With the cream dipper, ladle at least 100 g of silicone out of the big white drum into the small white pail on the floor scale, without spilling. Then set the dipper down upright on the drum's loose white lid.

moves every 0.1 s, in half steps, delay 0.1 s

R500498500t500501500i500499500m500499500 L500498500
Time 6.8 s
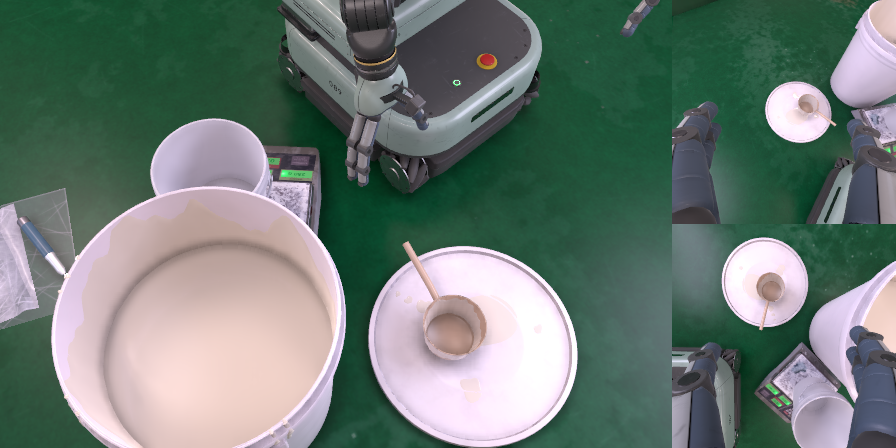C562 R518713396517595475428494431126t500425646i512574647m488574647e510664434 L630693431475568431405496530126t500575645i512426647m488426647e632661492

R504508493t500512500i500488500m500488500
R509524484502502499500
R518546474505504497500t500510499i500490499m500490499
R524564467505506495500t500507499i500490499m500490499 L502500501
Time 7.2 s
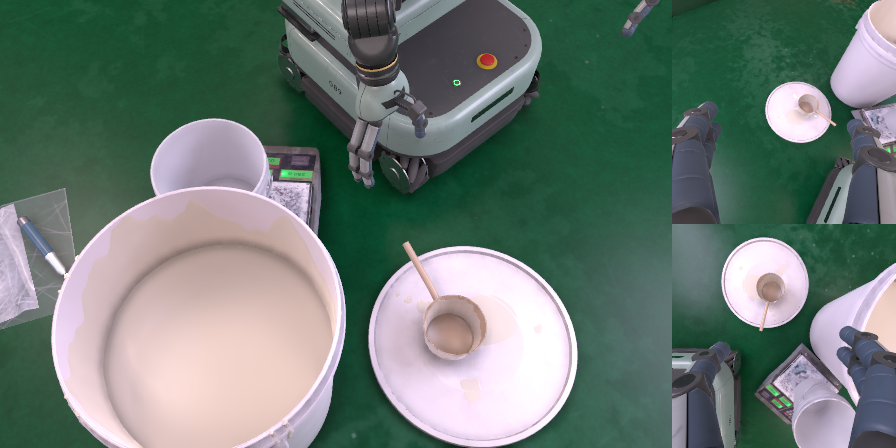C562 R519715394517595476428495431109t500436646i512562647m488562647e511666433 L630693431475568431405496530126t500575645i512426647m488426647e632661492

R531582465504508495500t500506500i500489500m500489500
R535596466501508496500t500506500i500488500m500488500
R537606471499510496500t500506500i500488500m500488500
R538610476499510496500t500507500i500488500m500488500
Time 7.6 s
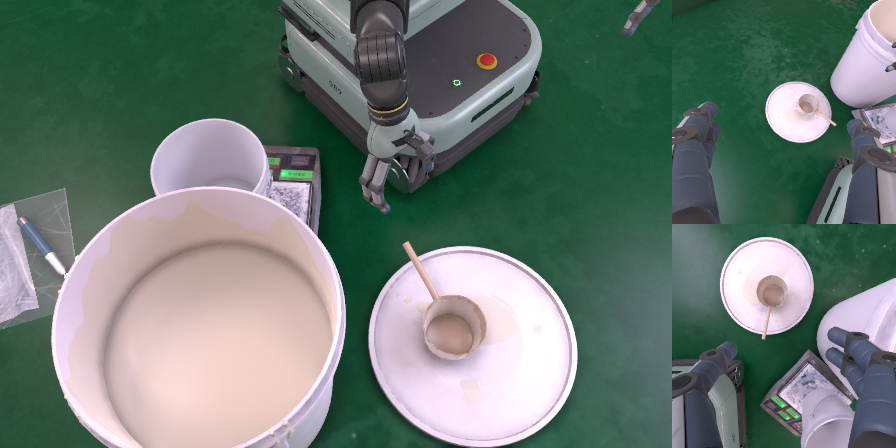C562 R524730388519596477425499434089t500444646i512550647m488550647e514676427 L630693431475568431405496530126t500575645i512426647m488426647e632661492

R539612480497512495500t500508500i500488500m500488500
R538612484497512495500t500509500i500495500m500495500
R537612488495512495500t500509500i500495500m500495500
R538612490495512495500t500509500
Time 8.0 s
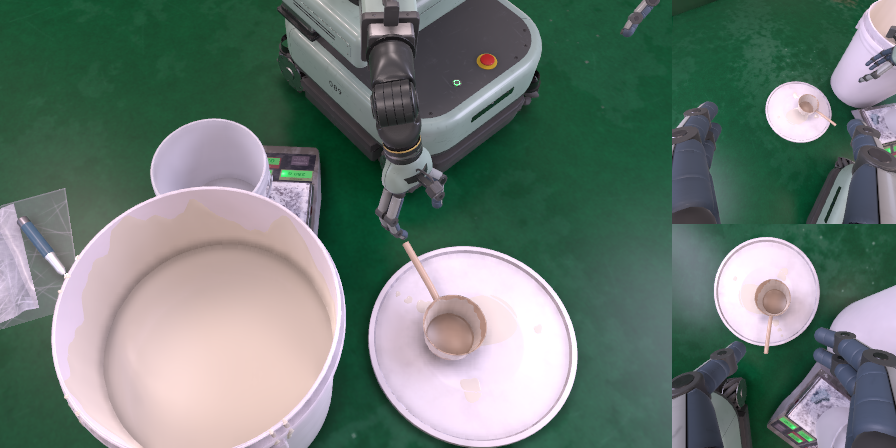C562 R531751384520595475420501440069t500453646i512539647m488539647e518692425 L630693431475568431405496530126t500575645i512426647m488426647e632661492

R538612490493512494500t500509500
R540612493493512494500t500507499i500492499m500492499
R538612496493512494500t500503500i500499500m500499500
R537612502493512496500i500501500m500501500
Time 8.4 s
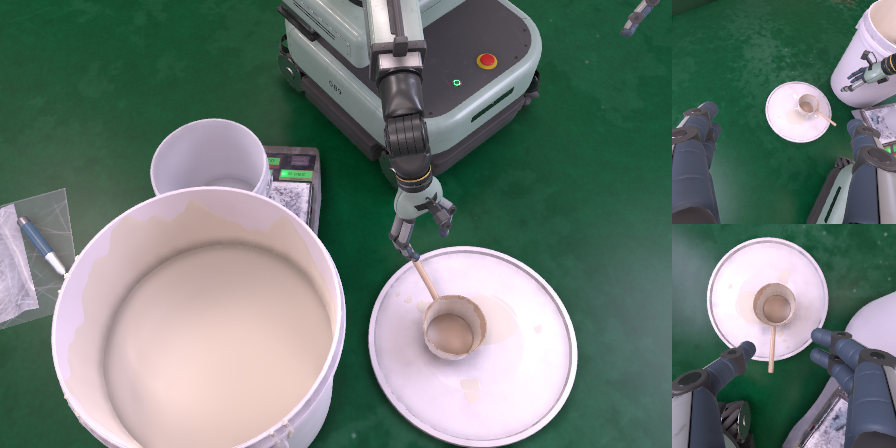C562 R538771382521593470416502446054t500463645i512533646m488533646e523708425 L630693431475568431405496530126t500575645i512426647m488426647e632661492

R535604510491512495500
R531592517489512495500
R526572520491510495500
R519554520491508495500
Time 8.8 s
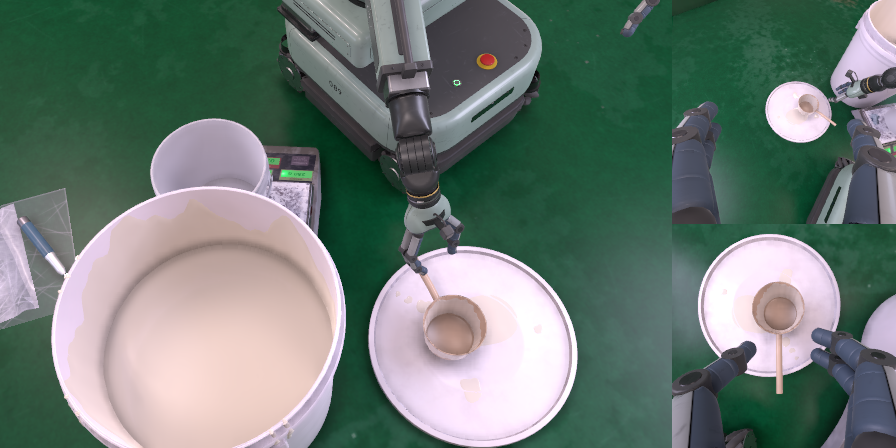C562 R544790384521591464412501452056t500463646i512536646m488536646e528724429 L630693431475568431405496530126t500575645i512426647m488426647e632661492

R512534516
hold
hold
hold
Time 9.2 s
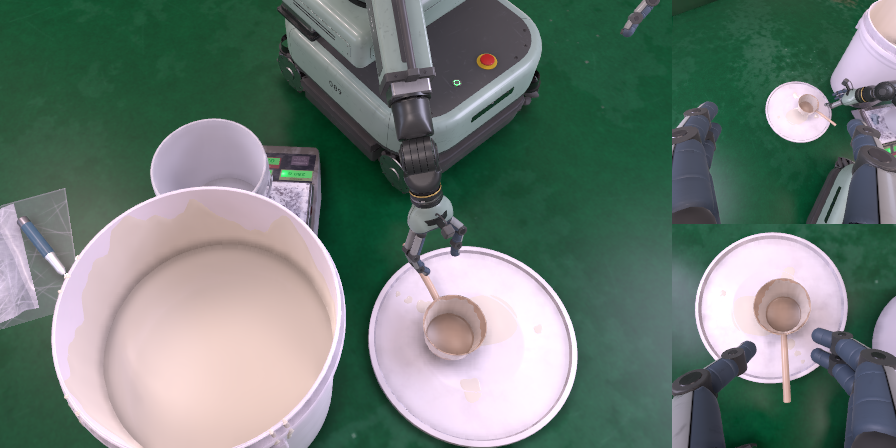C562 R546796386522589460411501455056t500463646i512536646m488536646e529731433 L630693431475568431405496530126t500575645i512426647m488426647e632661492

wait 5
L500500500
R501506498e502508501 L500508500e498510499
R501520498e502522501 L500522500e499524502
R500538500e502540501 L500538500e500540500
R500554500e499554502 L500552500e499554502
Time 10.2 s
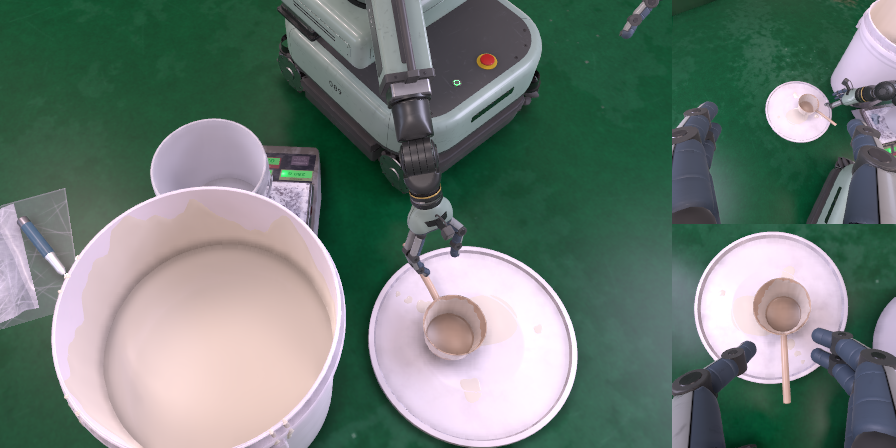C562 R546797386522589460411501455056t500463646i512536646m488536646e529732433 L630694431475568431405496530126t500575645i512426647m488426647e632663492

R500564500e500564500 L500564500e499562502
R500560500e500560500 L500560500e500560500
R500554500e501554502 L500554500e499556502
R500546500e501548502 L500546500e499548502
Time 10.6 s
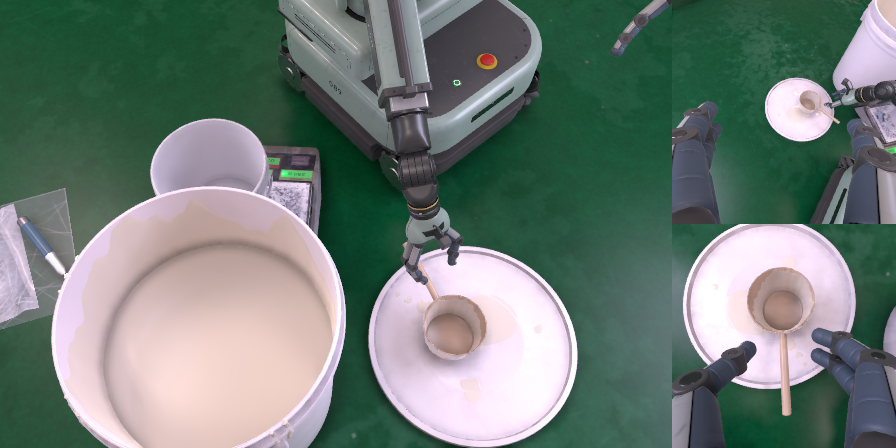C562 R546808386522589460411501455056t500463646i512536646m488536646e529743433 L630705431475568431405496530126t500575645i512426647m488426647e632673492

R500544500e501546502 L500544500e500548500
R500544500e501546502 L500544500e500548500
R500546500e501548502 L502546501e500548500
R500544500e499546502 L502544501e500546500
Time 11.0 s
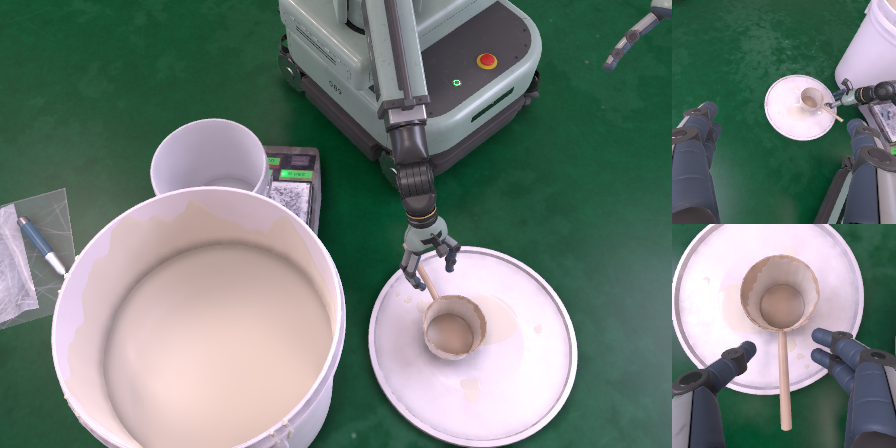C562 R546816386522589460411501455056t500463646i512536646m488536646e529751433 L630713431475568431405496530126t500575645i512426647m488426647e632681492

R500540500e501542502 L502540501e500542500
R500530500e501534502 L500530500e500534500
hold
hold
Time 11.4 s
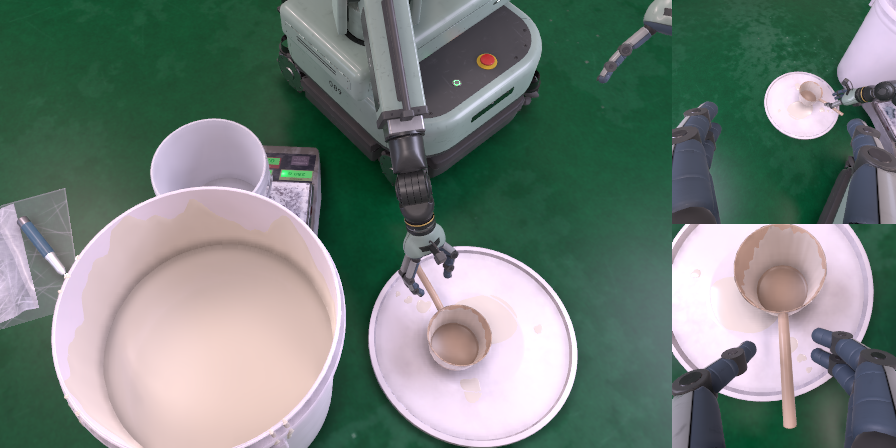C562 R546824386522589460411501455056t500463646i512536646m488536646e529759433 L630721431475568431405496530126t500575645i512426647m488426647e632689492

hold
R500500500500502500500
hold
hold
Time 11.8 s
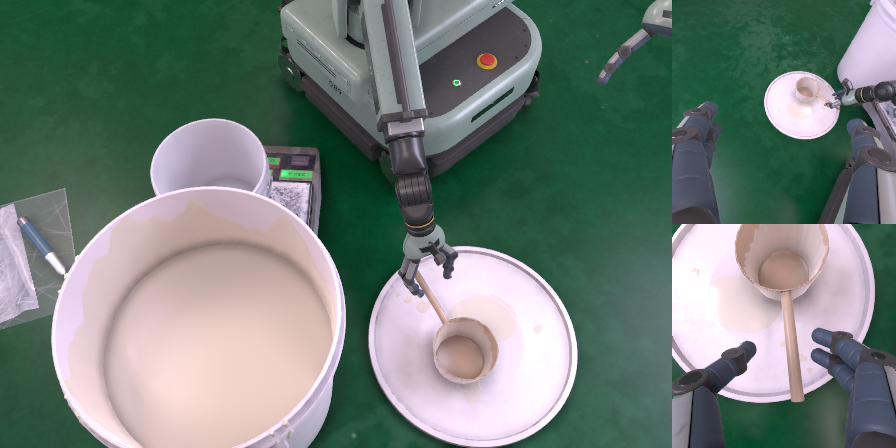C562 R546824386522589460411501455056t500463646i512536646m488536646e529760433 L630722431475568431405496530126t500575645i512426647m488426647e632690492

R504502487494498498500
R505502474487498496500
R507502469481496495500
R508500471477496493500
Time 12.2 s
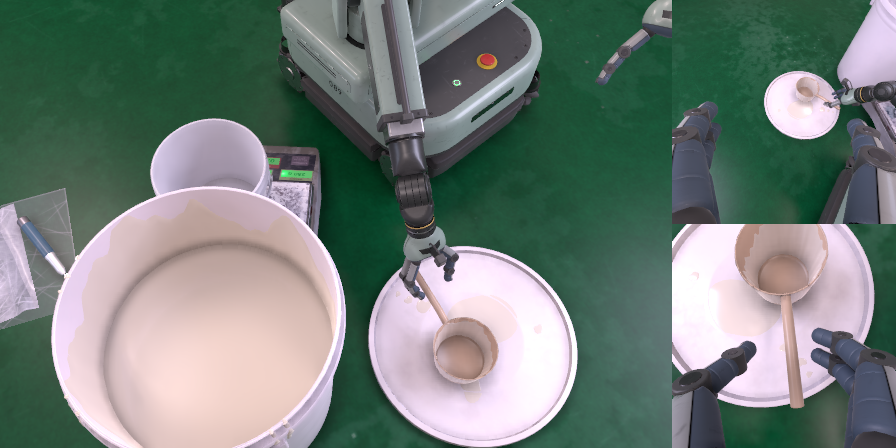C562 R547825384523588457411501455056t500463646i512536646m488536646e529761433 L630722431475568431405496530126t500575645i512426647m488426647e632690492

R509498476479496494500
R505498481483498495500
R503498488489500495500
hold
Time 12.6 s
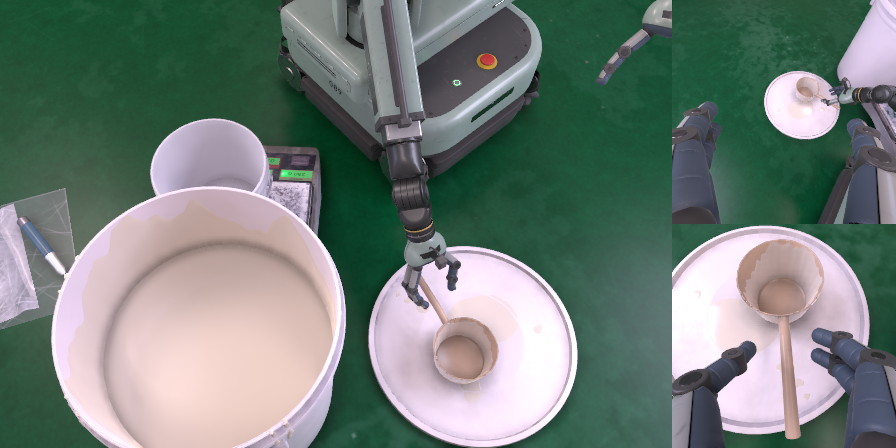C562 R548825379527581447412498453056t500463646i512536646m488536646e529764433 L630722431475568431405496530126t500575645i512426647m488426647e632690492

R500500500498500499500
R500498500
hold
R502500499t500505500i500495500m500495500
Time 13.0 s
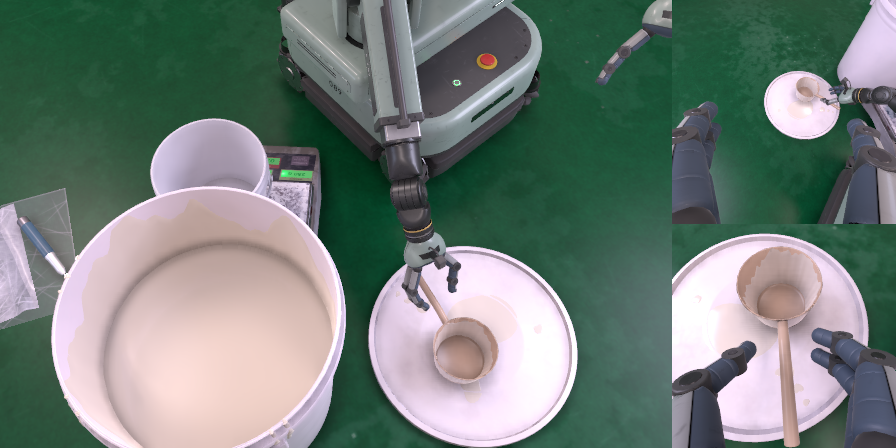C562 R548825378527579445412498453056t500463646i512536646m488536646e528765434 L630722431475568431405496530126t500575645i512426647m488426647e632690492

R504514493
R506530487t500505500i500495500m500495500
R509542482t500505500i500495500m500495500
R510546480t500505500i500495500m500495500
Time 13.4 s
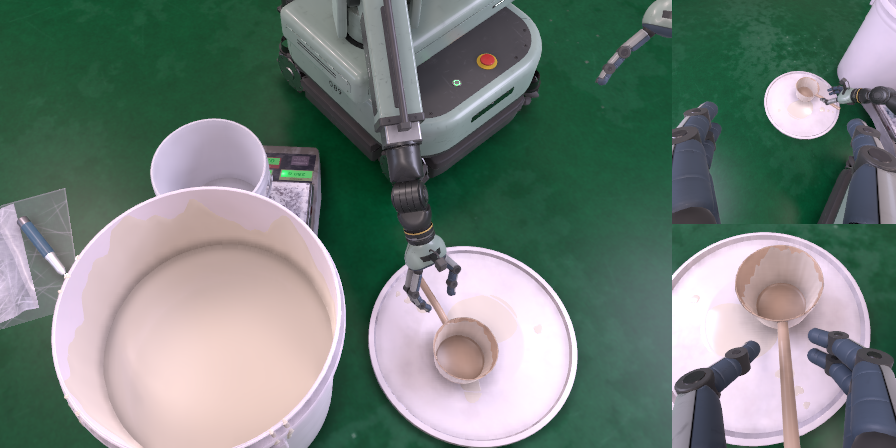C562 R549827377527579445412498453047t500467646i512532646m488532646e529767433 L630722431475568431405496530126t500575645i512426647m488426647e632690492

R509544482t500505500i500495500m500495500
R506538485t500505500i500495500m500495500
R505522489t500506500i500495500m500495500
Rt500505500i500495500m500495500
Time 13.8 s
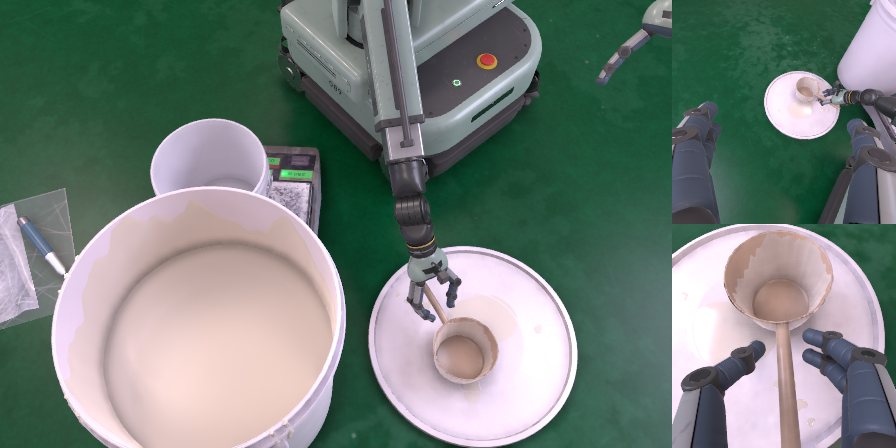C562 R550835374527579445412498453036t500473646i512526646m488526646e530773429 L630722431475568431405496530126t500575645i512426647m488426647e632690492

Rt500505500i500495500m500495500
Rt500505500i500495500m500495500
Rt500505500i500495500m500495500
Rt500505500i500495500m500495500
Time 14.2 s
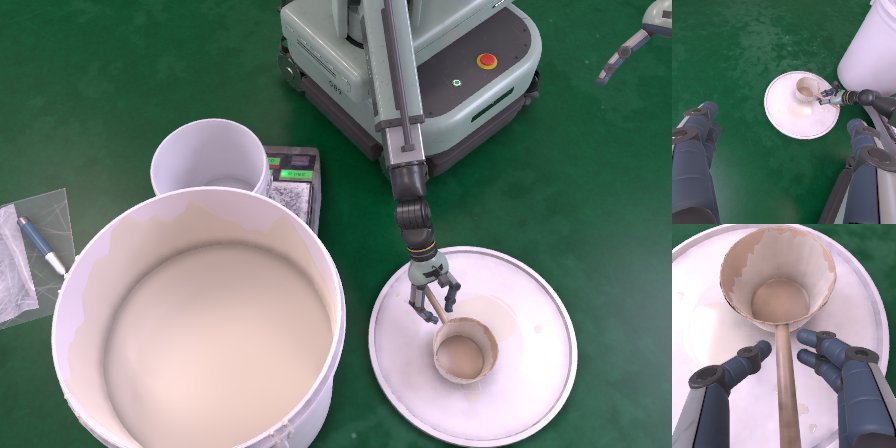C562 R551836373527579445412498453024t500479646i512520646m488520646e531775428 L630722431475568431405496530126t500575645i512426647m488426647e632690492

Rt500505500i500495500m500495500
Rt500505500i500495500m500495500
Rt500505500i500495500m500495500
Rt500506500i500495500m500495500
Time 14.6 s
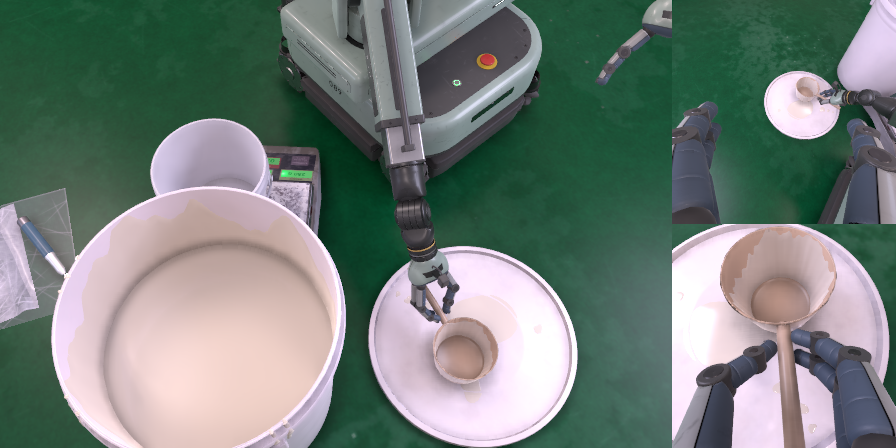C562 R551836373527579445412498453012t500485646i512515647m488514647e531775428 L630722431475568431405496530126t500575645i512426647m488426647e632690492

Rt500500499i500500499m500495500
Rt500504498i500497499m500498499
Rt500509496i500493497m500495497
Rt500514494i500490496m500493496
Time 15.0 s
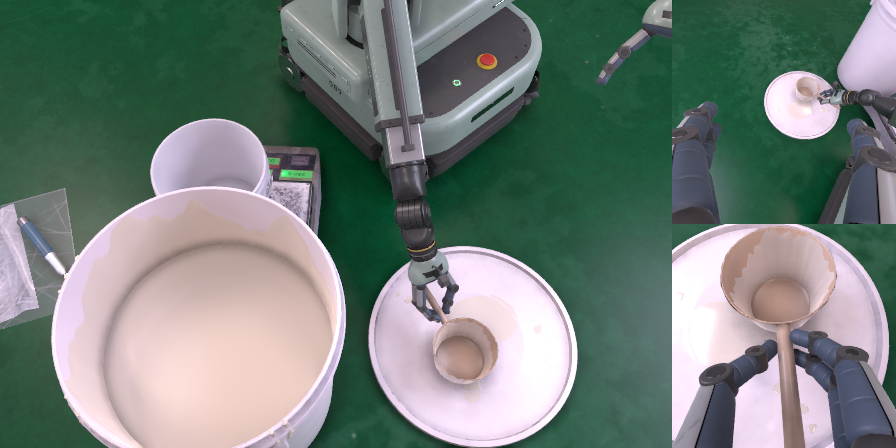C562 R551836373527579445412498453010t500486646i512514647m488512647e531775428 L630722431475568431405496530126t500575645i512426647m488426647e632690492

Rm500492496
R501496498m500492497
R505482491497500497500
R509466482493500496500
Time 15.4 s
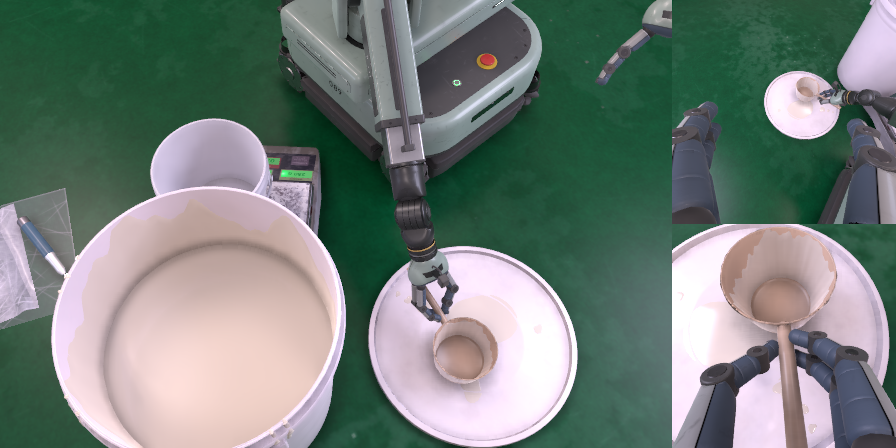C562 R551836373527579445412498453007t500488645i512513646m488511646e531775428 L630722431475568431405496530126t500575645i512426647m488426647e632690492

R513448477491500495500
R514436473491500495500
R513428477493500496500
R512424480493500496500t500510496i500489496
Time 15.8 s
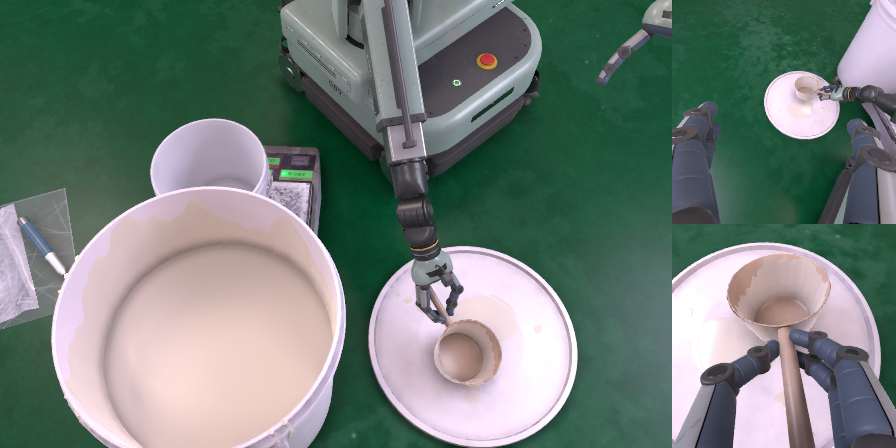C562 R553829370529576442412498453005t500489645i512513647m488510646e531770427 L630722431475568431405496530126t500575645i512426647m488426647e632690492

R508424486
R508422488
R505422491496500499500
R504424495
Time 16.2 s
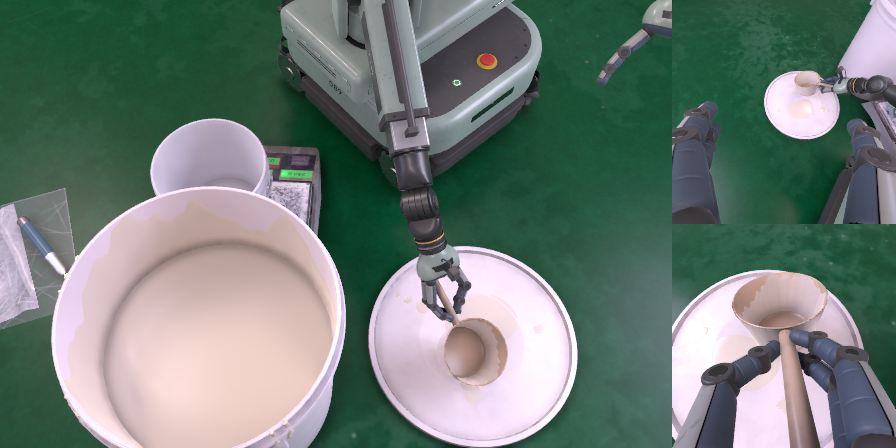C562 R554815367531574440412498453005t500490645i512514647m488509645e532760426 L630722431475568431405496530126t500575645i512426647m488426647e632690492

R501434496
R501446498i500488495m500496498
R500468500
R500484500
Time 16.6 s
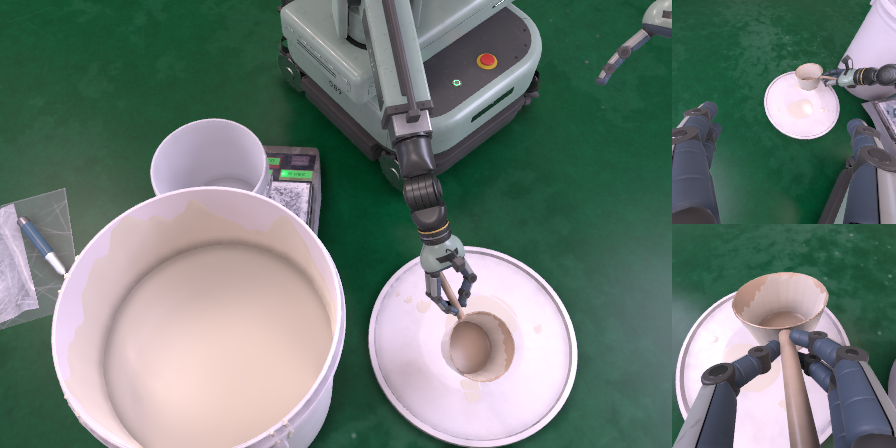C562 R555804366531573439412498453005t500490645i512514647m488509645e532751426 L630722431475568431405496530126t500575645i512426647m488426647e632690492

hold
hold
R500496500
R500490500 L500492500
R500476500e499480502 L500478500e500480500
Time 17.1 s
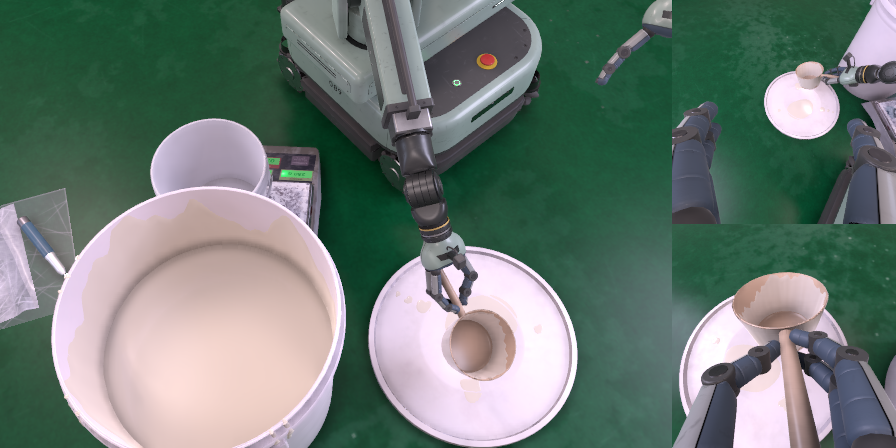C562 R555802366531573439412498453005t500490645i512514647m488509645e532750427 L630722431475568431405496530126t500575645i512426647m488426647e632690492

R500460500e499464502 L500460500e500462500
R500442500e499448502 L500444500e500446500
R502438501e499444502 L500440500e500442500
R502442501e499446502 L500442500e500446500
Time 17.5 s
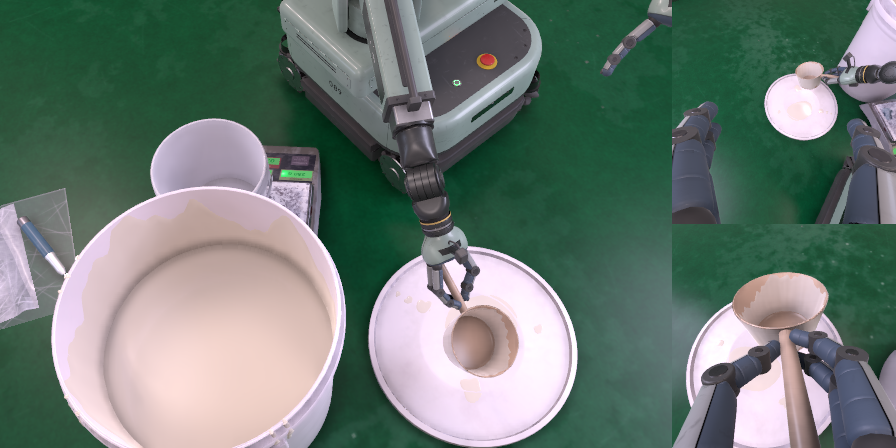C562 R555794366531573439412498453005t500490645i512514647m488509645e532744427 L630714431475568431405496530126t500575645i512426647m488426647e632684492

R502454501e500456500 L500452500e500454500
R500458500e500460500 L502456501e500456500
R500454500t500509496i500487494m500496499e498454499 L502454501e499454502
R500450500e498452501 L502452501e499452502
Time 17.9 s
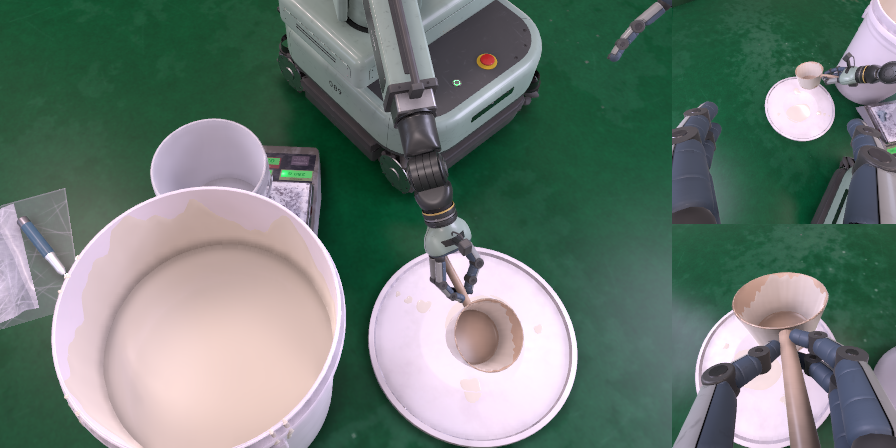C562 R555786366531573439412498453005t500490645i512514647m488509645e532736427 L630706431475568431405496530126t500575645i512426647m488426647e632675492

R500450500e499452502 L500452500e499454502
R500456500e499458502 L500458500e499458502
R500456500e499458502 L500456500e499456502
R500460500e500460500 L500462500e499460502
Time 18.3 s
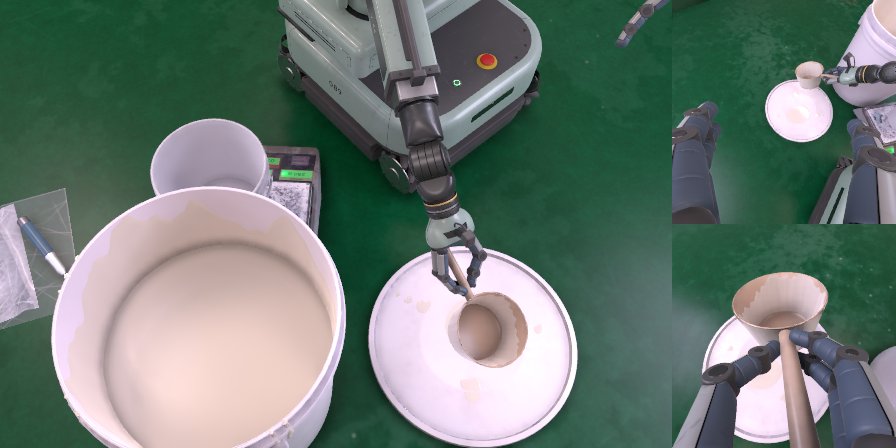C562 R555778366531573439412498453005t500490645i512513647m488509645e532727427 L630698431475568431405496530126t500575645i512426647m488426647e632667492

R500472500e500472500 L499472502e499472502
hold
hold
hold
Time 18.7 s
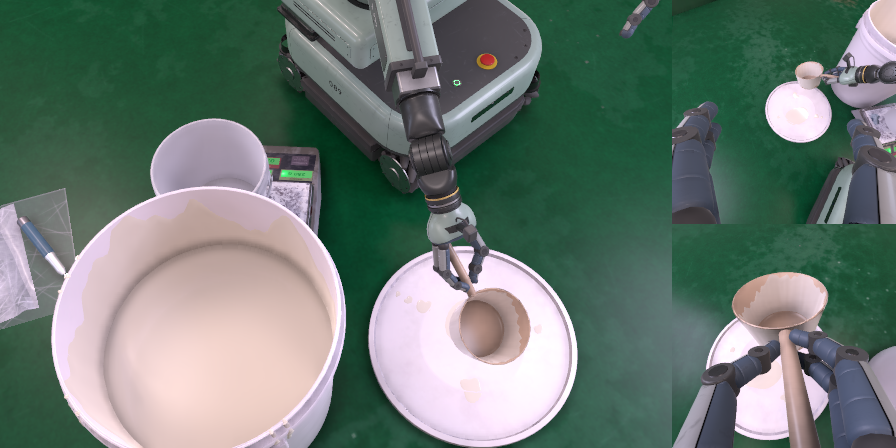C562 R555774366531573439412498453005t500490645i512513647m488509645e532722427 L630694431475568431405496530126t500575645i512426647m488426647e632662492

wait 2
R488478497498500501500t500514494i500483492m500492497
R477458492495500503500t500515492i500481491m500491496
R462434487495498505500t500516492
R453420482494498507500
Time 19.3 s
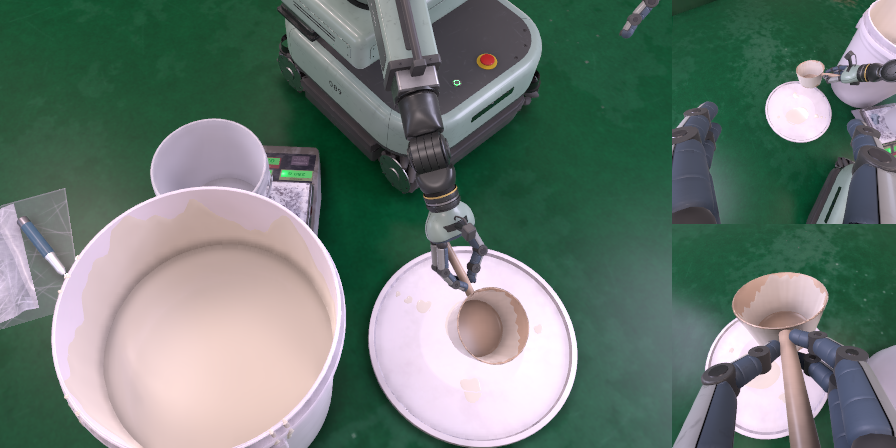C562 R553771365530573438412497453004t500490645i512513646m488509645e531720427 L630693431475568431405496530126t500575645i512426647m488426647e632662492

R445406480491498508500
R439396481491498510500i500481491m500492497
R435392481490498512500
R432390483492500512500
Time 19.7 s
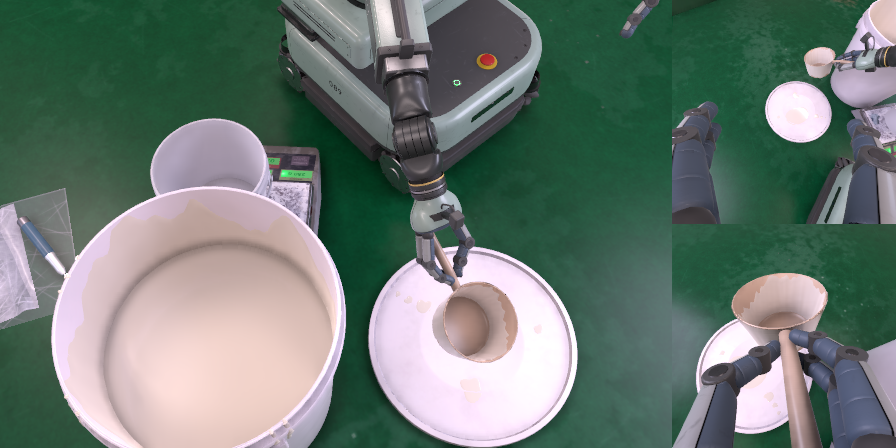C562 R544756362528571436413491452004t500490644i512513646m488508645e525709426 L630693431475568431405496530126t500575645i512426647m488426647e632662492

R432390485492500512500
R431390487490500512500
R428392490490498512500
R427394492492500512500
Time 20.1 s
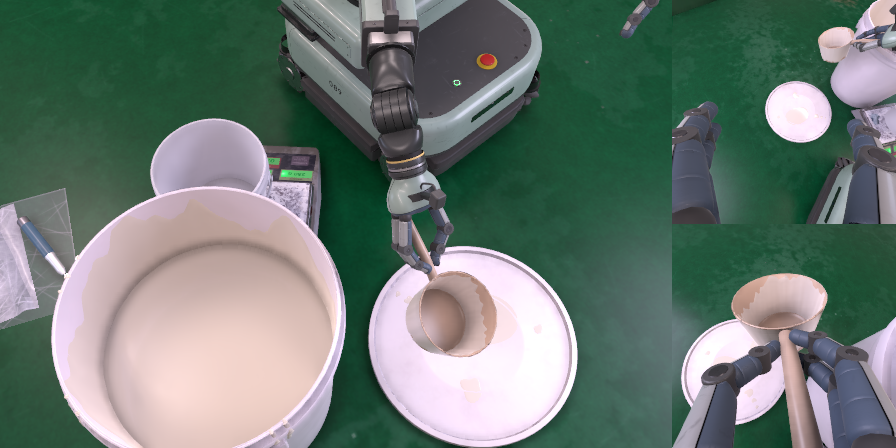C562 R532736359523570433414482452004t500490644i512513646m488508645e518694425 L630693431475568431405496530126t500575645i512426647m488426647e632662492

R425396493494500513500
R422398496494500513500
R415402499496498515500
R411408500498498516500
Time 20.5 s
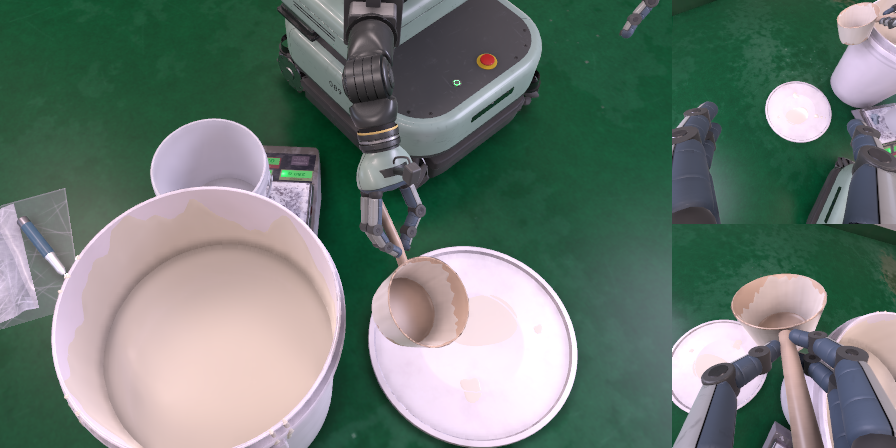C562 R518718357518569430416474452004t500490644i512513646m488508645e509681425 L630693431475568431405496530126t500575645i512426647m488426647e632662492

R402418499501498517500
R394428499505498518500
R386446499511498520500
R382464498517496521500
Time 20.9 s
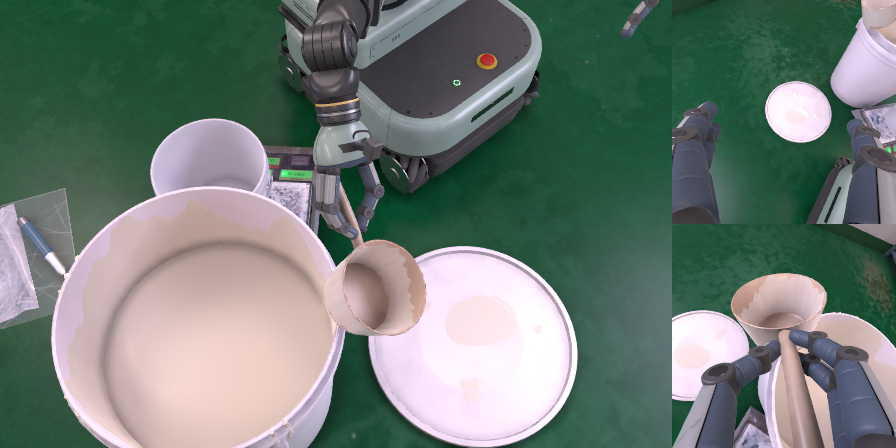C562 R501703357512571431420466451004t500490644i512513646m488508645e499668423 L630693431475568431405496530126t500575645i512426647m488426647e632662492

R380492497524496524500
R380516497531494523500t500515493i500480490
R387544497535494522500
R395562495538494521500
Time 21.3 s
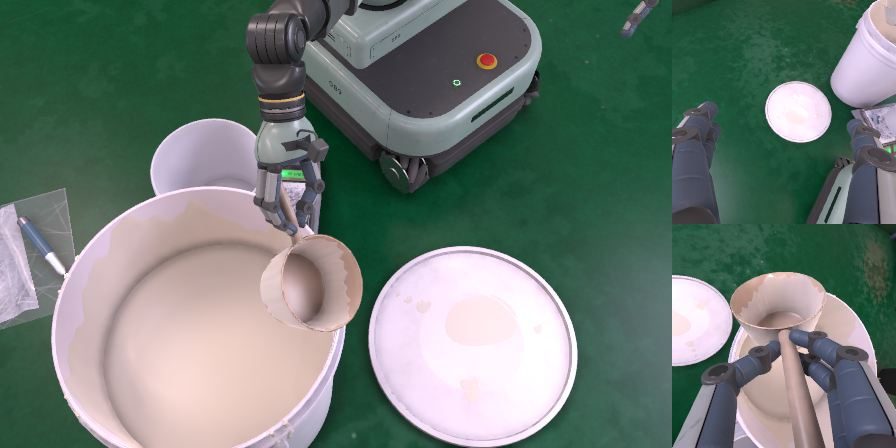C562 R479701357504581441426462444004t500490644i512513646m488508645e485660415 L630693431475568431405496530126t500575645i512426647m488426647e632662492

R407578497541496518500
R414588496541496516500
R420594496541496516500
R423596495539496515500
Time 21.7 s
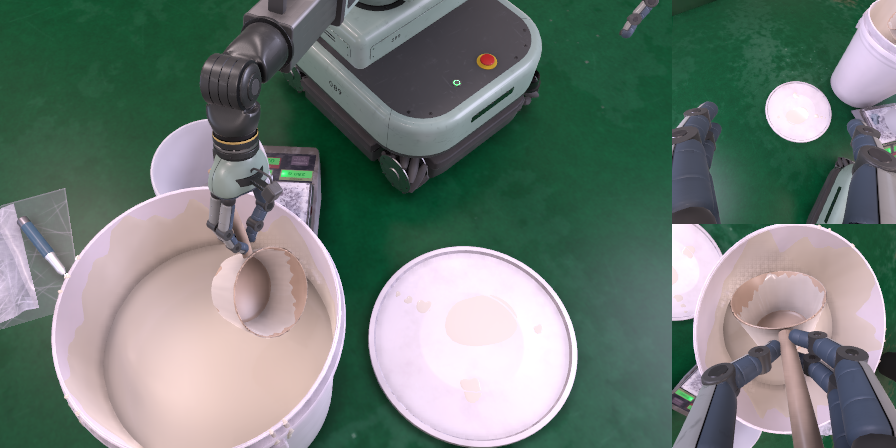C562 R461714357496593462432470433004t500490644i512513646m488508645e473664402 L630693431475568431405496530126t500575645i512426647m488426647e632662492

R428594496538498513500
R435592496534500512500
R445586497530500511500
R453578497524500509500
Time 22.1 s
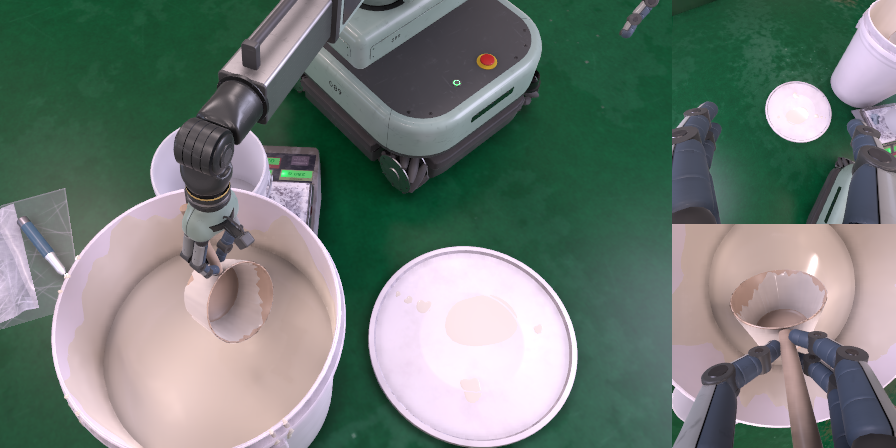C562 R448732356489598485436481426004t500490644i512513646m488508645e465676388 L630693431475568431405496530126t500575645i512426647m488426647e632662492

R463570498521500506500
R471562498515500504500
R480558498512500503500
R485554500508500502500
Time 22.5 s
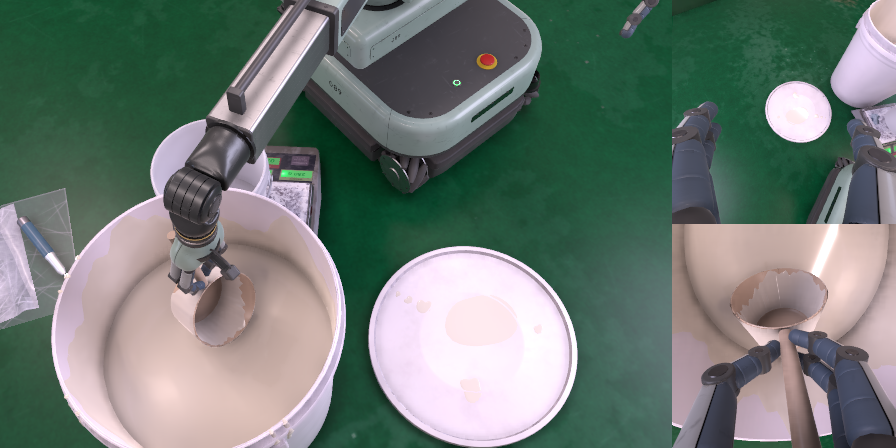C562 R440746356485599499436489424004t500490645i512513646m488508645e460687380 L630693431475568431405496530126t500575645i512426647m488426647e632662492

R488554499506500502500
R492554500506500502500
R494550500
R498546499
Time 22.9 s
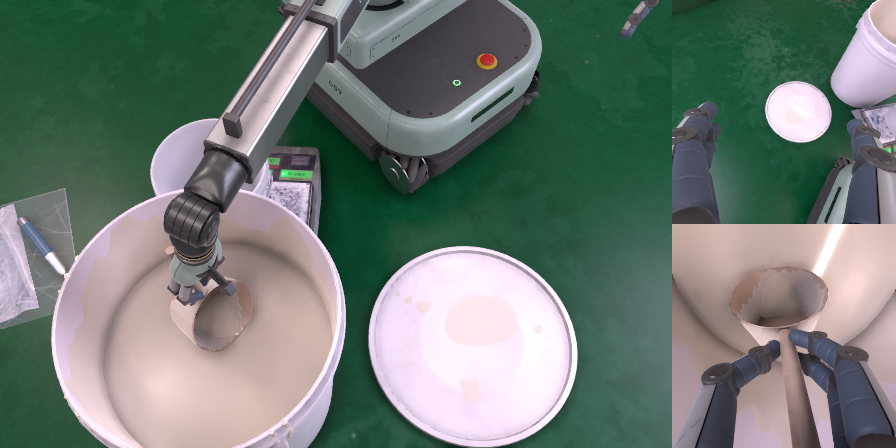C562 R438756356484599503437492423004t500490645i512513646m488508645e458696377 L630693431475568431405496530126t500575645i512426647m488426647e632662492

R503530497499500502500
R507516496
R510502494
R510498494
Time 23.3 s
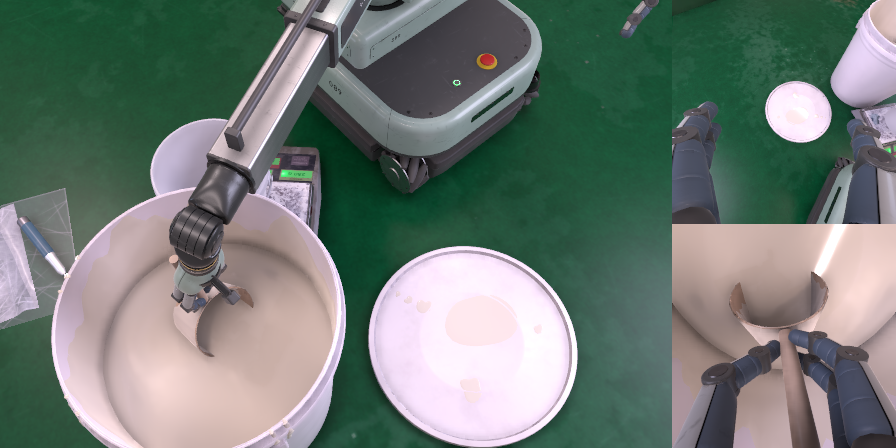C562 R438762356483598504437492423004t500490645i512513646m488508645e459701376 L630693431475568431405496530126t500575645i512426647m488426647e632662492

R509498492
R509498492
R510498493
hold
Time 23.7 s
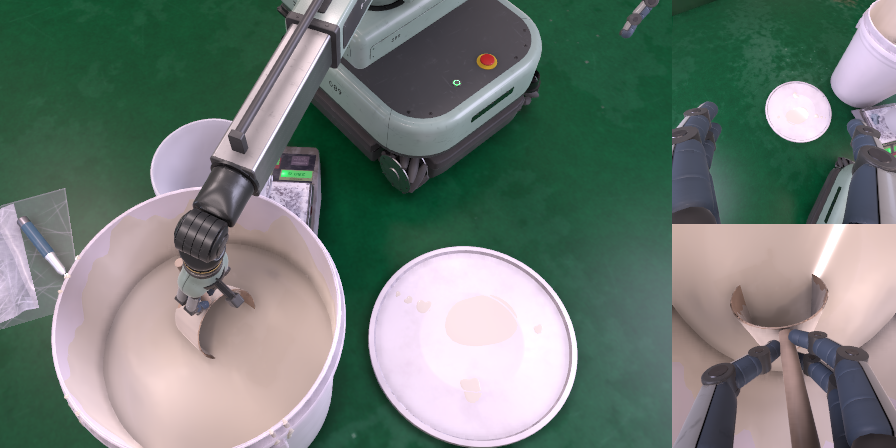C562 R439762355483598504437492423004t500490645i512513646m488508645e460701375 L630693431475568431405496530126t500575645i512426647m488426647e632662492

R502498501495500495500
R492496506491500487500
R482492512485500479500
R479490515480500474500
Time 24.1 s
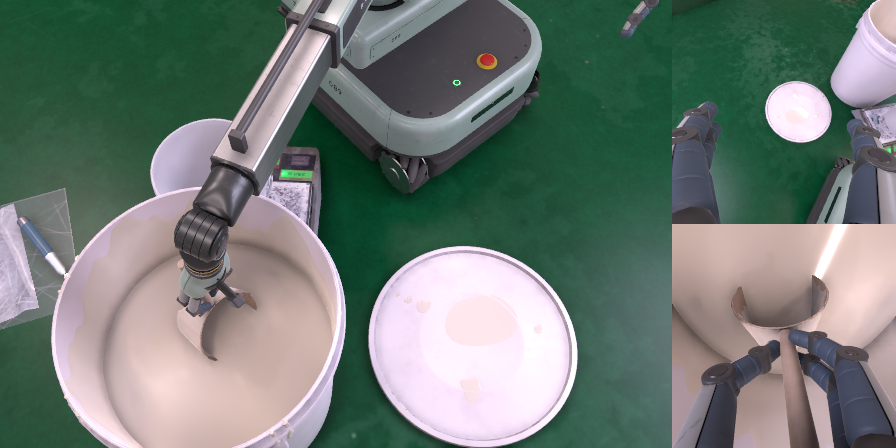C562 R440762354486599502436492423004t500490645i512513646m488508645e459701376 L630693431475568431405496530126t500575645i512426647m488426647e632662492

R476488518478500469500
R476486520476500466500
R476480518475500464500
R479476517473500463500
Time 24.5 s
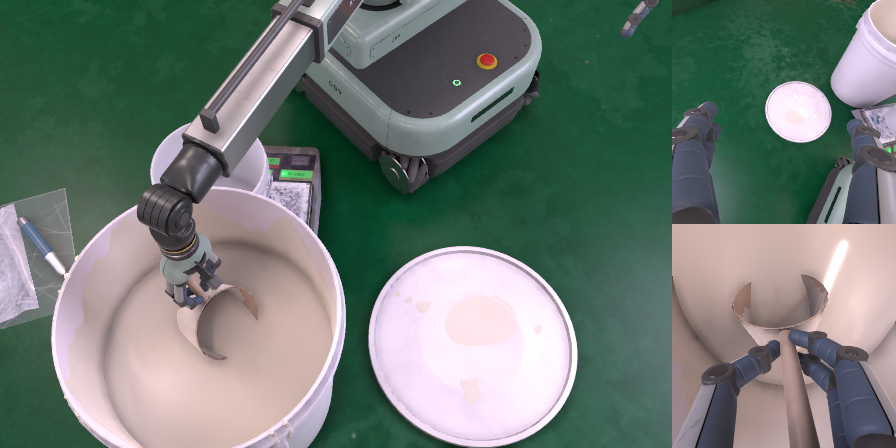C562 R436761357503599490435494424004t500490645i512513646m488508645e447700385 L630693431475568431405496530126t500575645i512426647m488426647e632662492

R481466515473500463500
R484458514472500465500
R484446512474500468500
R487438509477500471500
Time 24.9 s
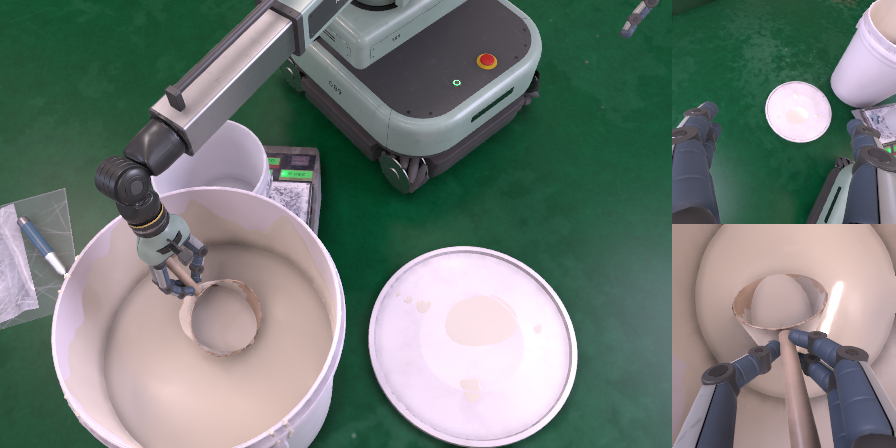C562 R433756359525593474434497425004t500490645i512513646m488508645e433699395 L630693431475568431405496530126t500575645i512426647m488426647e632662492

R490438507482500476500
R495444505488500482500t500515493i500479489m500493497
R497462503
R499480502
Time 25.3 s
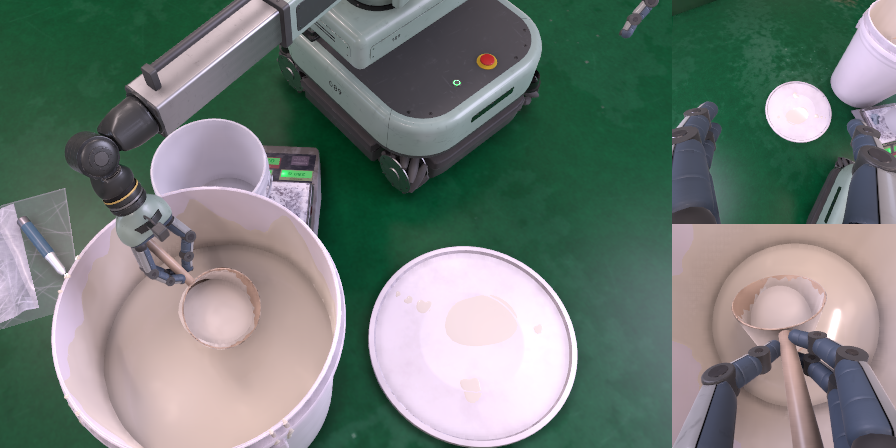C562 R432746360538585464434498425003t500490645i512513646m488508645e425695401 L630693431475568431405496530126t500575645i512426647m488426647e632662492

hold
hold
hold
hold
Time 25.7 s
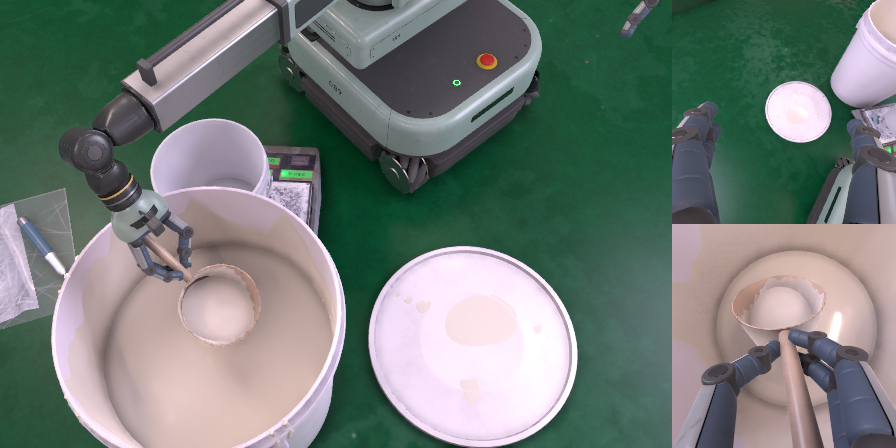C562 R431744361539584463434498425003t500490645i512513646m488508645e424693402 L630693431475568431405496530126t500575645i512426647m488426647e632662492

hold
R502494501
hold
hold
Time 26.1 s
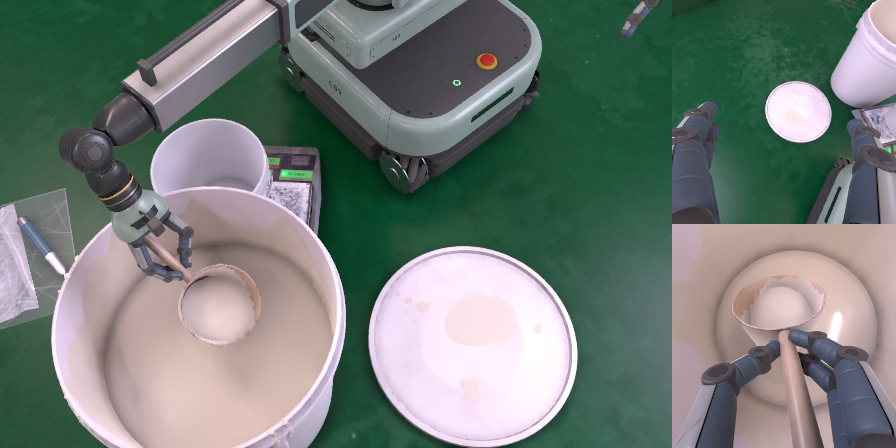C562 R431745361539585464434499425003t500490645i512513646m488508645e424693402 L630693431475568431405496530126t500575645i512426647m488426647e632662492

hold
hold
hold
hold
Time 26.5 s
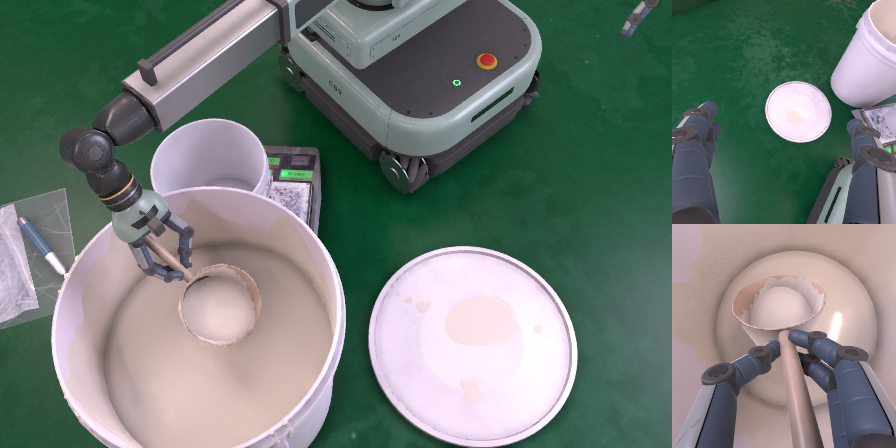C562 R432744360539585464434499425003t500490645i512513646m488508645e425693402 L630693431475568431405496530126t500575645i512426647m488426647e632662492

hold
hold
hold
R500474508497500497500
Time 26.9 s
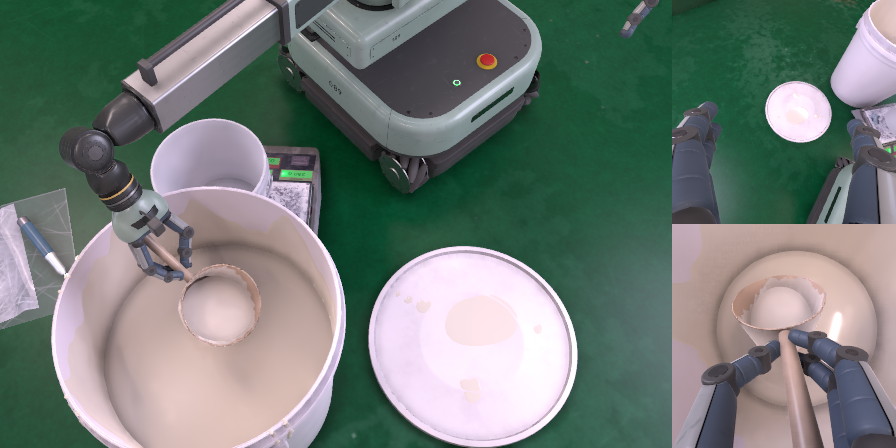C562 R432744360539585464434498425003t500490645i512513646m488508645e425693402 L630693431475568431405496530126t500575645i512426647m488426647e632662492

R500452515495502495500
R498424529492502491500
R497410539490504491500
R497402555489506488500
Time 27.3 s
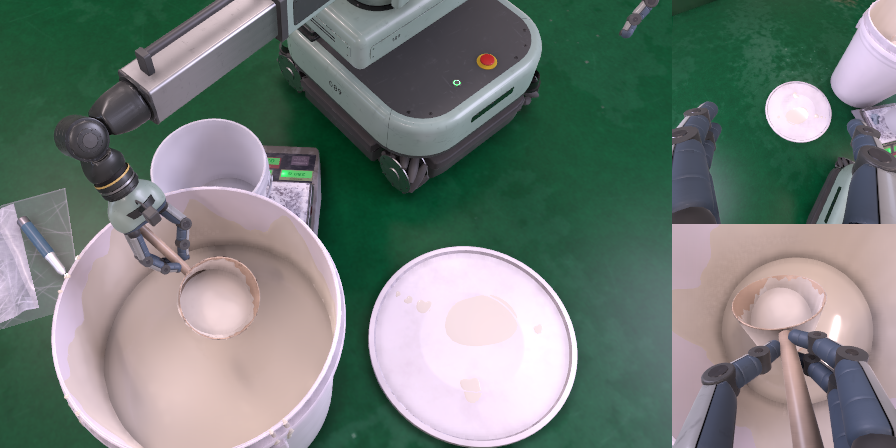C562 R431738363541583462433498426003t500490645i512513646m488508645e424689405 L630693431475568431405496530126t500575645i512426647m488426647e632662492

R495400569489508487500
R496404580490506485500
R498410589490506485500
R500418596491506487500
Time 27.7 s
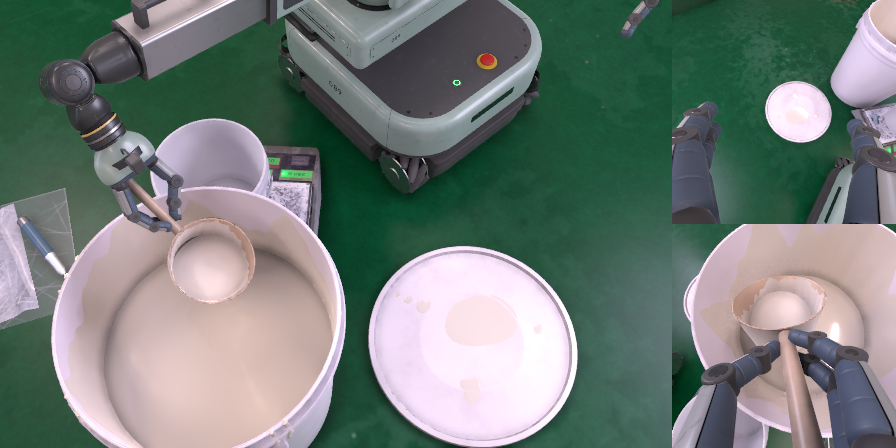C562 R431721374544577455430499429003t500490645i512512646m488508645e422677418 L630693431475568431405496530126t500575645i512426647m488426647e632662492

R503424601493506488500
R506430604494506490500
R509436607498506493500
R514444610498508499500
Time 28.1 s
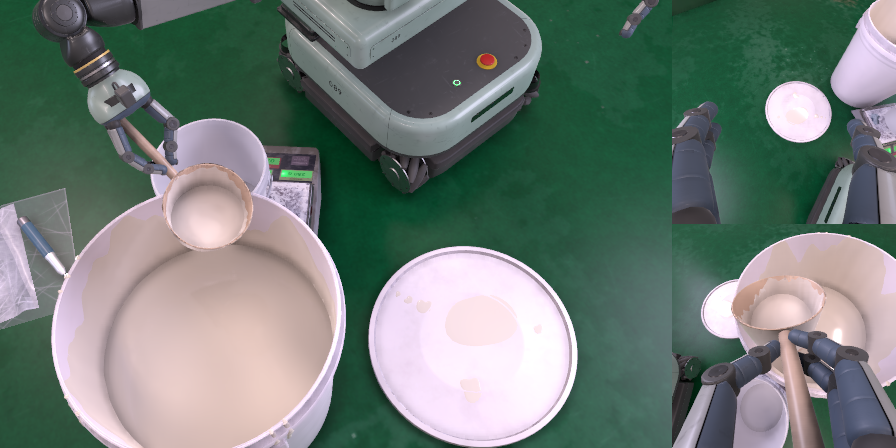C562 R431708391547572450427501432003t500490645i512512646m488508645e422669436 L630693431475568431405496530126t500575645i512426647m488426647e632662492

R520454614499508502500
R530470615500508506500
R534488614501506511500
R537516610502502515500
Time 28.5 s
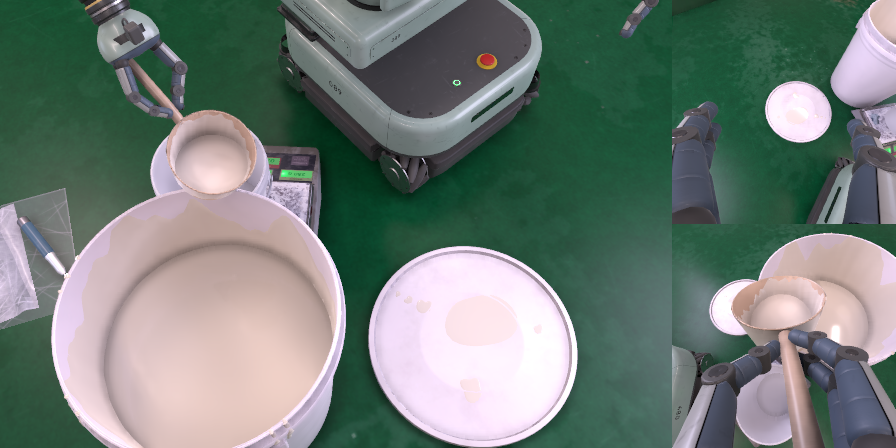C562 R434700411544573447424499436003t500490645i512512646m488508645e428663455 L630693431475568431405496530126t500575645i512426647m488426647e632662492

R534542601504496516500
R524570584506488514500
R509590563509480511500
R490602543510474507500
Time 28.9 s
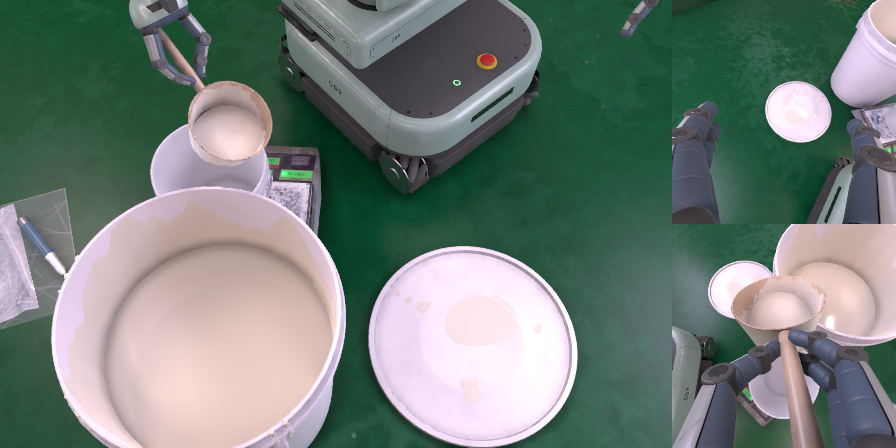C562 R439706429537578449425493435003t500490645i512512646m488508645e439667470 L630693431475568431405496530126t500575645i512426647m488426647e632662492

R472606525509468505500
R452604509507464504500
R435596496505462504500
R419582485503462505500
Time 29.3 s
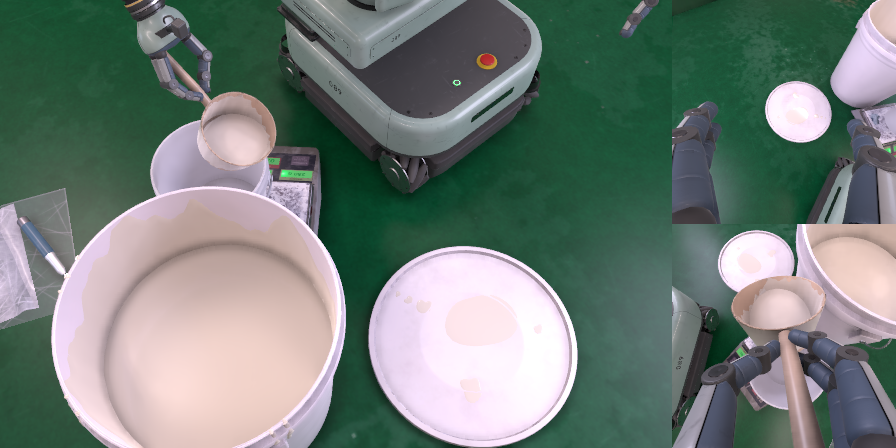C562 R436726435542582461438494422003t500490645i512512646m488508645e433680469 L630693431475568431405496530126t500575645i512426647m488426647e632662492

R406566479498462506500
R394550478496462507500
R390534479493464509500
R401516484494470515500
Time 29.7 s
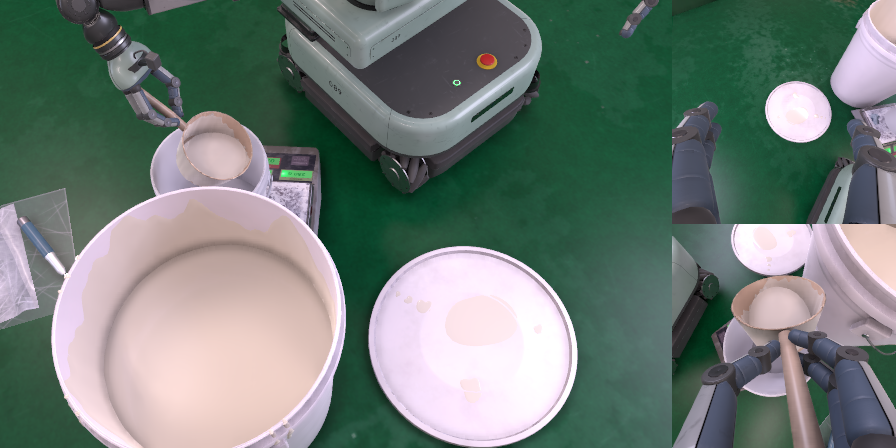C562 R420739432547584472459493409003t500490645i512512646m488508645e414690460 L630693431475568431405496530126t500575645i512426647m488426647e632662492

R421496492496476522500
R462480502501488532500
R500468508506498537500
R528464512507504541500
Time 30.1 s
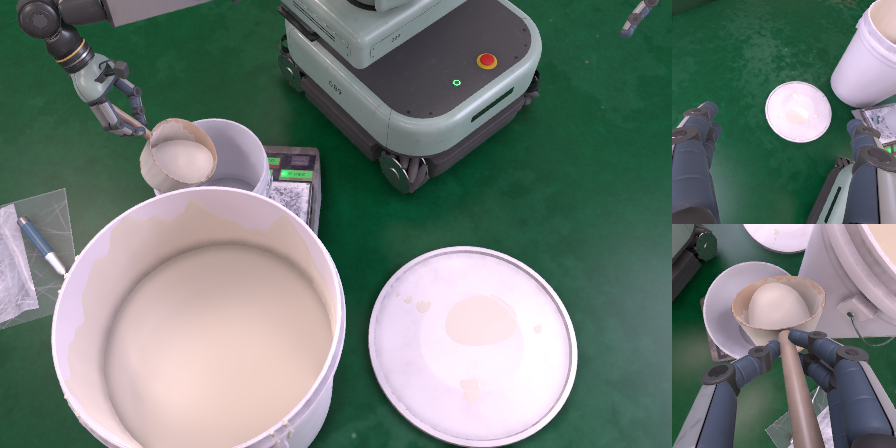C562 R405741430540589478475487404003t500490645i512512646m488508645e403689455 L630693431475568431405496530126t500575645i512426647m488426647e632662492

R538464511509508540500
R541466510511508541500
R542470506512510539500
R545474502514510539500
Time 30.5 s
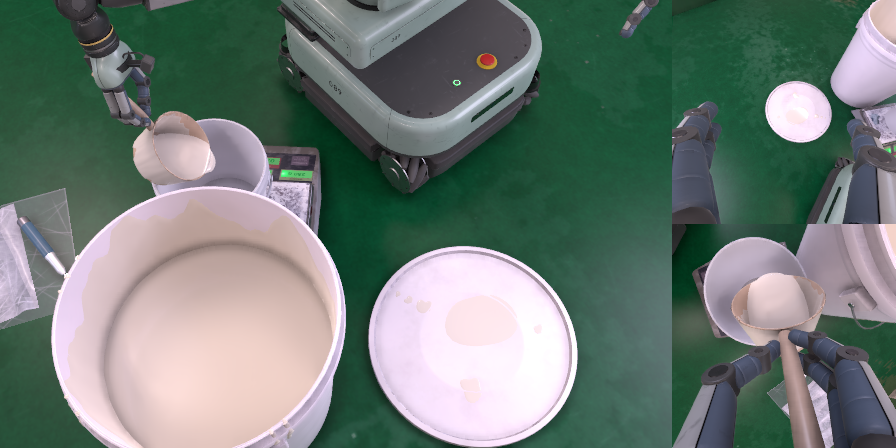C562 R410736432516597482475487404003t500490645i512512646m488508645e422680455 L630693431475568431405496530126t500575645i512426647m488426647e632662492

R548478501516510538500t500514494i500478489m500494498
R549482497516510538500
R547486495517510536500
R548490491517512536500
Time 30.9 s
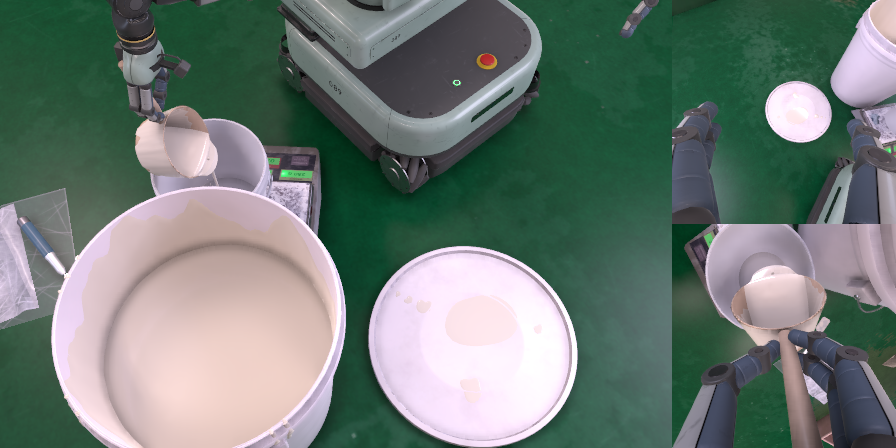C562 R417733433491599491472489405004t500489645i512512646m488508645e442677453 L630693431476568431405496530126t500575645i512426647m488426647e632662492

R546492490519512537500
R545496488519512535500
R541498487518512532500
R535500487516510525500
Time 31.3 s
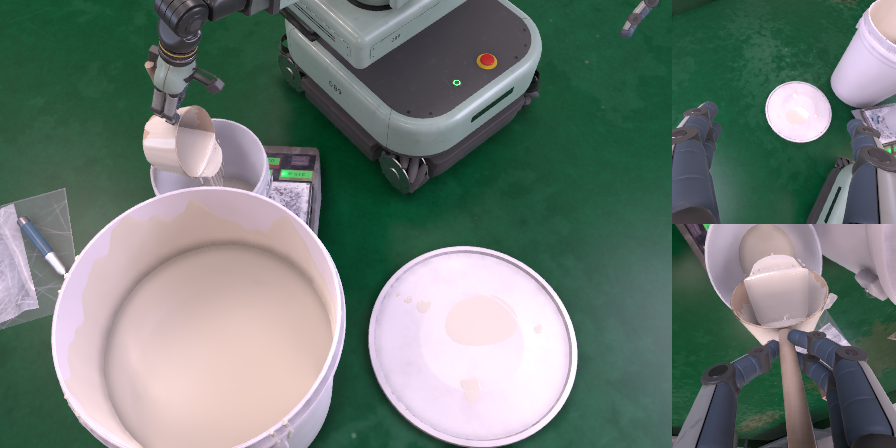C562 R425732432469595504467493406004t500489645i512512646m488508646e460679447 L630693431476568431405496530126t500575645i512426647m488426647e632662492

R528502489513508520500
R521502493510506515500
R514500494507504512500
R510500494504504507500
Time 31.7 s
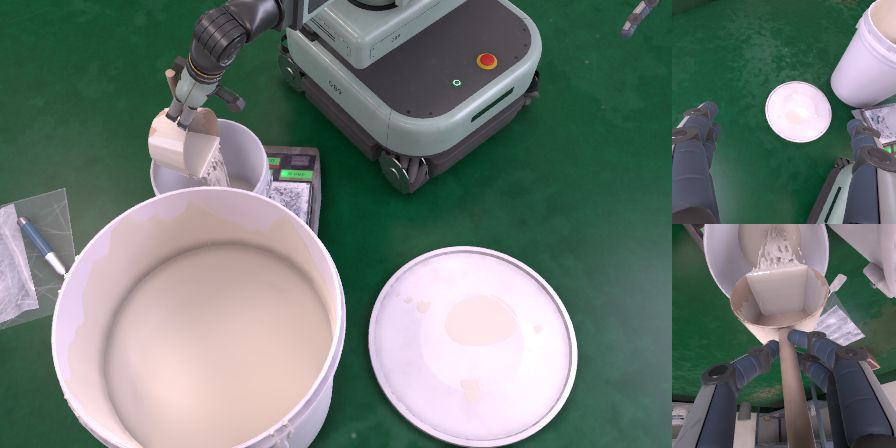C562 R430733430457589514463496407004t500489645i512512646m488508646e470683442 L630693431475568431405496530126t500575645i512426647m488426647e632662492

R507500496503502505500
R507500498503502505500
R507498498505502505500
R507500496505502505500
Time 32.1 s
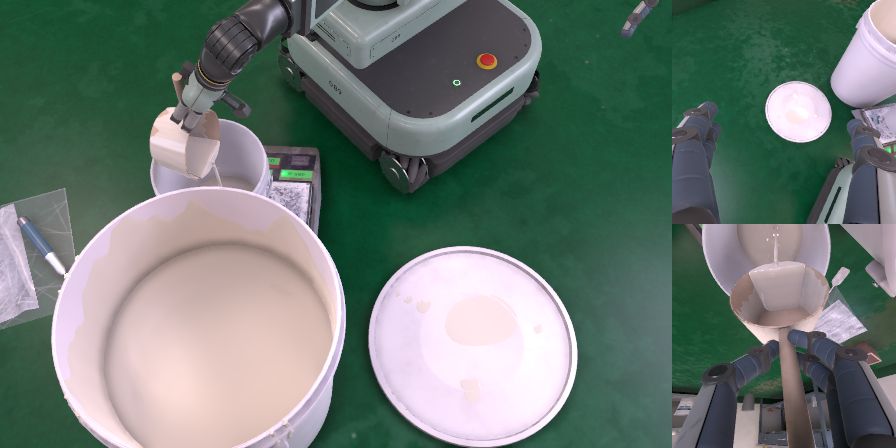C562 R431733429453587517461497408004t500489645i512512646m488508646e473684440 L630693431475568431405496530126t500575645i512426647m488426647e632662492

R507500496505502505500
R507500498503502505500
R507498498503502505500
R507498498503502505500
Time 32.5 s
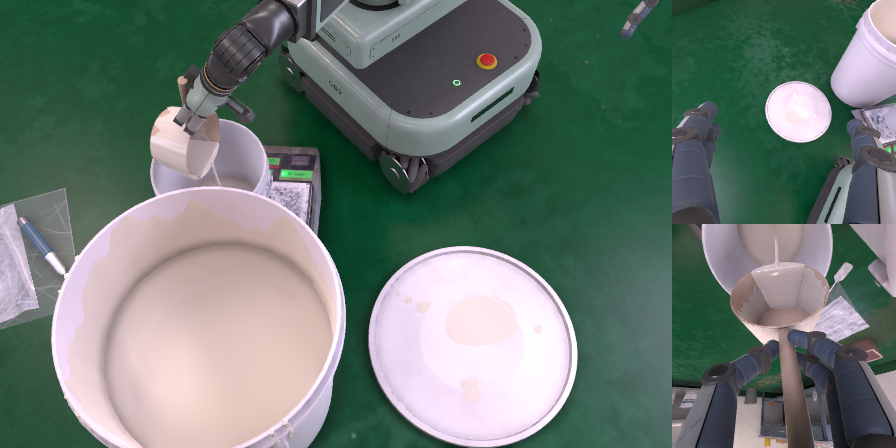C562 R432734429451585519460498408004t500489645i512512646m488508646e475685438 L630693431475568431405496530126t500575645i512426647m488426647e632662492

R507500496503502505500
R507500496503502505500
R505500497503502505500
R505500497505502505500
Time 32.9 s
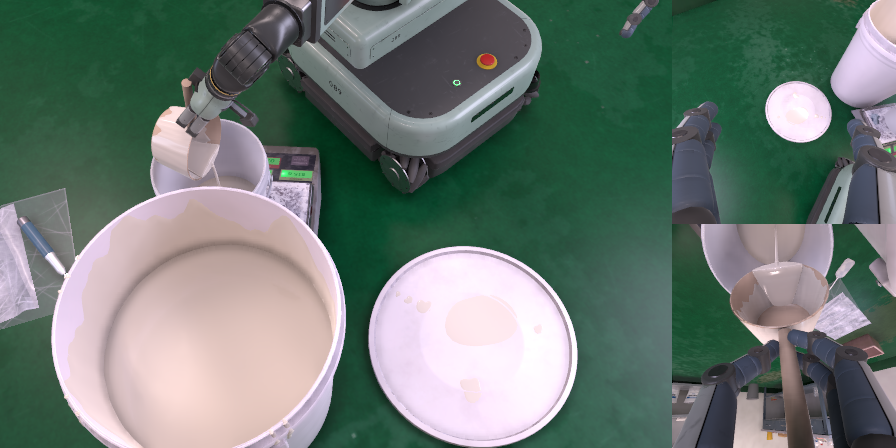C562 R433734428449583521459498409004t500489645i512512646m488508646e477686437 L630693431475568431405496530126t500575645i512426647m488426647e632662492

R507500498505502505500
R507500496503502505500
R507500496503502505500
R505500495503502505500
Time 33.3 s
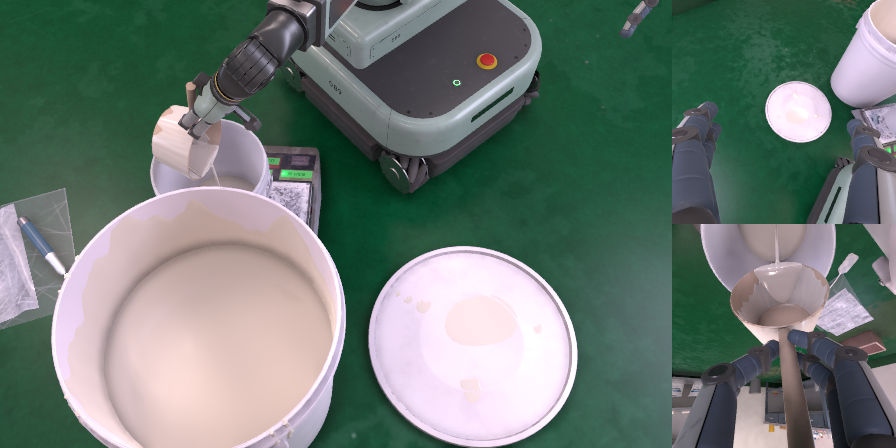C562 R434734428447581524458499409004t500489645i512512646m488508646e478688435 L630693431475568431405496530126t500575645i512426647m488426647e632662492

R505500497505502505500
R505500497
R507500498503502505500
R505500497
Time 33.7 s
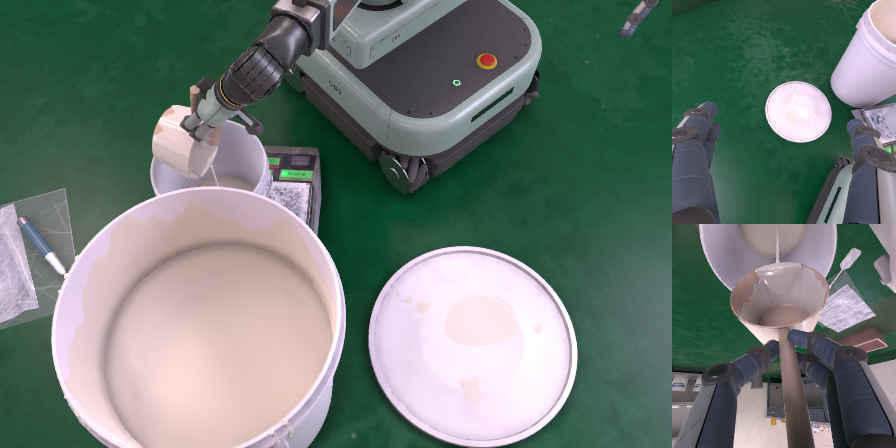C562 R435735427445579526457500410004t500489645i512512646m488508646e480689433 L630693431475568431405496530126t500575645i512426647m488426647e632662492

R502498499501502502500t500516492i500480489
hold
hold
hold
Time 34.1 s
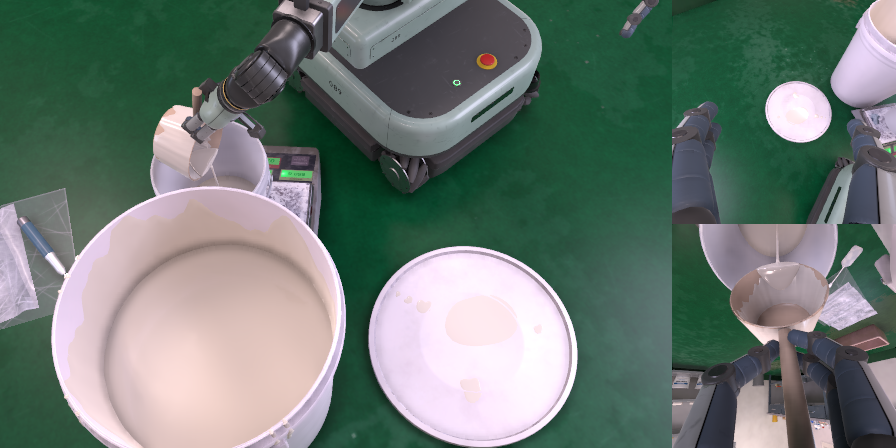C562 R435735427444578527456500410004t500489645i512512645m488508646e481690432 L630693431475568431405496530126t500575645i512426647m488426647e632662492

hold
R495496505498500493500
R485494510494500486500
R474492518488502478500
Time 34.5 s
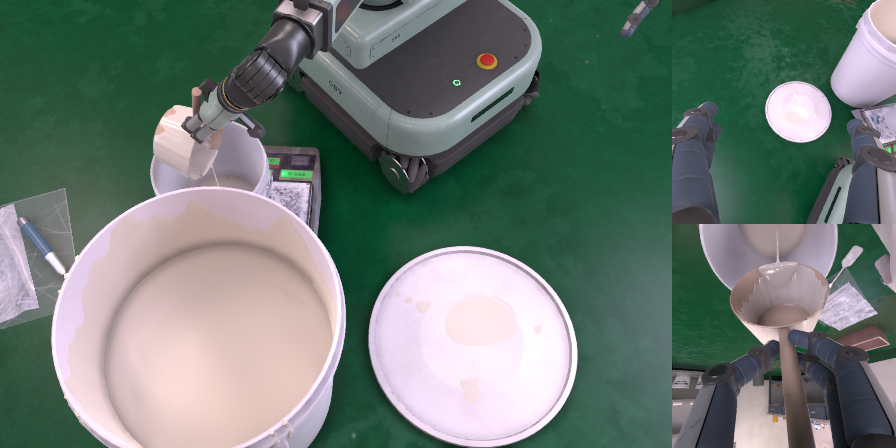C562 R435735427445579527456500410004t500489645i512512645m488508646e480689433 L630693431475568431405496530126t500575645i512426647m488426647e632662492

R469492522483502472500
R463490527480502467500
R458490530479502463500
R458490530480504461500
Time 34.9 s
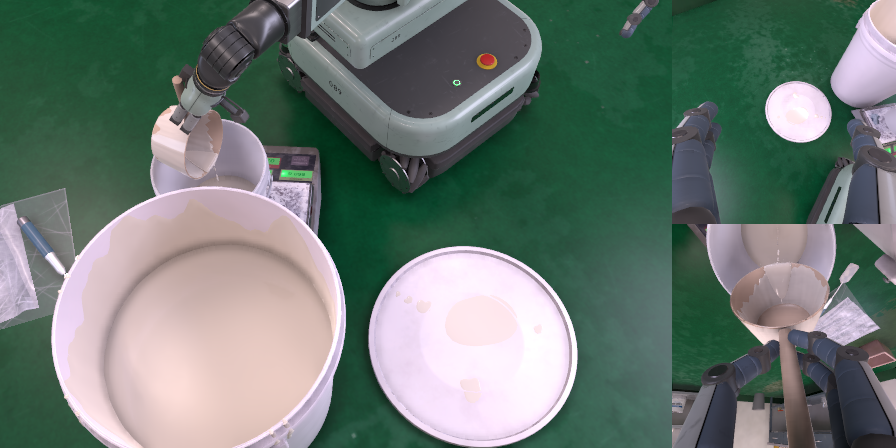C562 R430734430458589520455499411004t500489645i512512645m488508646e470684438 L630693431475568431405496530126t500575645i512426647m488426647e632662492

R461492528480504461500
R468492526480506461500
R473492523480506461500
R482492520480508461500
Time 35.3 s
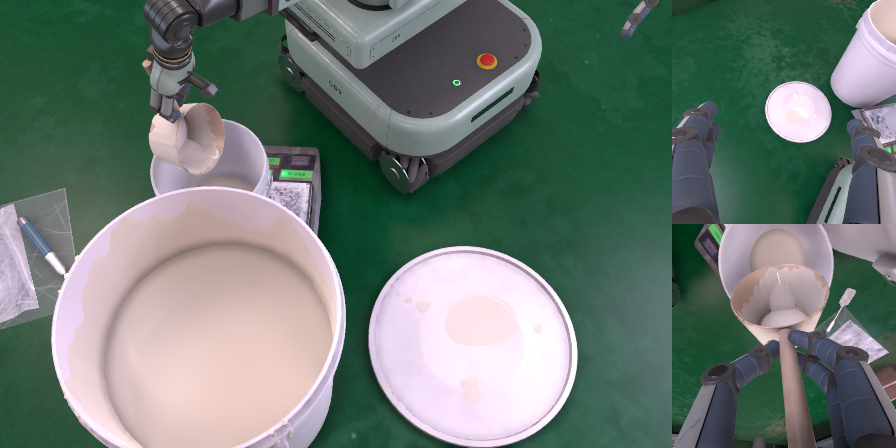C562 R424733435482598509453499412004t500489645i512512645m488508646e453679446 L630693431475568431405496530126t500575645i512426647m488426647e632662492

R494492515480508461500
R508494509480510459500
R523496500482510460500
R541500493484512460500
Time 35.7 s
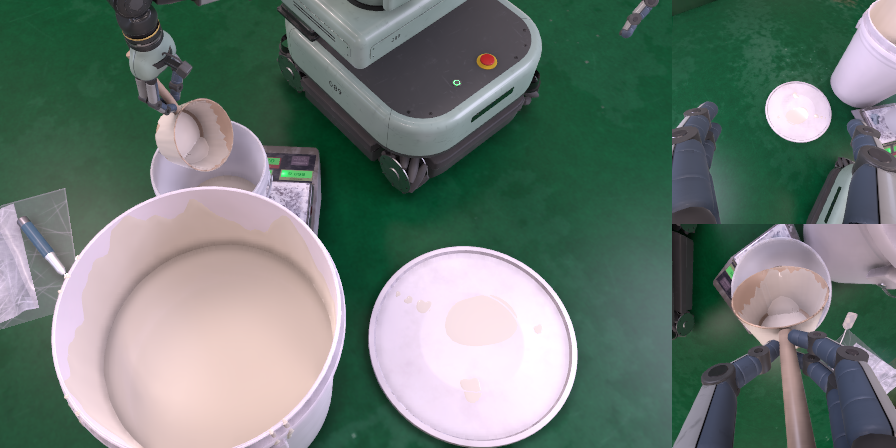C562 R422733438507600497448501415004t500489645i512512645m488508646e439677453 L630693431475568431405496530126t500575645i512426647m488426647e632662492

R563506485487512459500
R586514475491514460500
R603522467494514463500
R613530460499512468500
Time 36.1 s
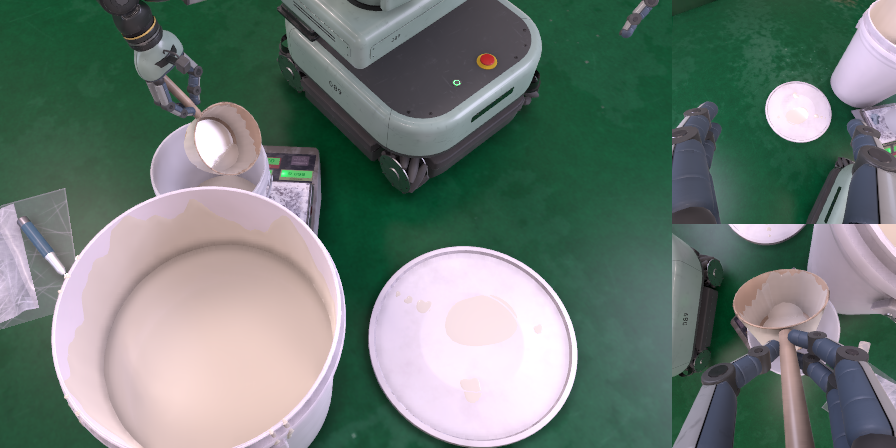C562 R433734435530594487443507418004t500489645i512512645m488508646e435680456 L630693431475568431405496530126t500575645i512426647m488426647e632662492

R616536458503512474500
R616540456506510479500
R615544456505510481500
R611546453507510483500
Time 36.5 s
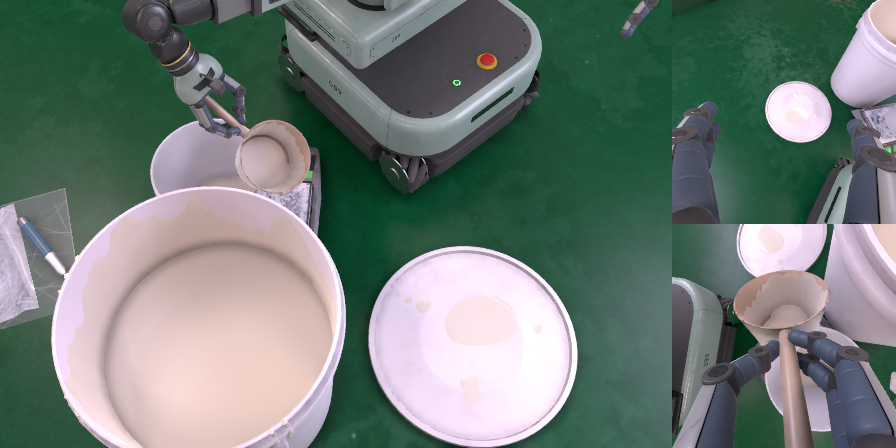C562 R453740428545588485439518423004t500489645i512512645m488508646e446689452 L630693431475568431405496530126t500575645i512426647m488426647e632662492

R610548450506510485500t500515493i500480490m500494497
R607550447506510487500
R605552447505510489500
R603554444505510491500
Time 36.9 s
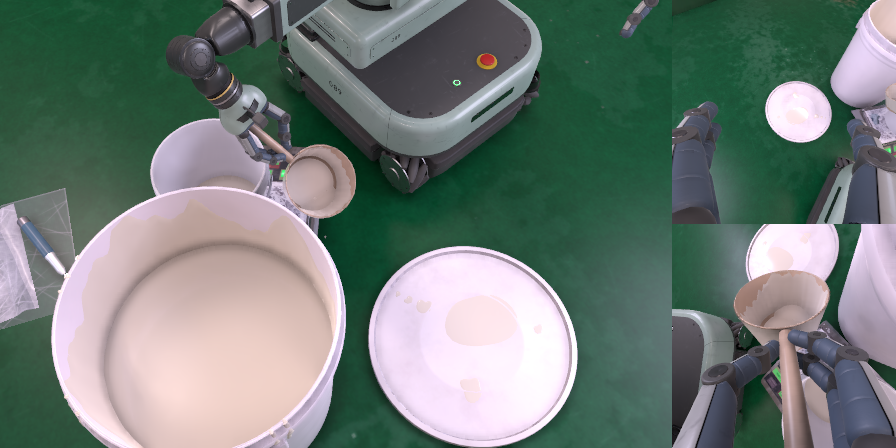C562 R473749419552584486436527428004t500489645i512512645m488508645e459698446 L630693431475568431405496530126t500575645i512426647m488426647e632662492

R602554442504510493500
R600556441502512494500
R597556438499514496500
R597558438499516498500
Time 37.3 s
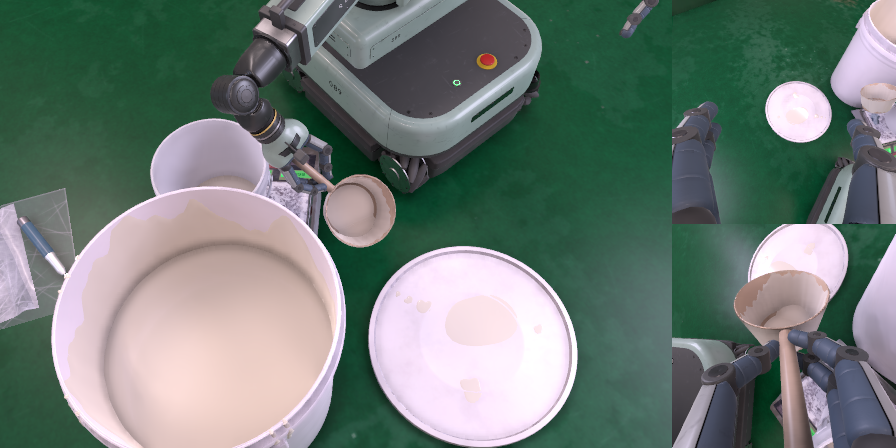C562 R492759409555582485433533433004t500489645i512512645m488508645e472706438 L630693431475568431405496530126t500575645i512426647m488426647e632662492

R597558436496516501500
R599558439495518503500
R599556439493518504500
R598556441490520506500
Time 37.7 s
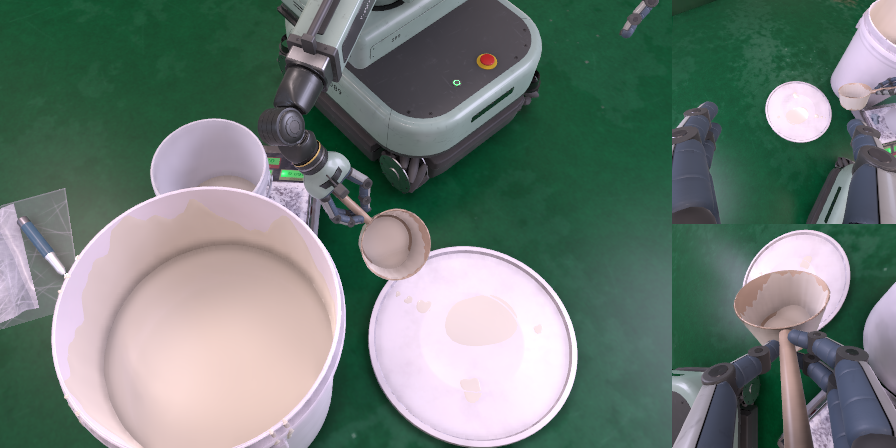C562 R509770397553582479427532439004t500489645i512512645m488508645e486715433 L630693431475568431405496530126t500575645i512426647m488426647e632662492

R600556441490522507500
R601558444487524509500
R603558444487524511500
R603558446485524510500
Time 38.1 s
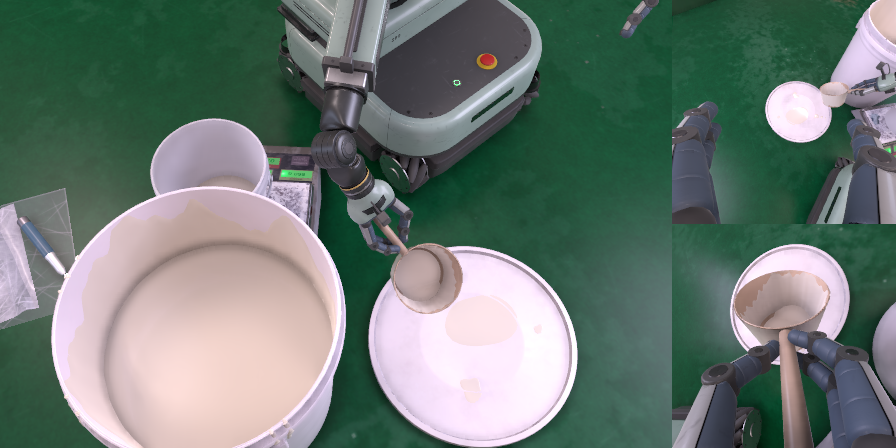C562 R527781387547583469419526448004t500489645i512512645m488508645e503723430 L630693431475568431405496530126t500575645i512426647m488426647e632662492

R603560446485526510500
R602562448483526510500
R602564448482526512500
R600566449482526512500
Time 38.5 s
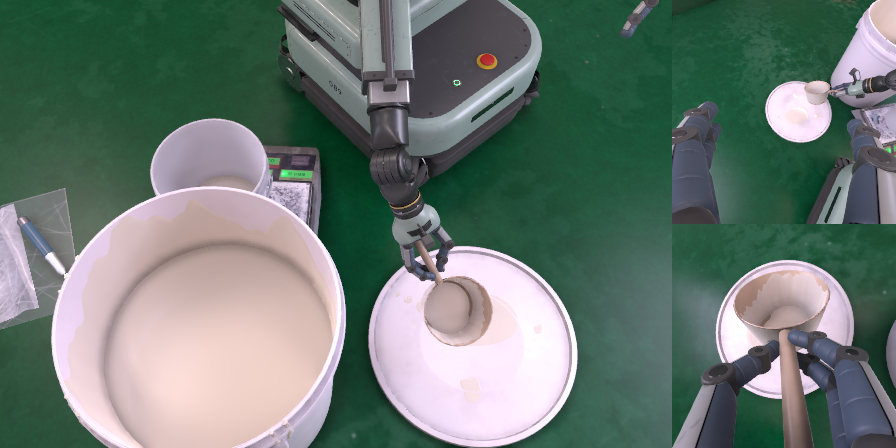C562 R545792377535582456410517459004t500489645i512512645m488508645e522732427 L630693431475568431405496530126t500575645i512426647m488426647e632662492

R600568449483526510500
R599570451483526508500
R597570453482526505500
R591568457482524503500
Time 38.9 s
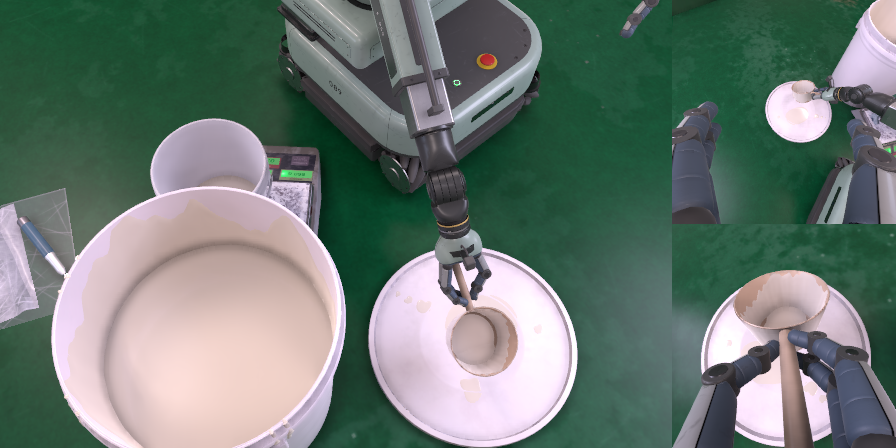C562 R562805368522579443404507473004t500489645i512512645m488508645e543744424 L630693431475568431405496530126t500575645i512426647m488426647e632662492

R582562461485522502500
R569554468487518501500
R556546472489516501500
R546540478489514501500
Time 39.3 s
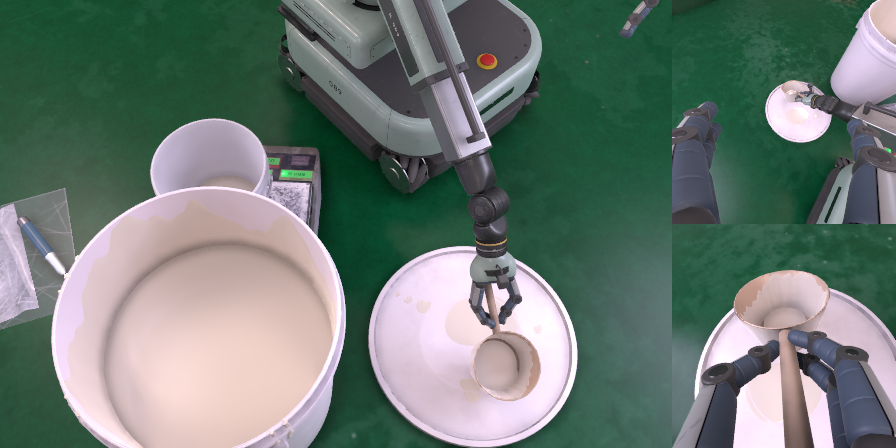C562 R577817361512574434401503486003t500489645i512512645m488508645e561758420 L630693431475568431405496530126t500575645i512426647m488426647e632662492

R539534480491512502500
R532532488494510500500
R526532495496508501500
R517532505500506500500
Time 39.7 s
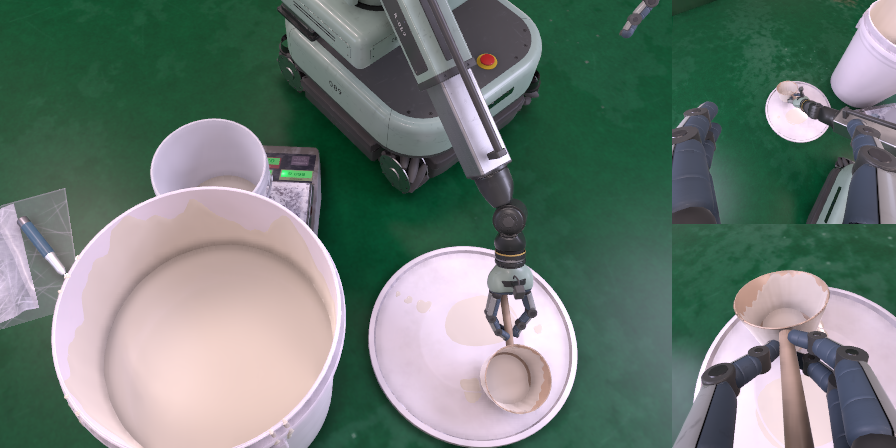C562 R585824357506571430400501493003t500489645i512512645m488508645e570767418 L630693431475568431405496530126t500575645i512426647m488426647e632662492

R508534515502504501500
R502534521506502502500
R497534524506500502500
R497532524508500500500
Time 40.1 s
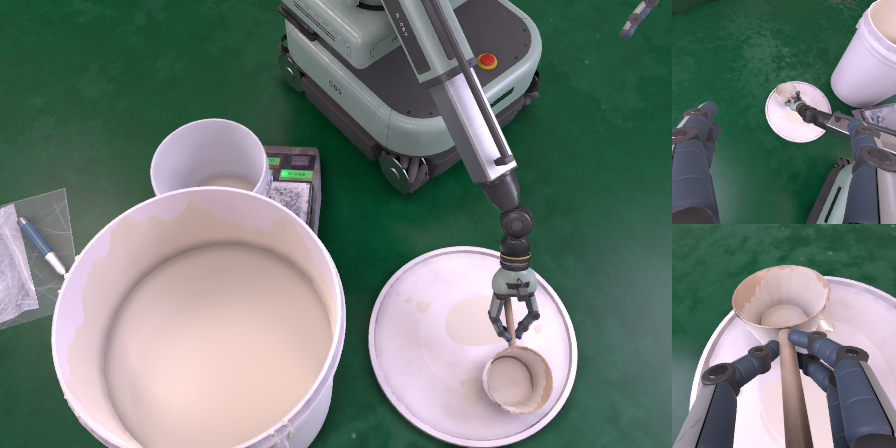C562 R587830359503571430400501496004t500489645i512512645m488508645e574772419 L630693431475568431405496530126t500575645i512426647m488426647e632662492

R496530522t500516492i500482491
R498522516506500500500
hold
hold
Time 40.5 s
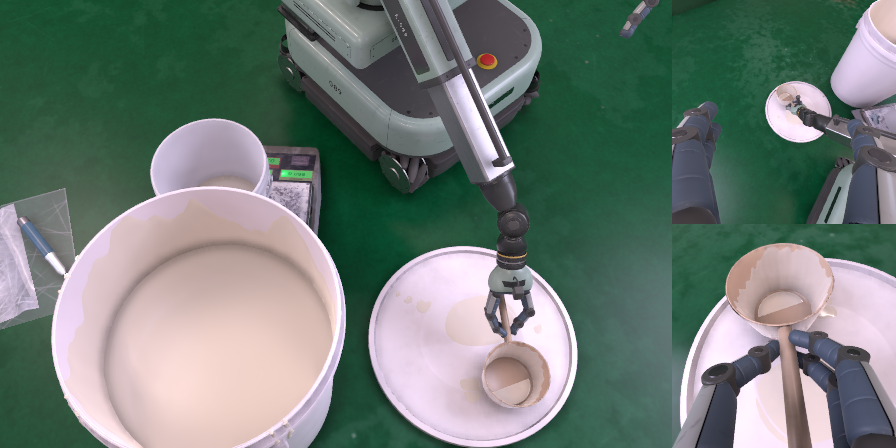C562 R586836363503574432400501496004t500490645i512513645m488509646e573775421 L630693431475568431405496530126t500575645i512426647m488426647e632662492

hold
Rt500512495i500486495m500494497
Rt500504499i500495499m500498499
Rt500499500i500501500m500501500
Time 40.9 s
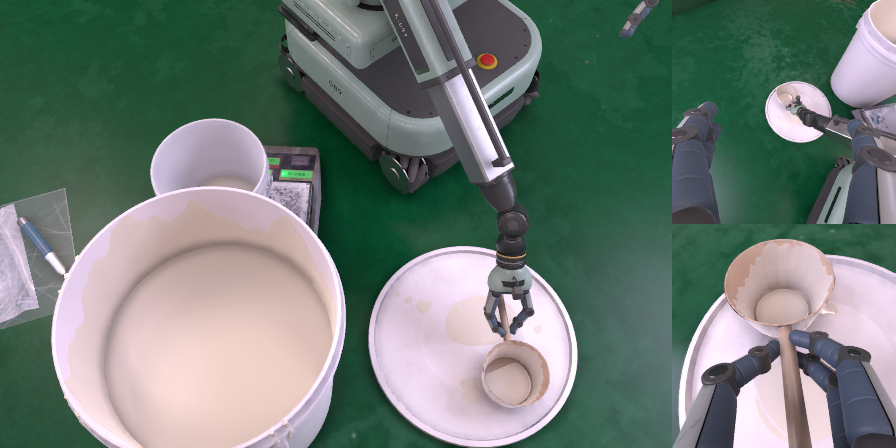C562 R586836363503574433400501496004t500490645i512513645m488509646e573775421 L630693431475568431405496530126t500575645i512426647m488426647e632662492

Rt500497500i500503500m500503500
Rt500495499i500505500m500505499
Rt500481500i500519501m500520499
Rt500475500i500527501m500528499
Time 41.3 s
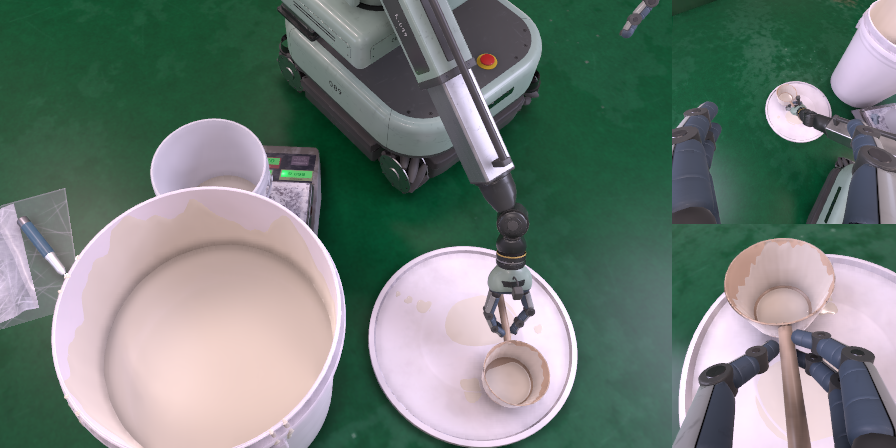C562 R586836363503574433400501496011t500486645i512516645m488512647e573775421 L630693431475568431405496530126t500575645i512426647m488426647e632662492

Rt500481500i500518501m500525499
Ri500506500m500511500
Ri500499500
Rm500498500
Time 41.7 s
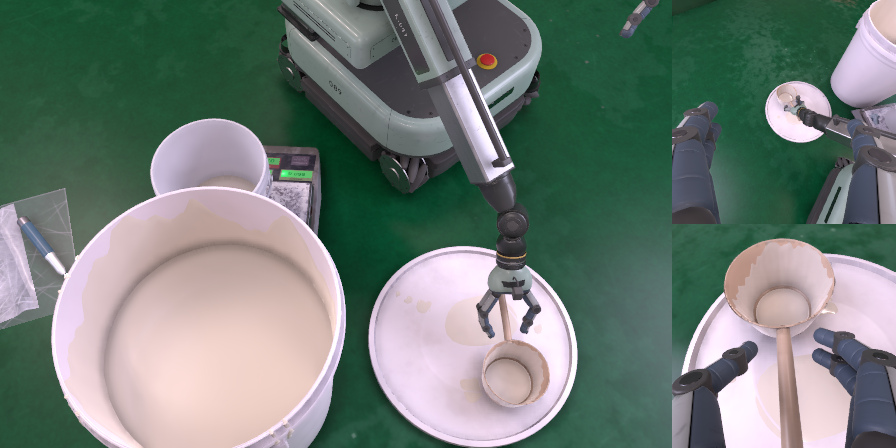C562 R586836363503574433400501496057t500464645i512538646m488538646e573775421 L630693431475568431405496530126t500575645i512426647m488426647e632662492

Rm500498500
hold
hold
hold
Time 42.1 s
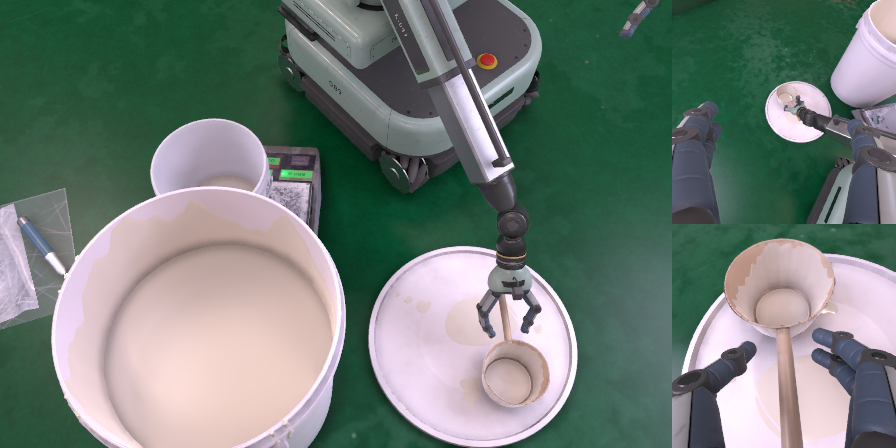C562 R586836363503574433400501496056t500463645i512536646m488536646e573775421 L630693431475568431405496530126t500575645i512426647m488426647e632662492

R499492510
R498482520
R497464532
R497444541
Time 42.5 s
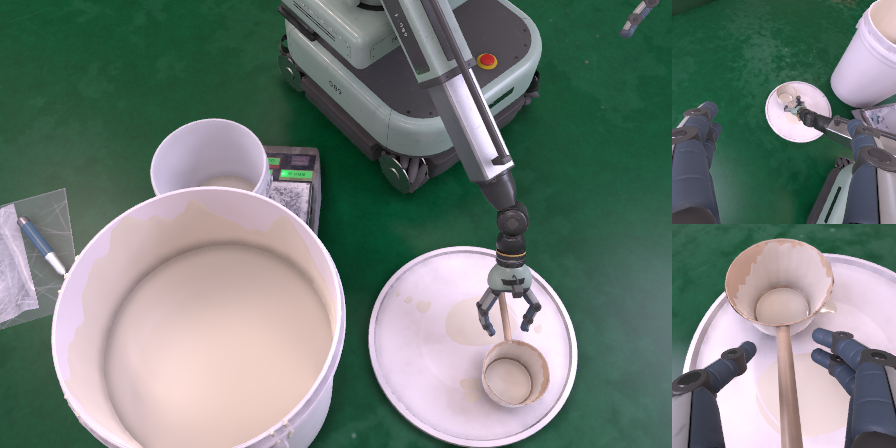C562 R586835365503574433400501496056t500463645i512536646m488536646e573774422 L630693431475568431405496530126t500575645i512426647m488426647e632662492

R498420545
R499404546
R499400541
R500406537
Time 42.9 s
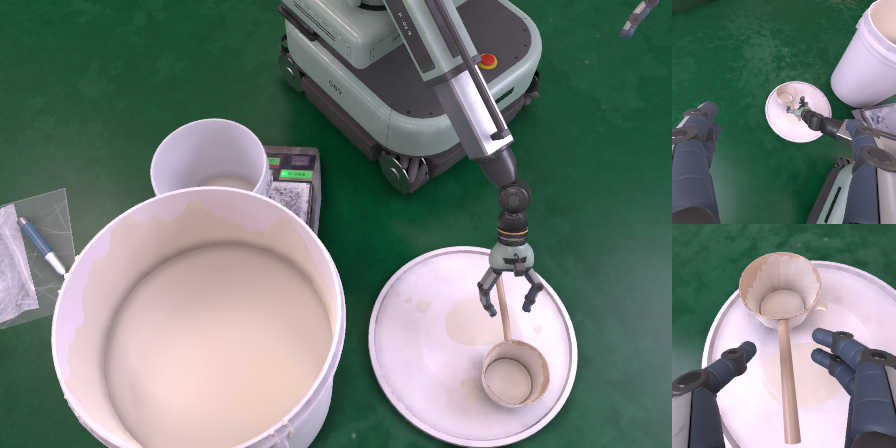C562 R585823372503574433400501496056t500463645i512536646m488536646e572763430 L630693431475568431405496530126t500575645i512426647m488426647e632662492

R499424531
R499444525
R500468515
R500484506
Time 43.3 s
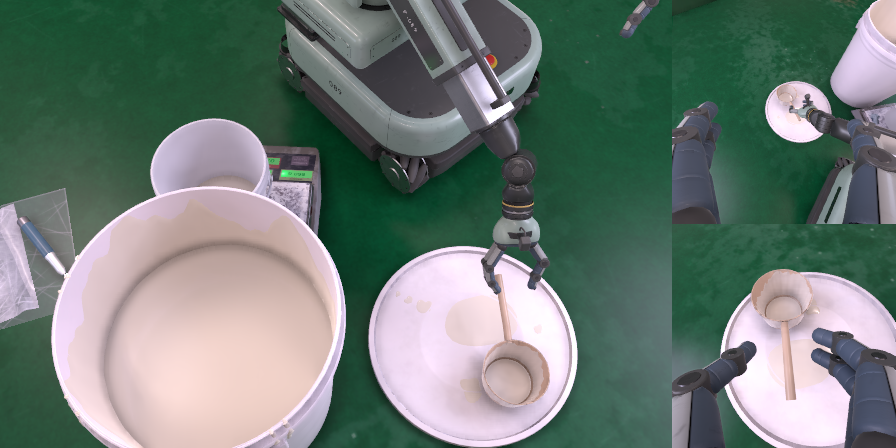C562 R585808378503574433400501496056t500463645i512536646m488536646e570750436 L630693431475568431405496530126t500575645i512426647m488426647e632662492

hold
hold
hold
hold
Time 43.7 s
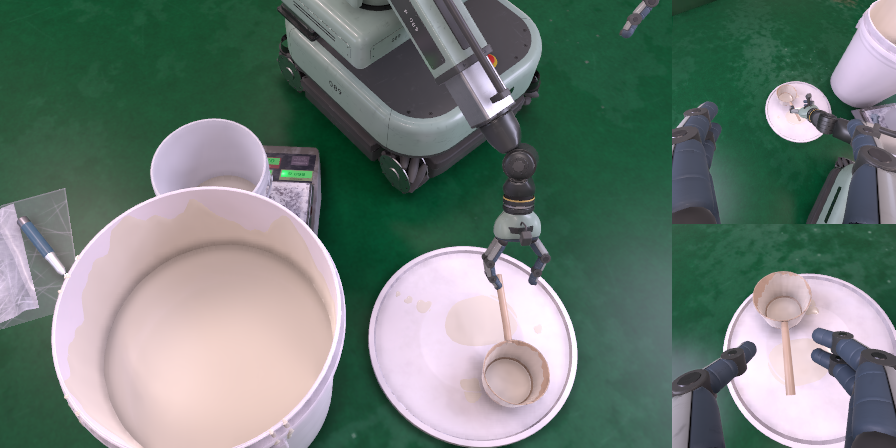C562 R585807379503574433400501496056t500463645i512536646m488536646e570748437 L630693431475568431405496530126t500575645i512426647m488426647e632662492

hold
R498500499
hold
hold
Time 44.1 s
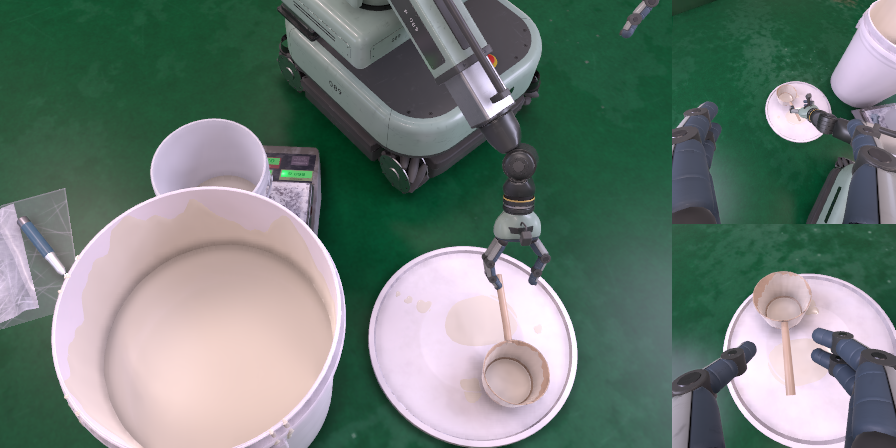C562 R585807379503574433400501496056t500463645i512536646m488536646e570749437 L630693431475568431405496530126t500575645i512426647m488426647e632662492

hold
hold
hold
hold
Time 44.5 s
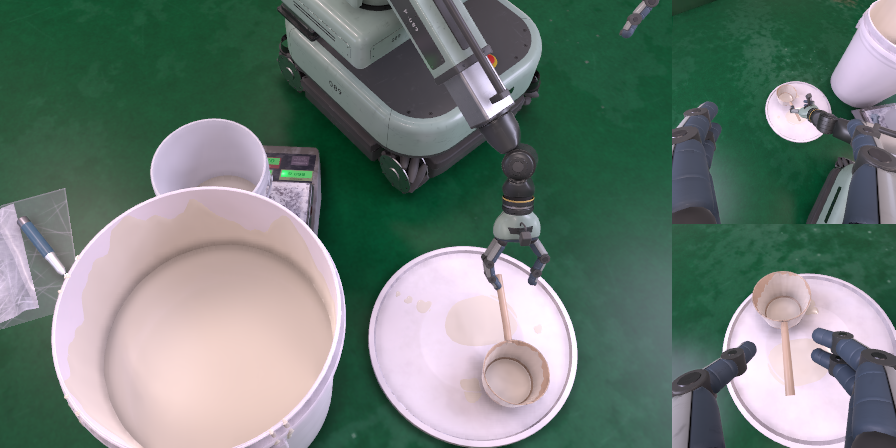C562 R585807379503574433400501496056t500463645i512536646m488536646e570749437 L630693431475568431405496530126t500575645i512426647m488426647e632662492

hold
hold
hold
hold
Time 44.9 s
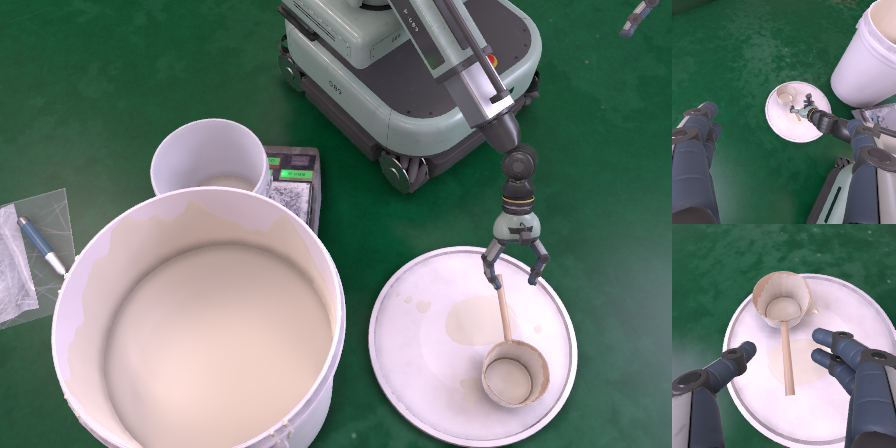C562 R585807379503574433400501496056t500463645i512536646m488536646e570749437 L630693431475568431405496530126t500575645i512426647m488426647e632662492

hold
hold
hold
hold
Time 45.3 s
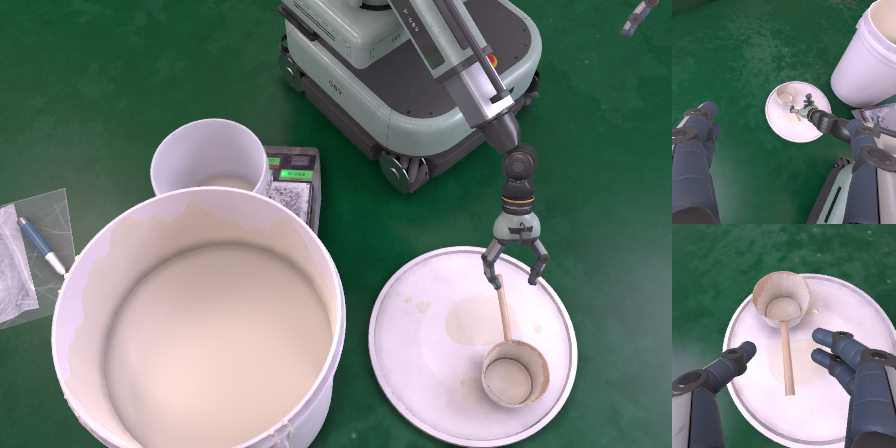C562 R585807379503574433400501496056t500463645i512536646m488536646e570749437 L630693431475568431405496530126t500575645i512426647m488426647e632662492

hold
hold
hold
hold
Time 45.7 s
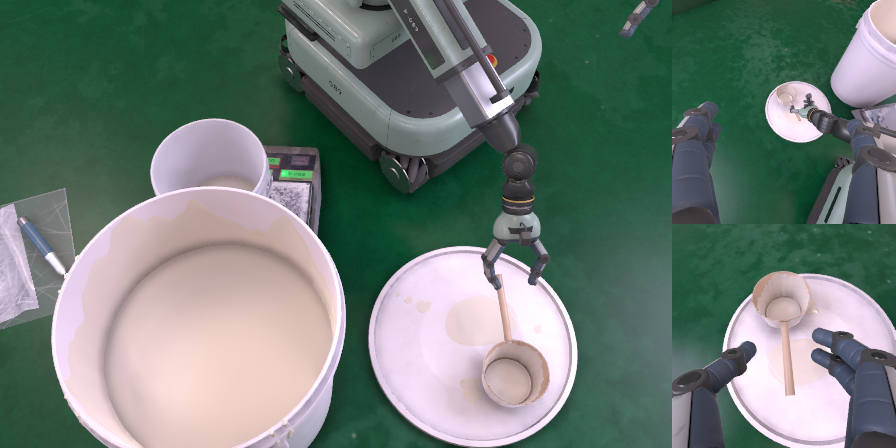C562 R585807379503574433400501496056t500463645i512536646m488536646e570749437 L630693431475568431405496530126t500575645i512426647m488426647e632662492

done
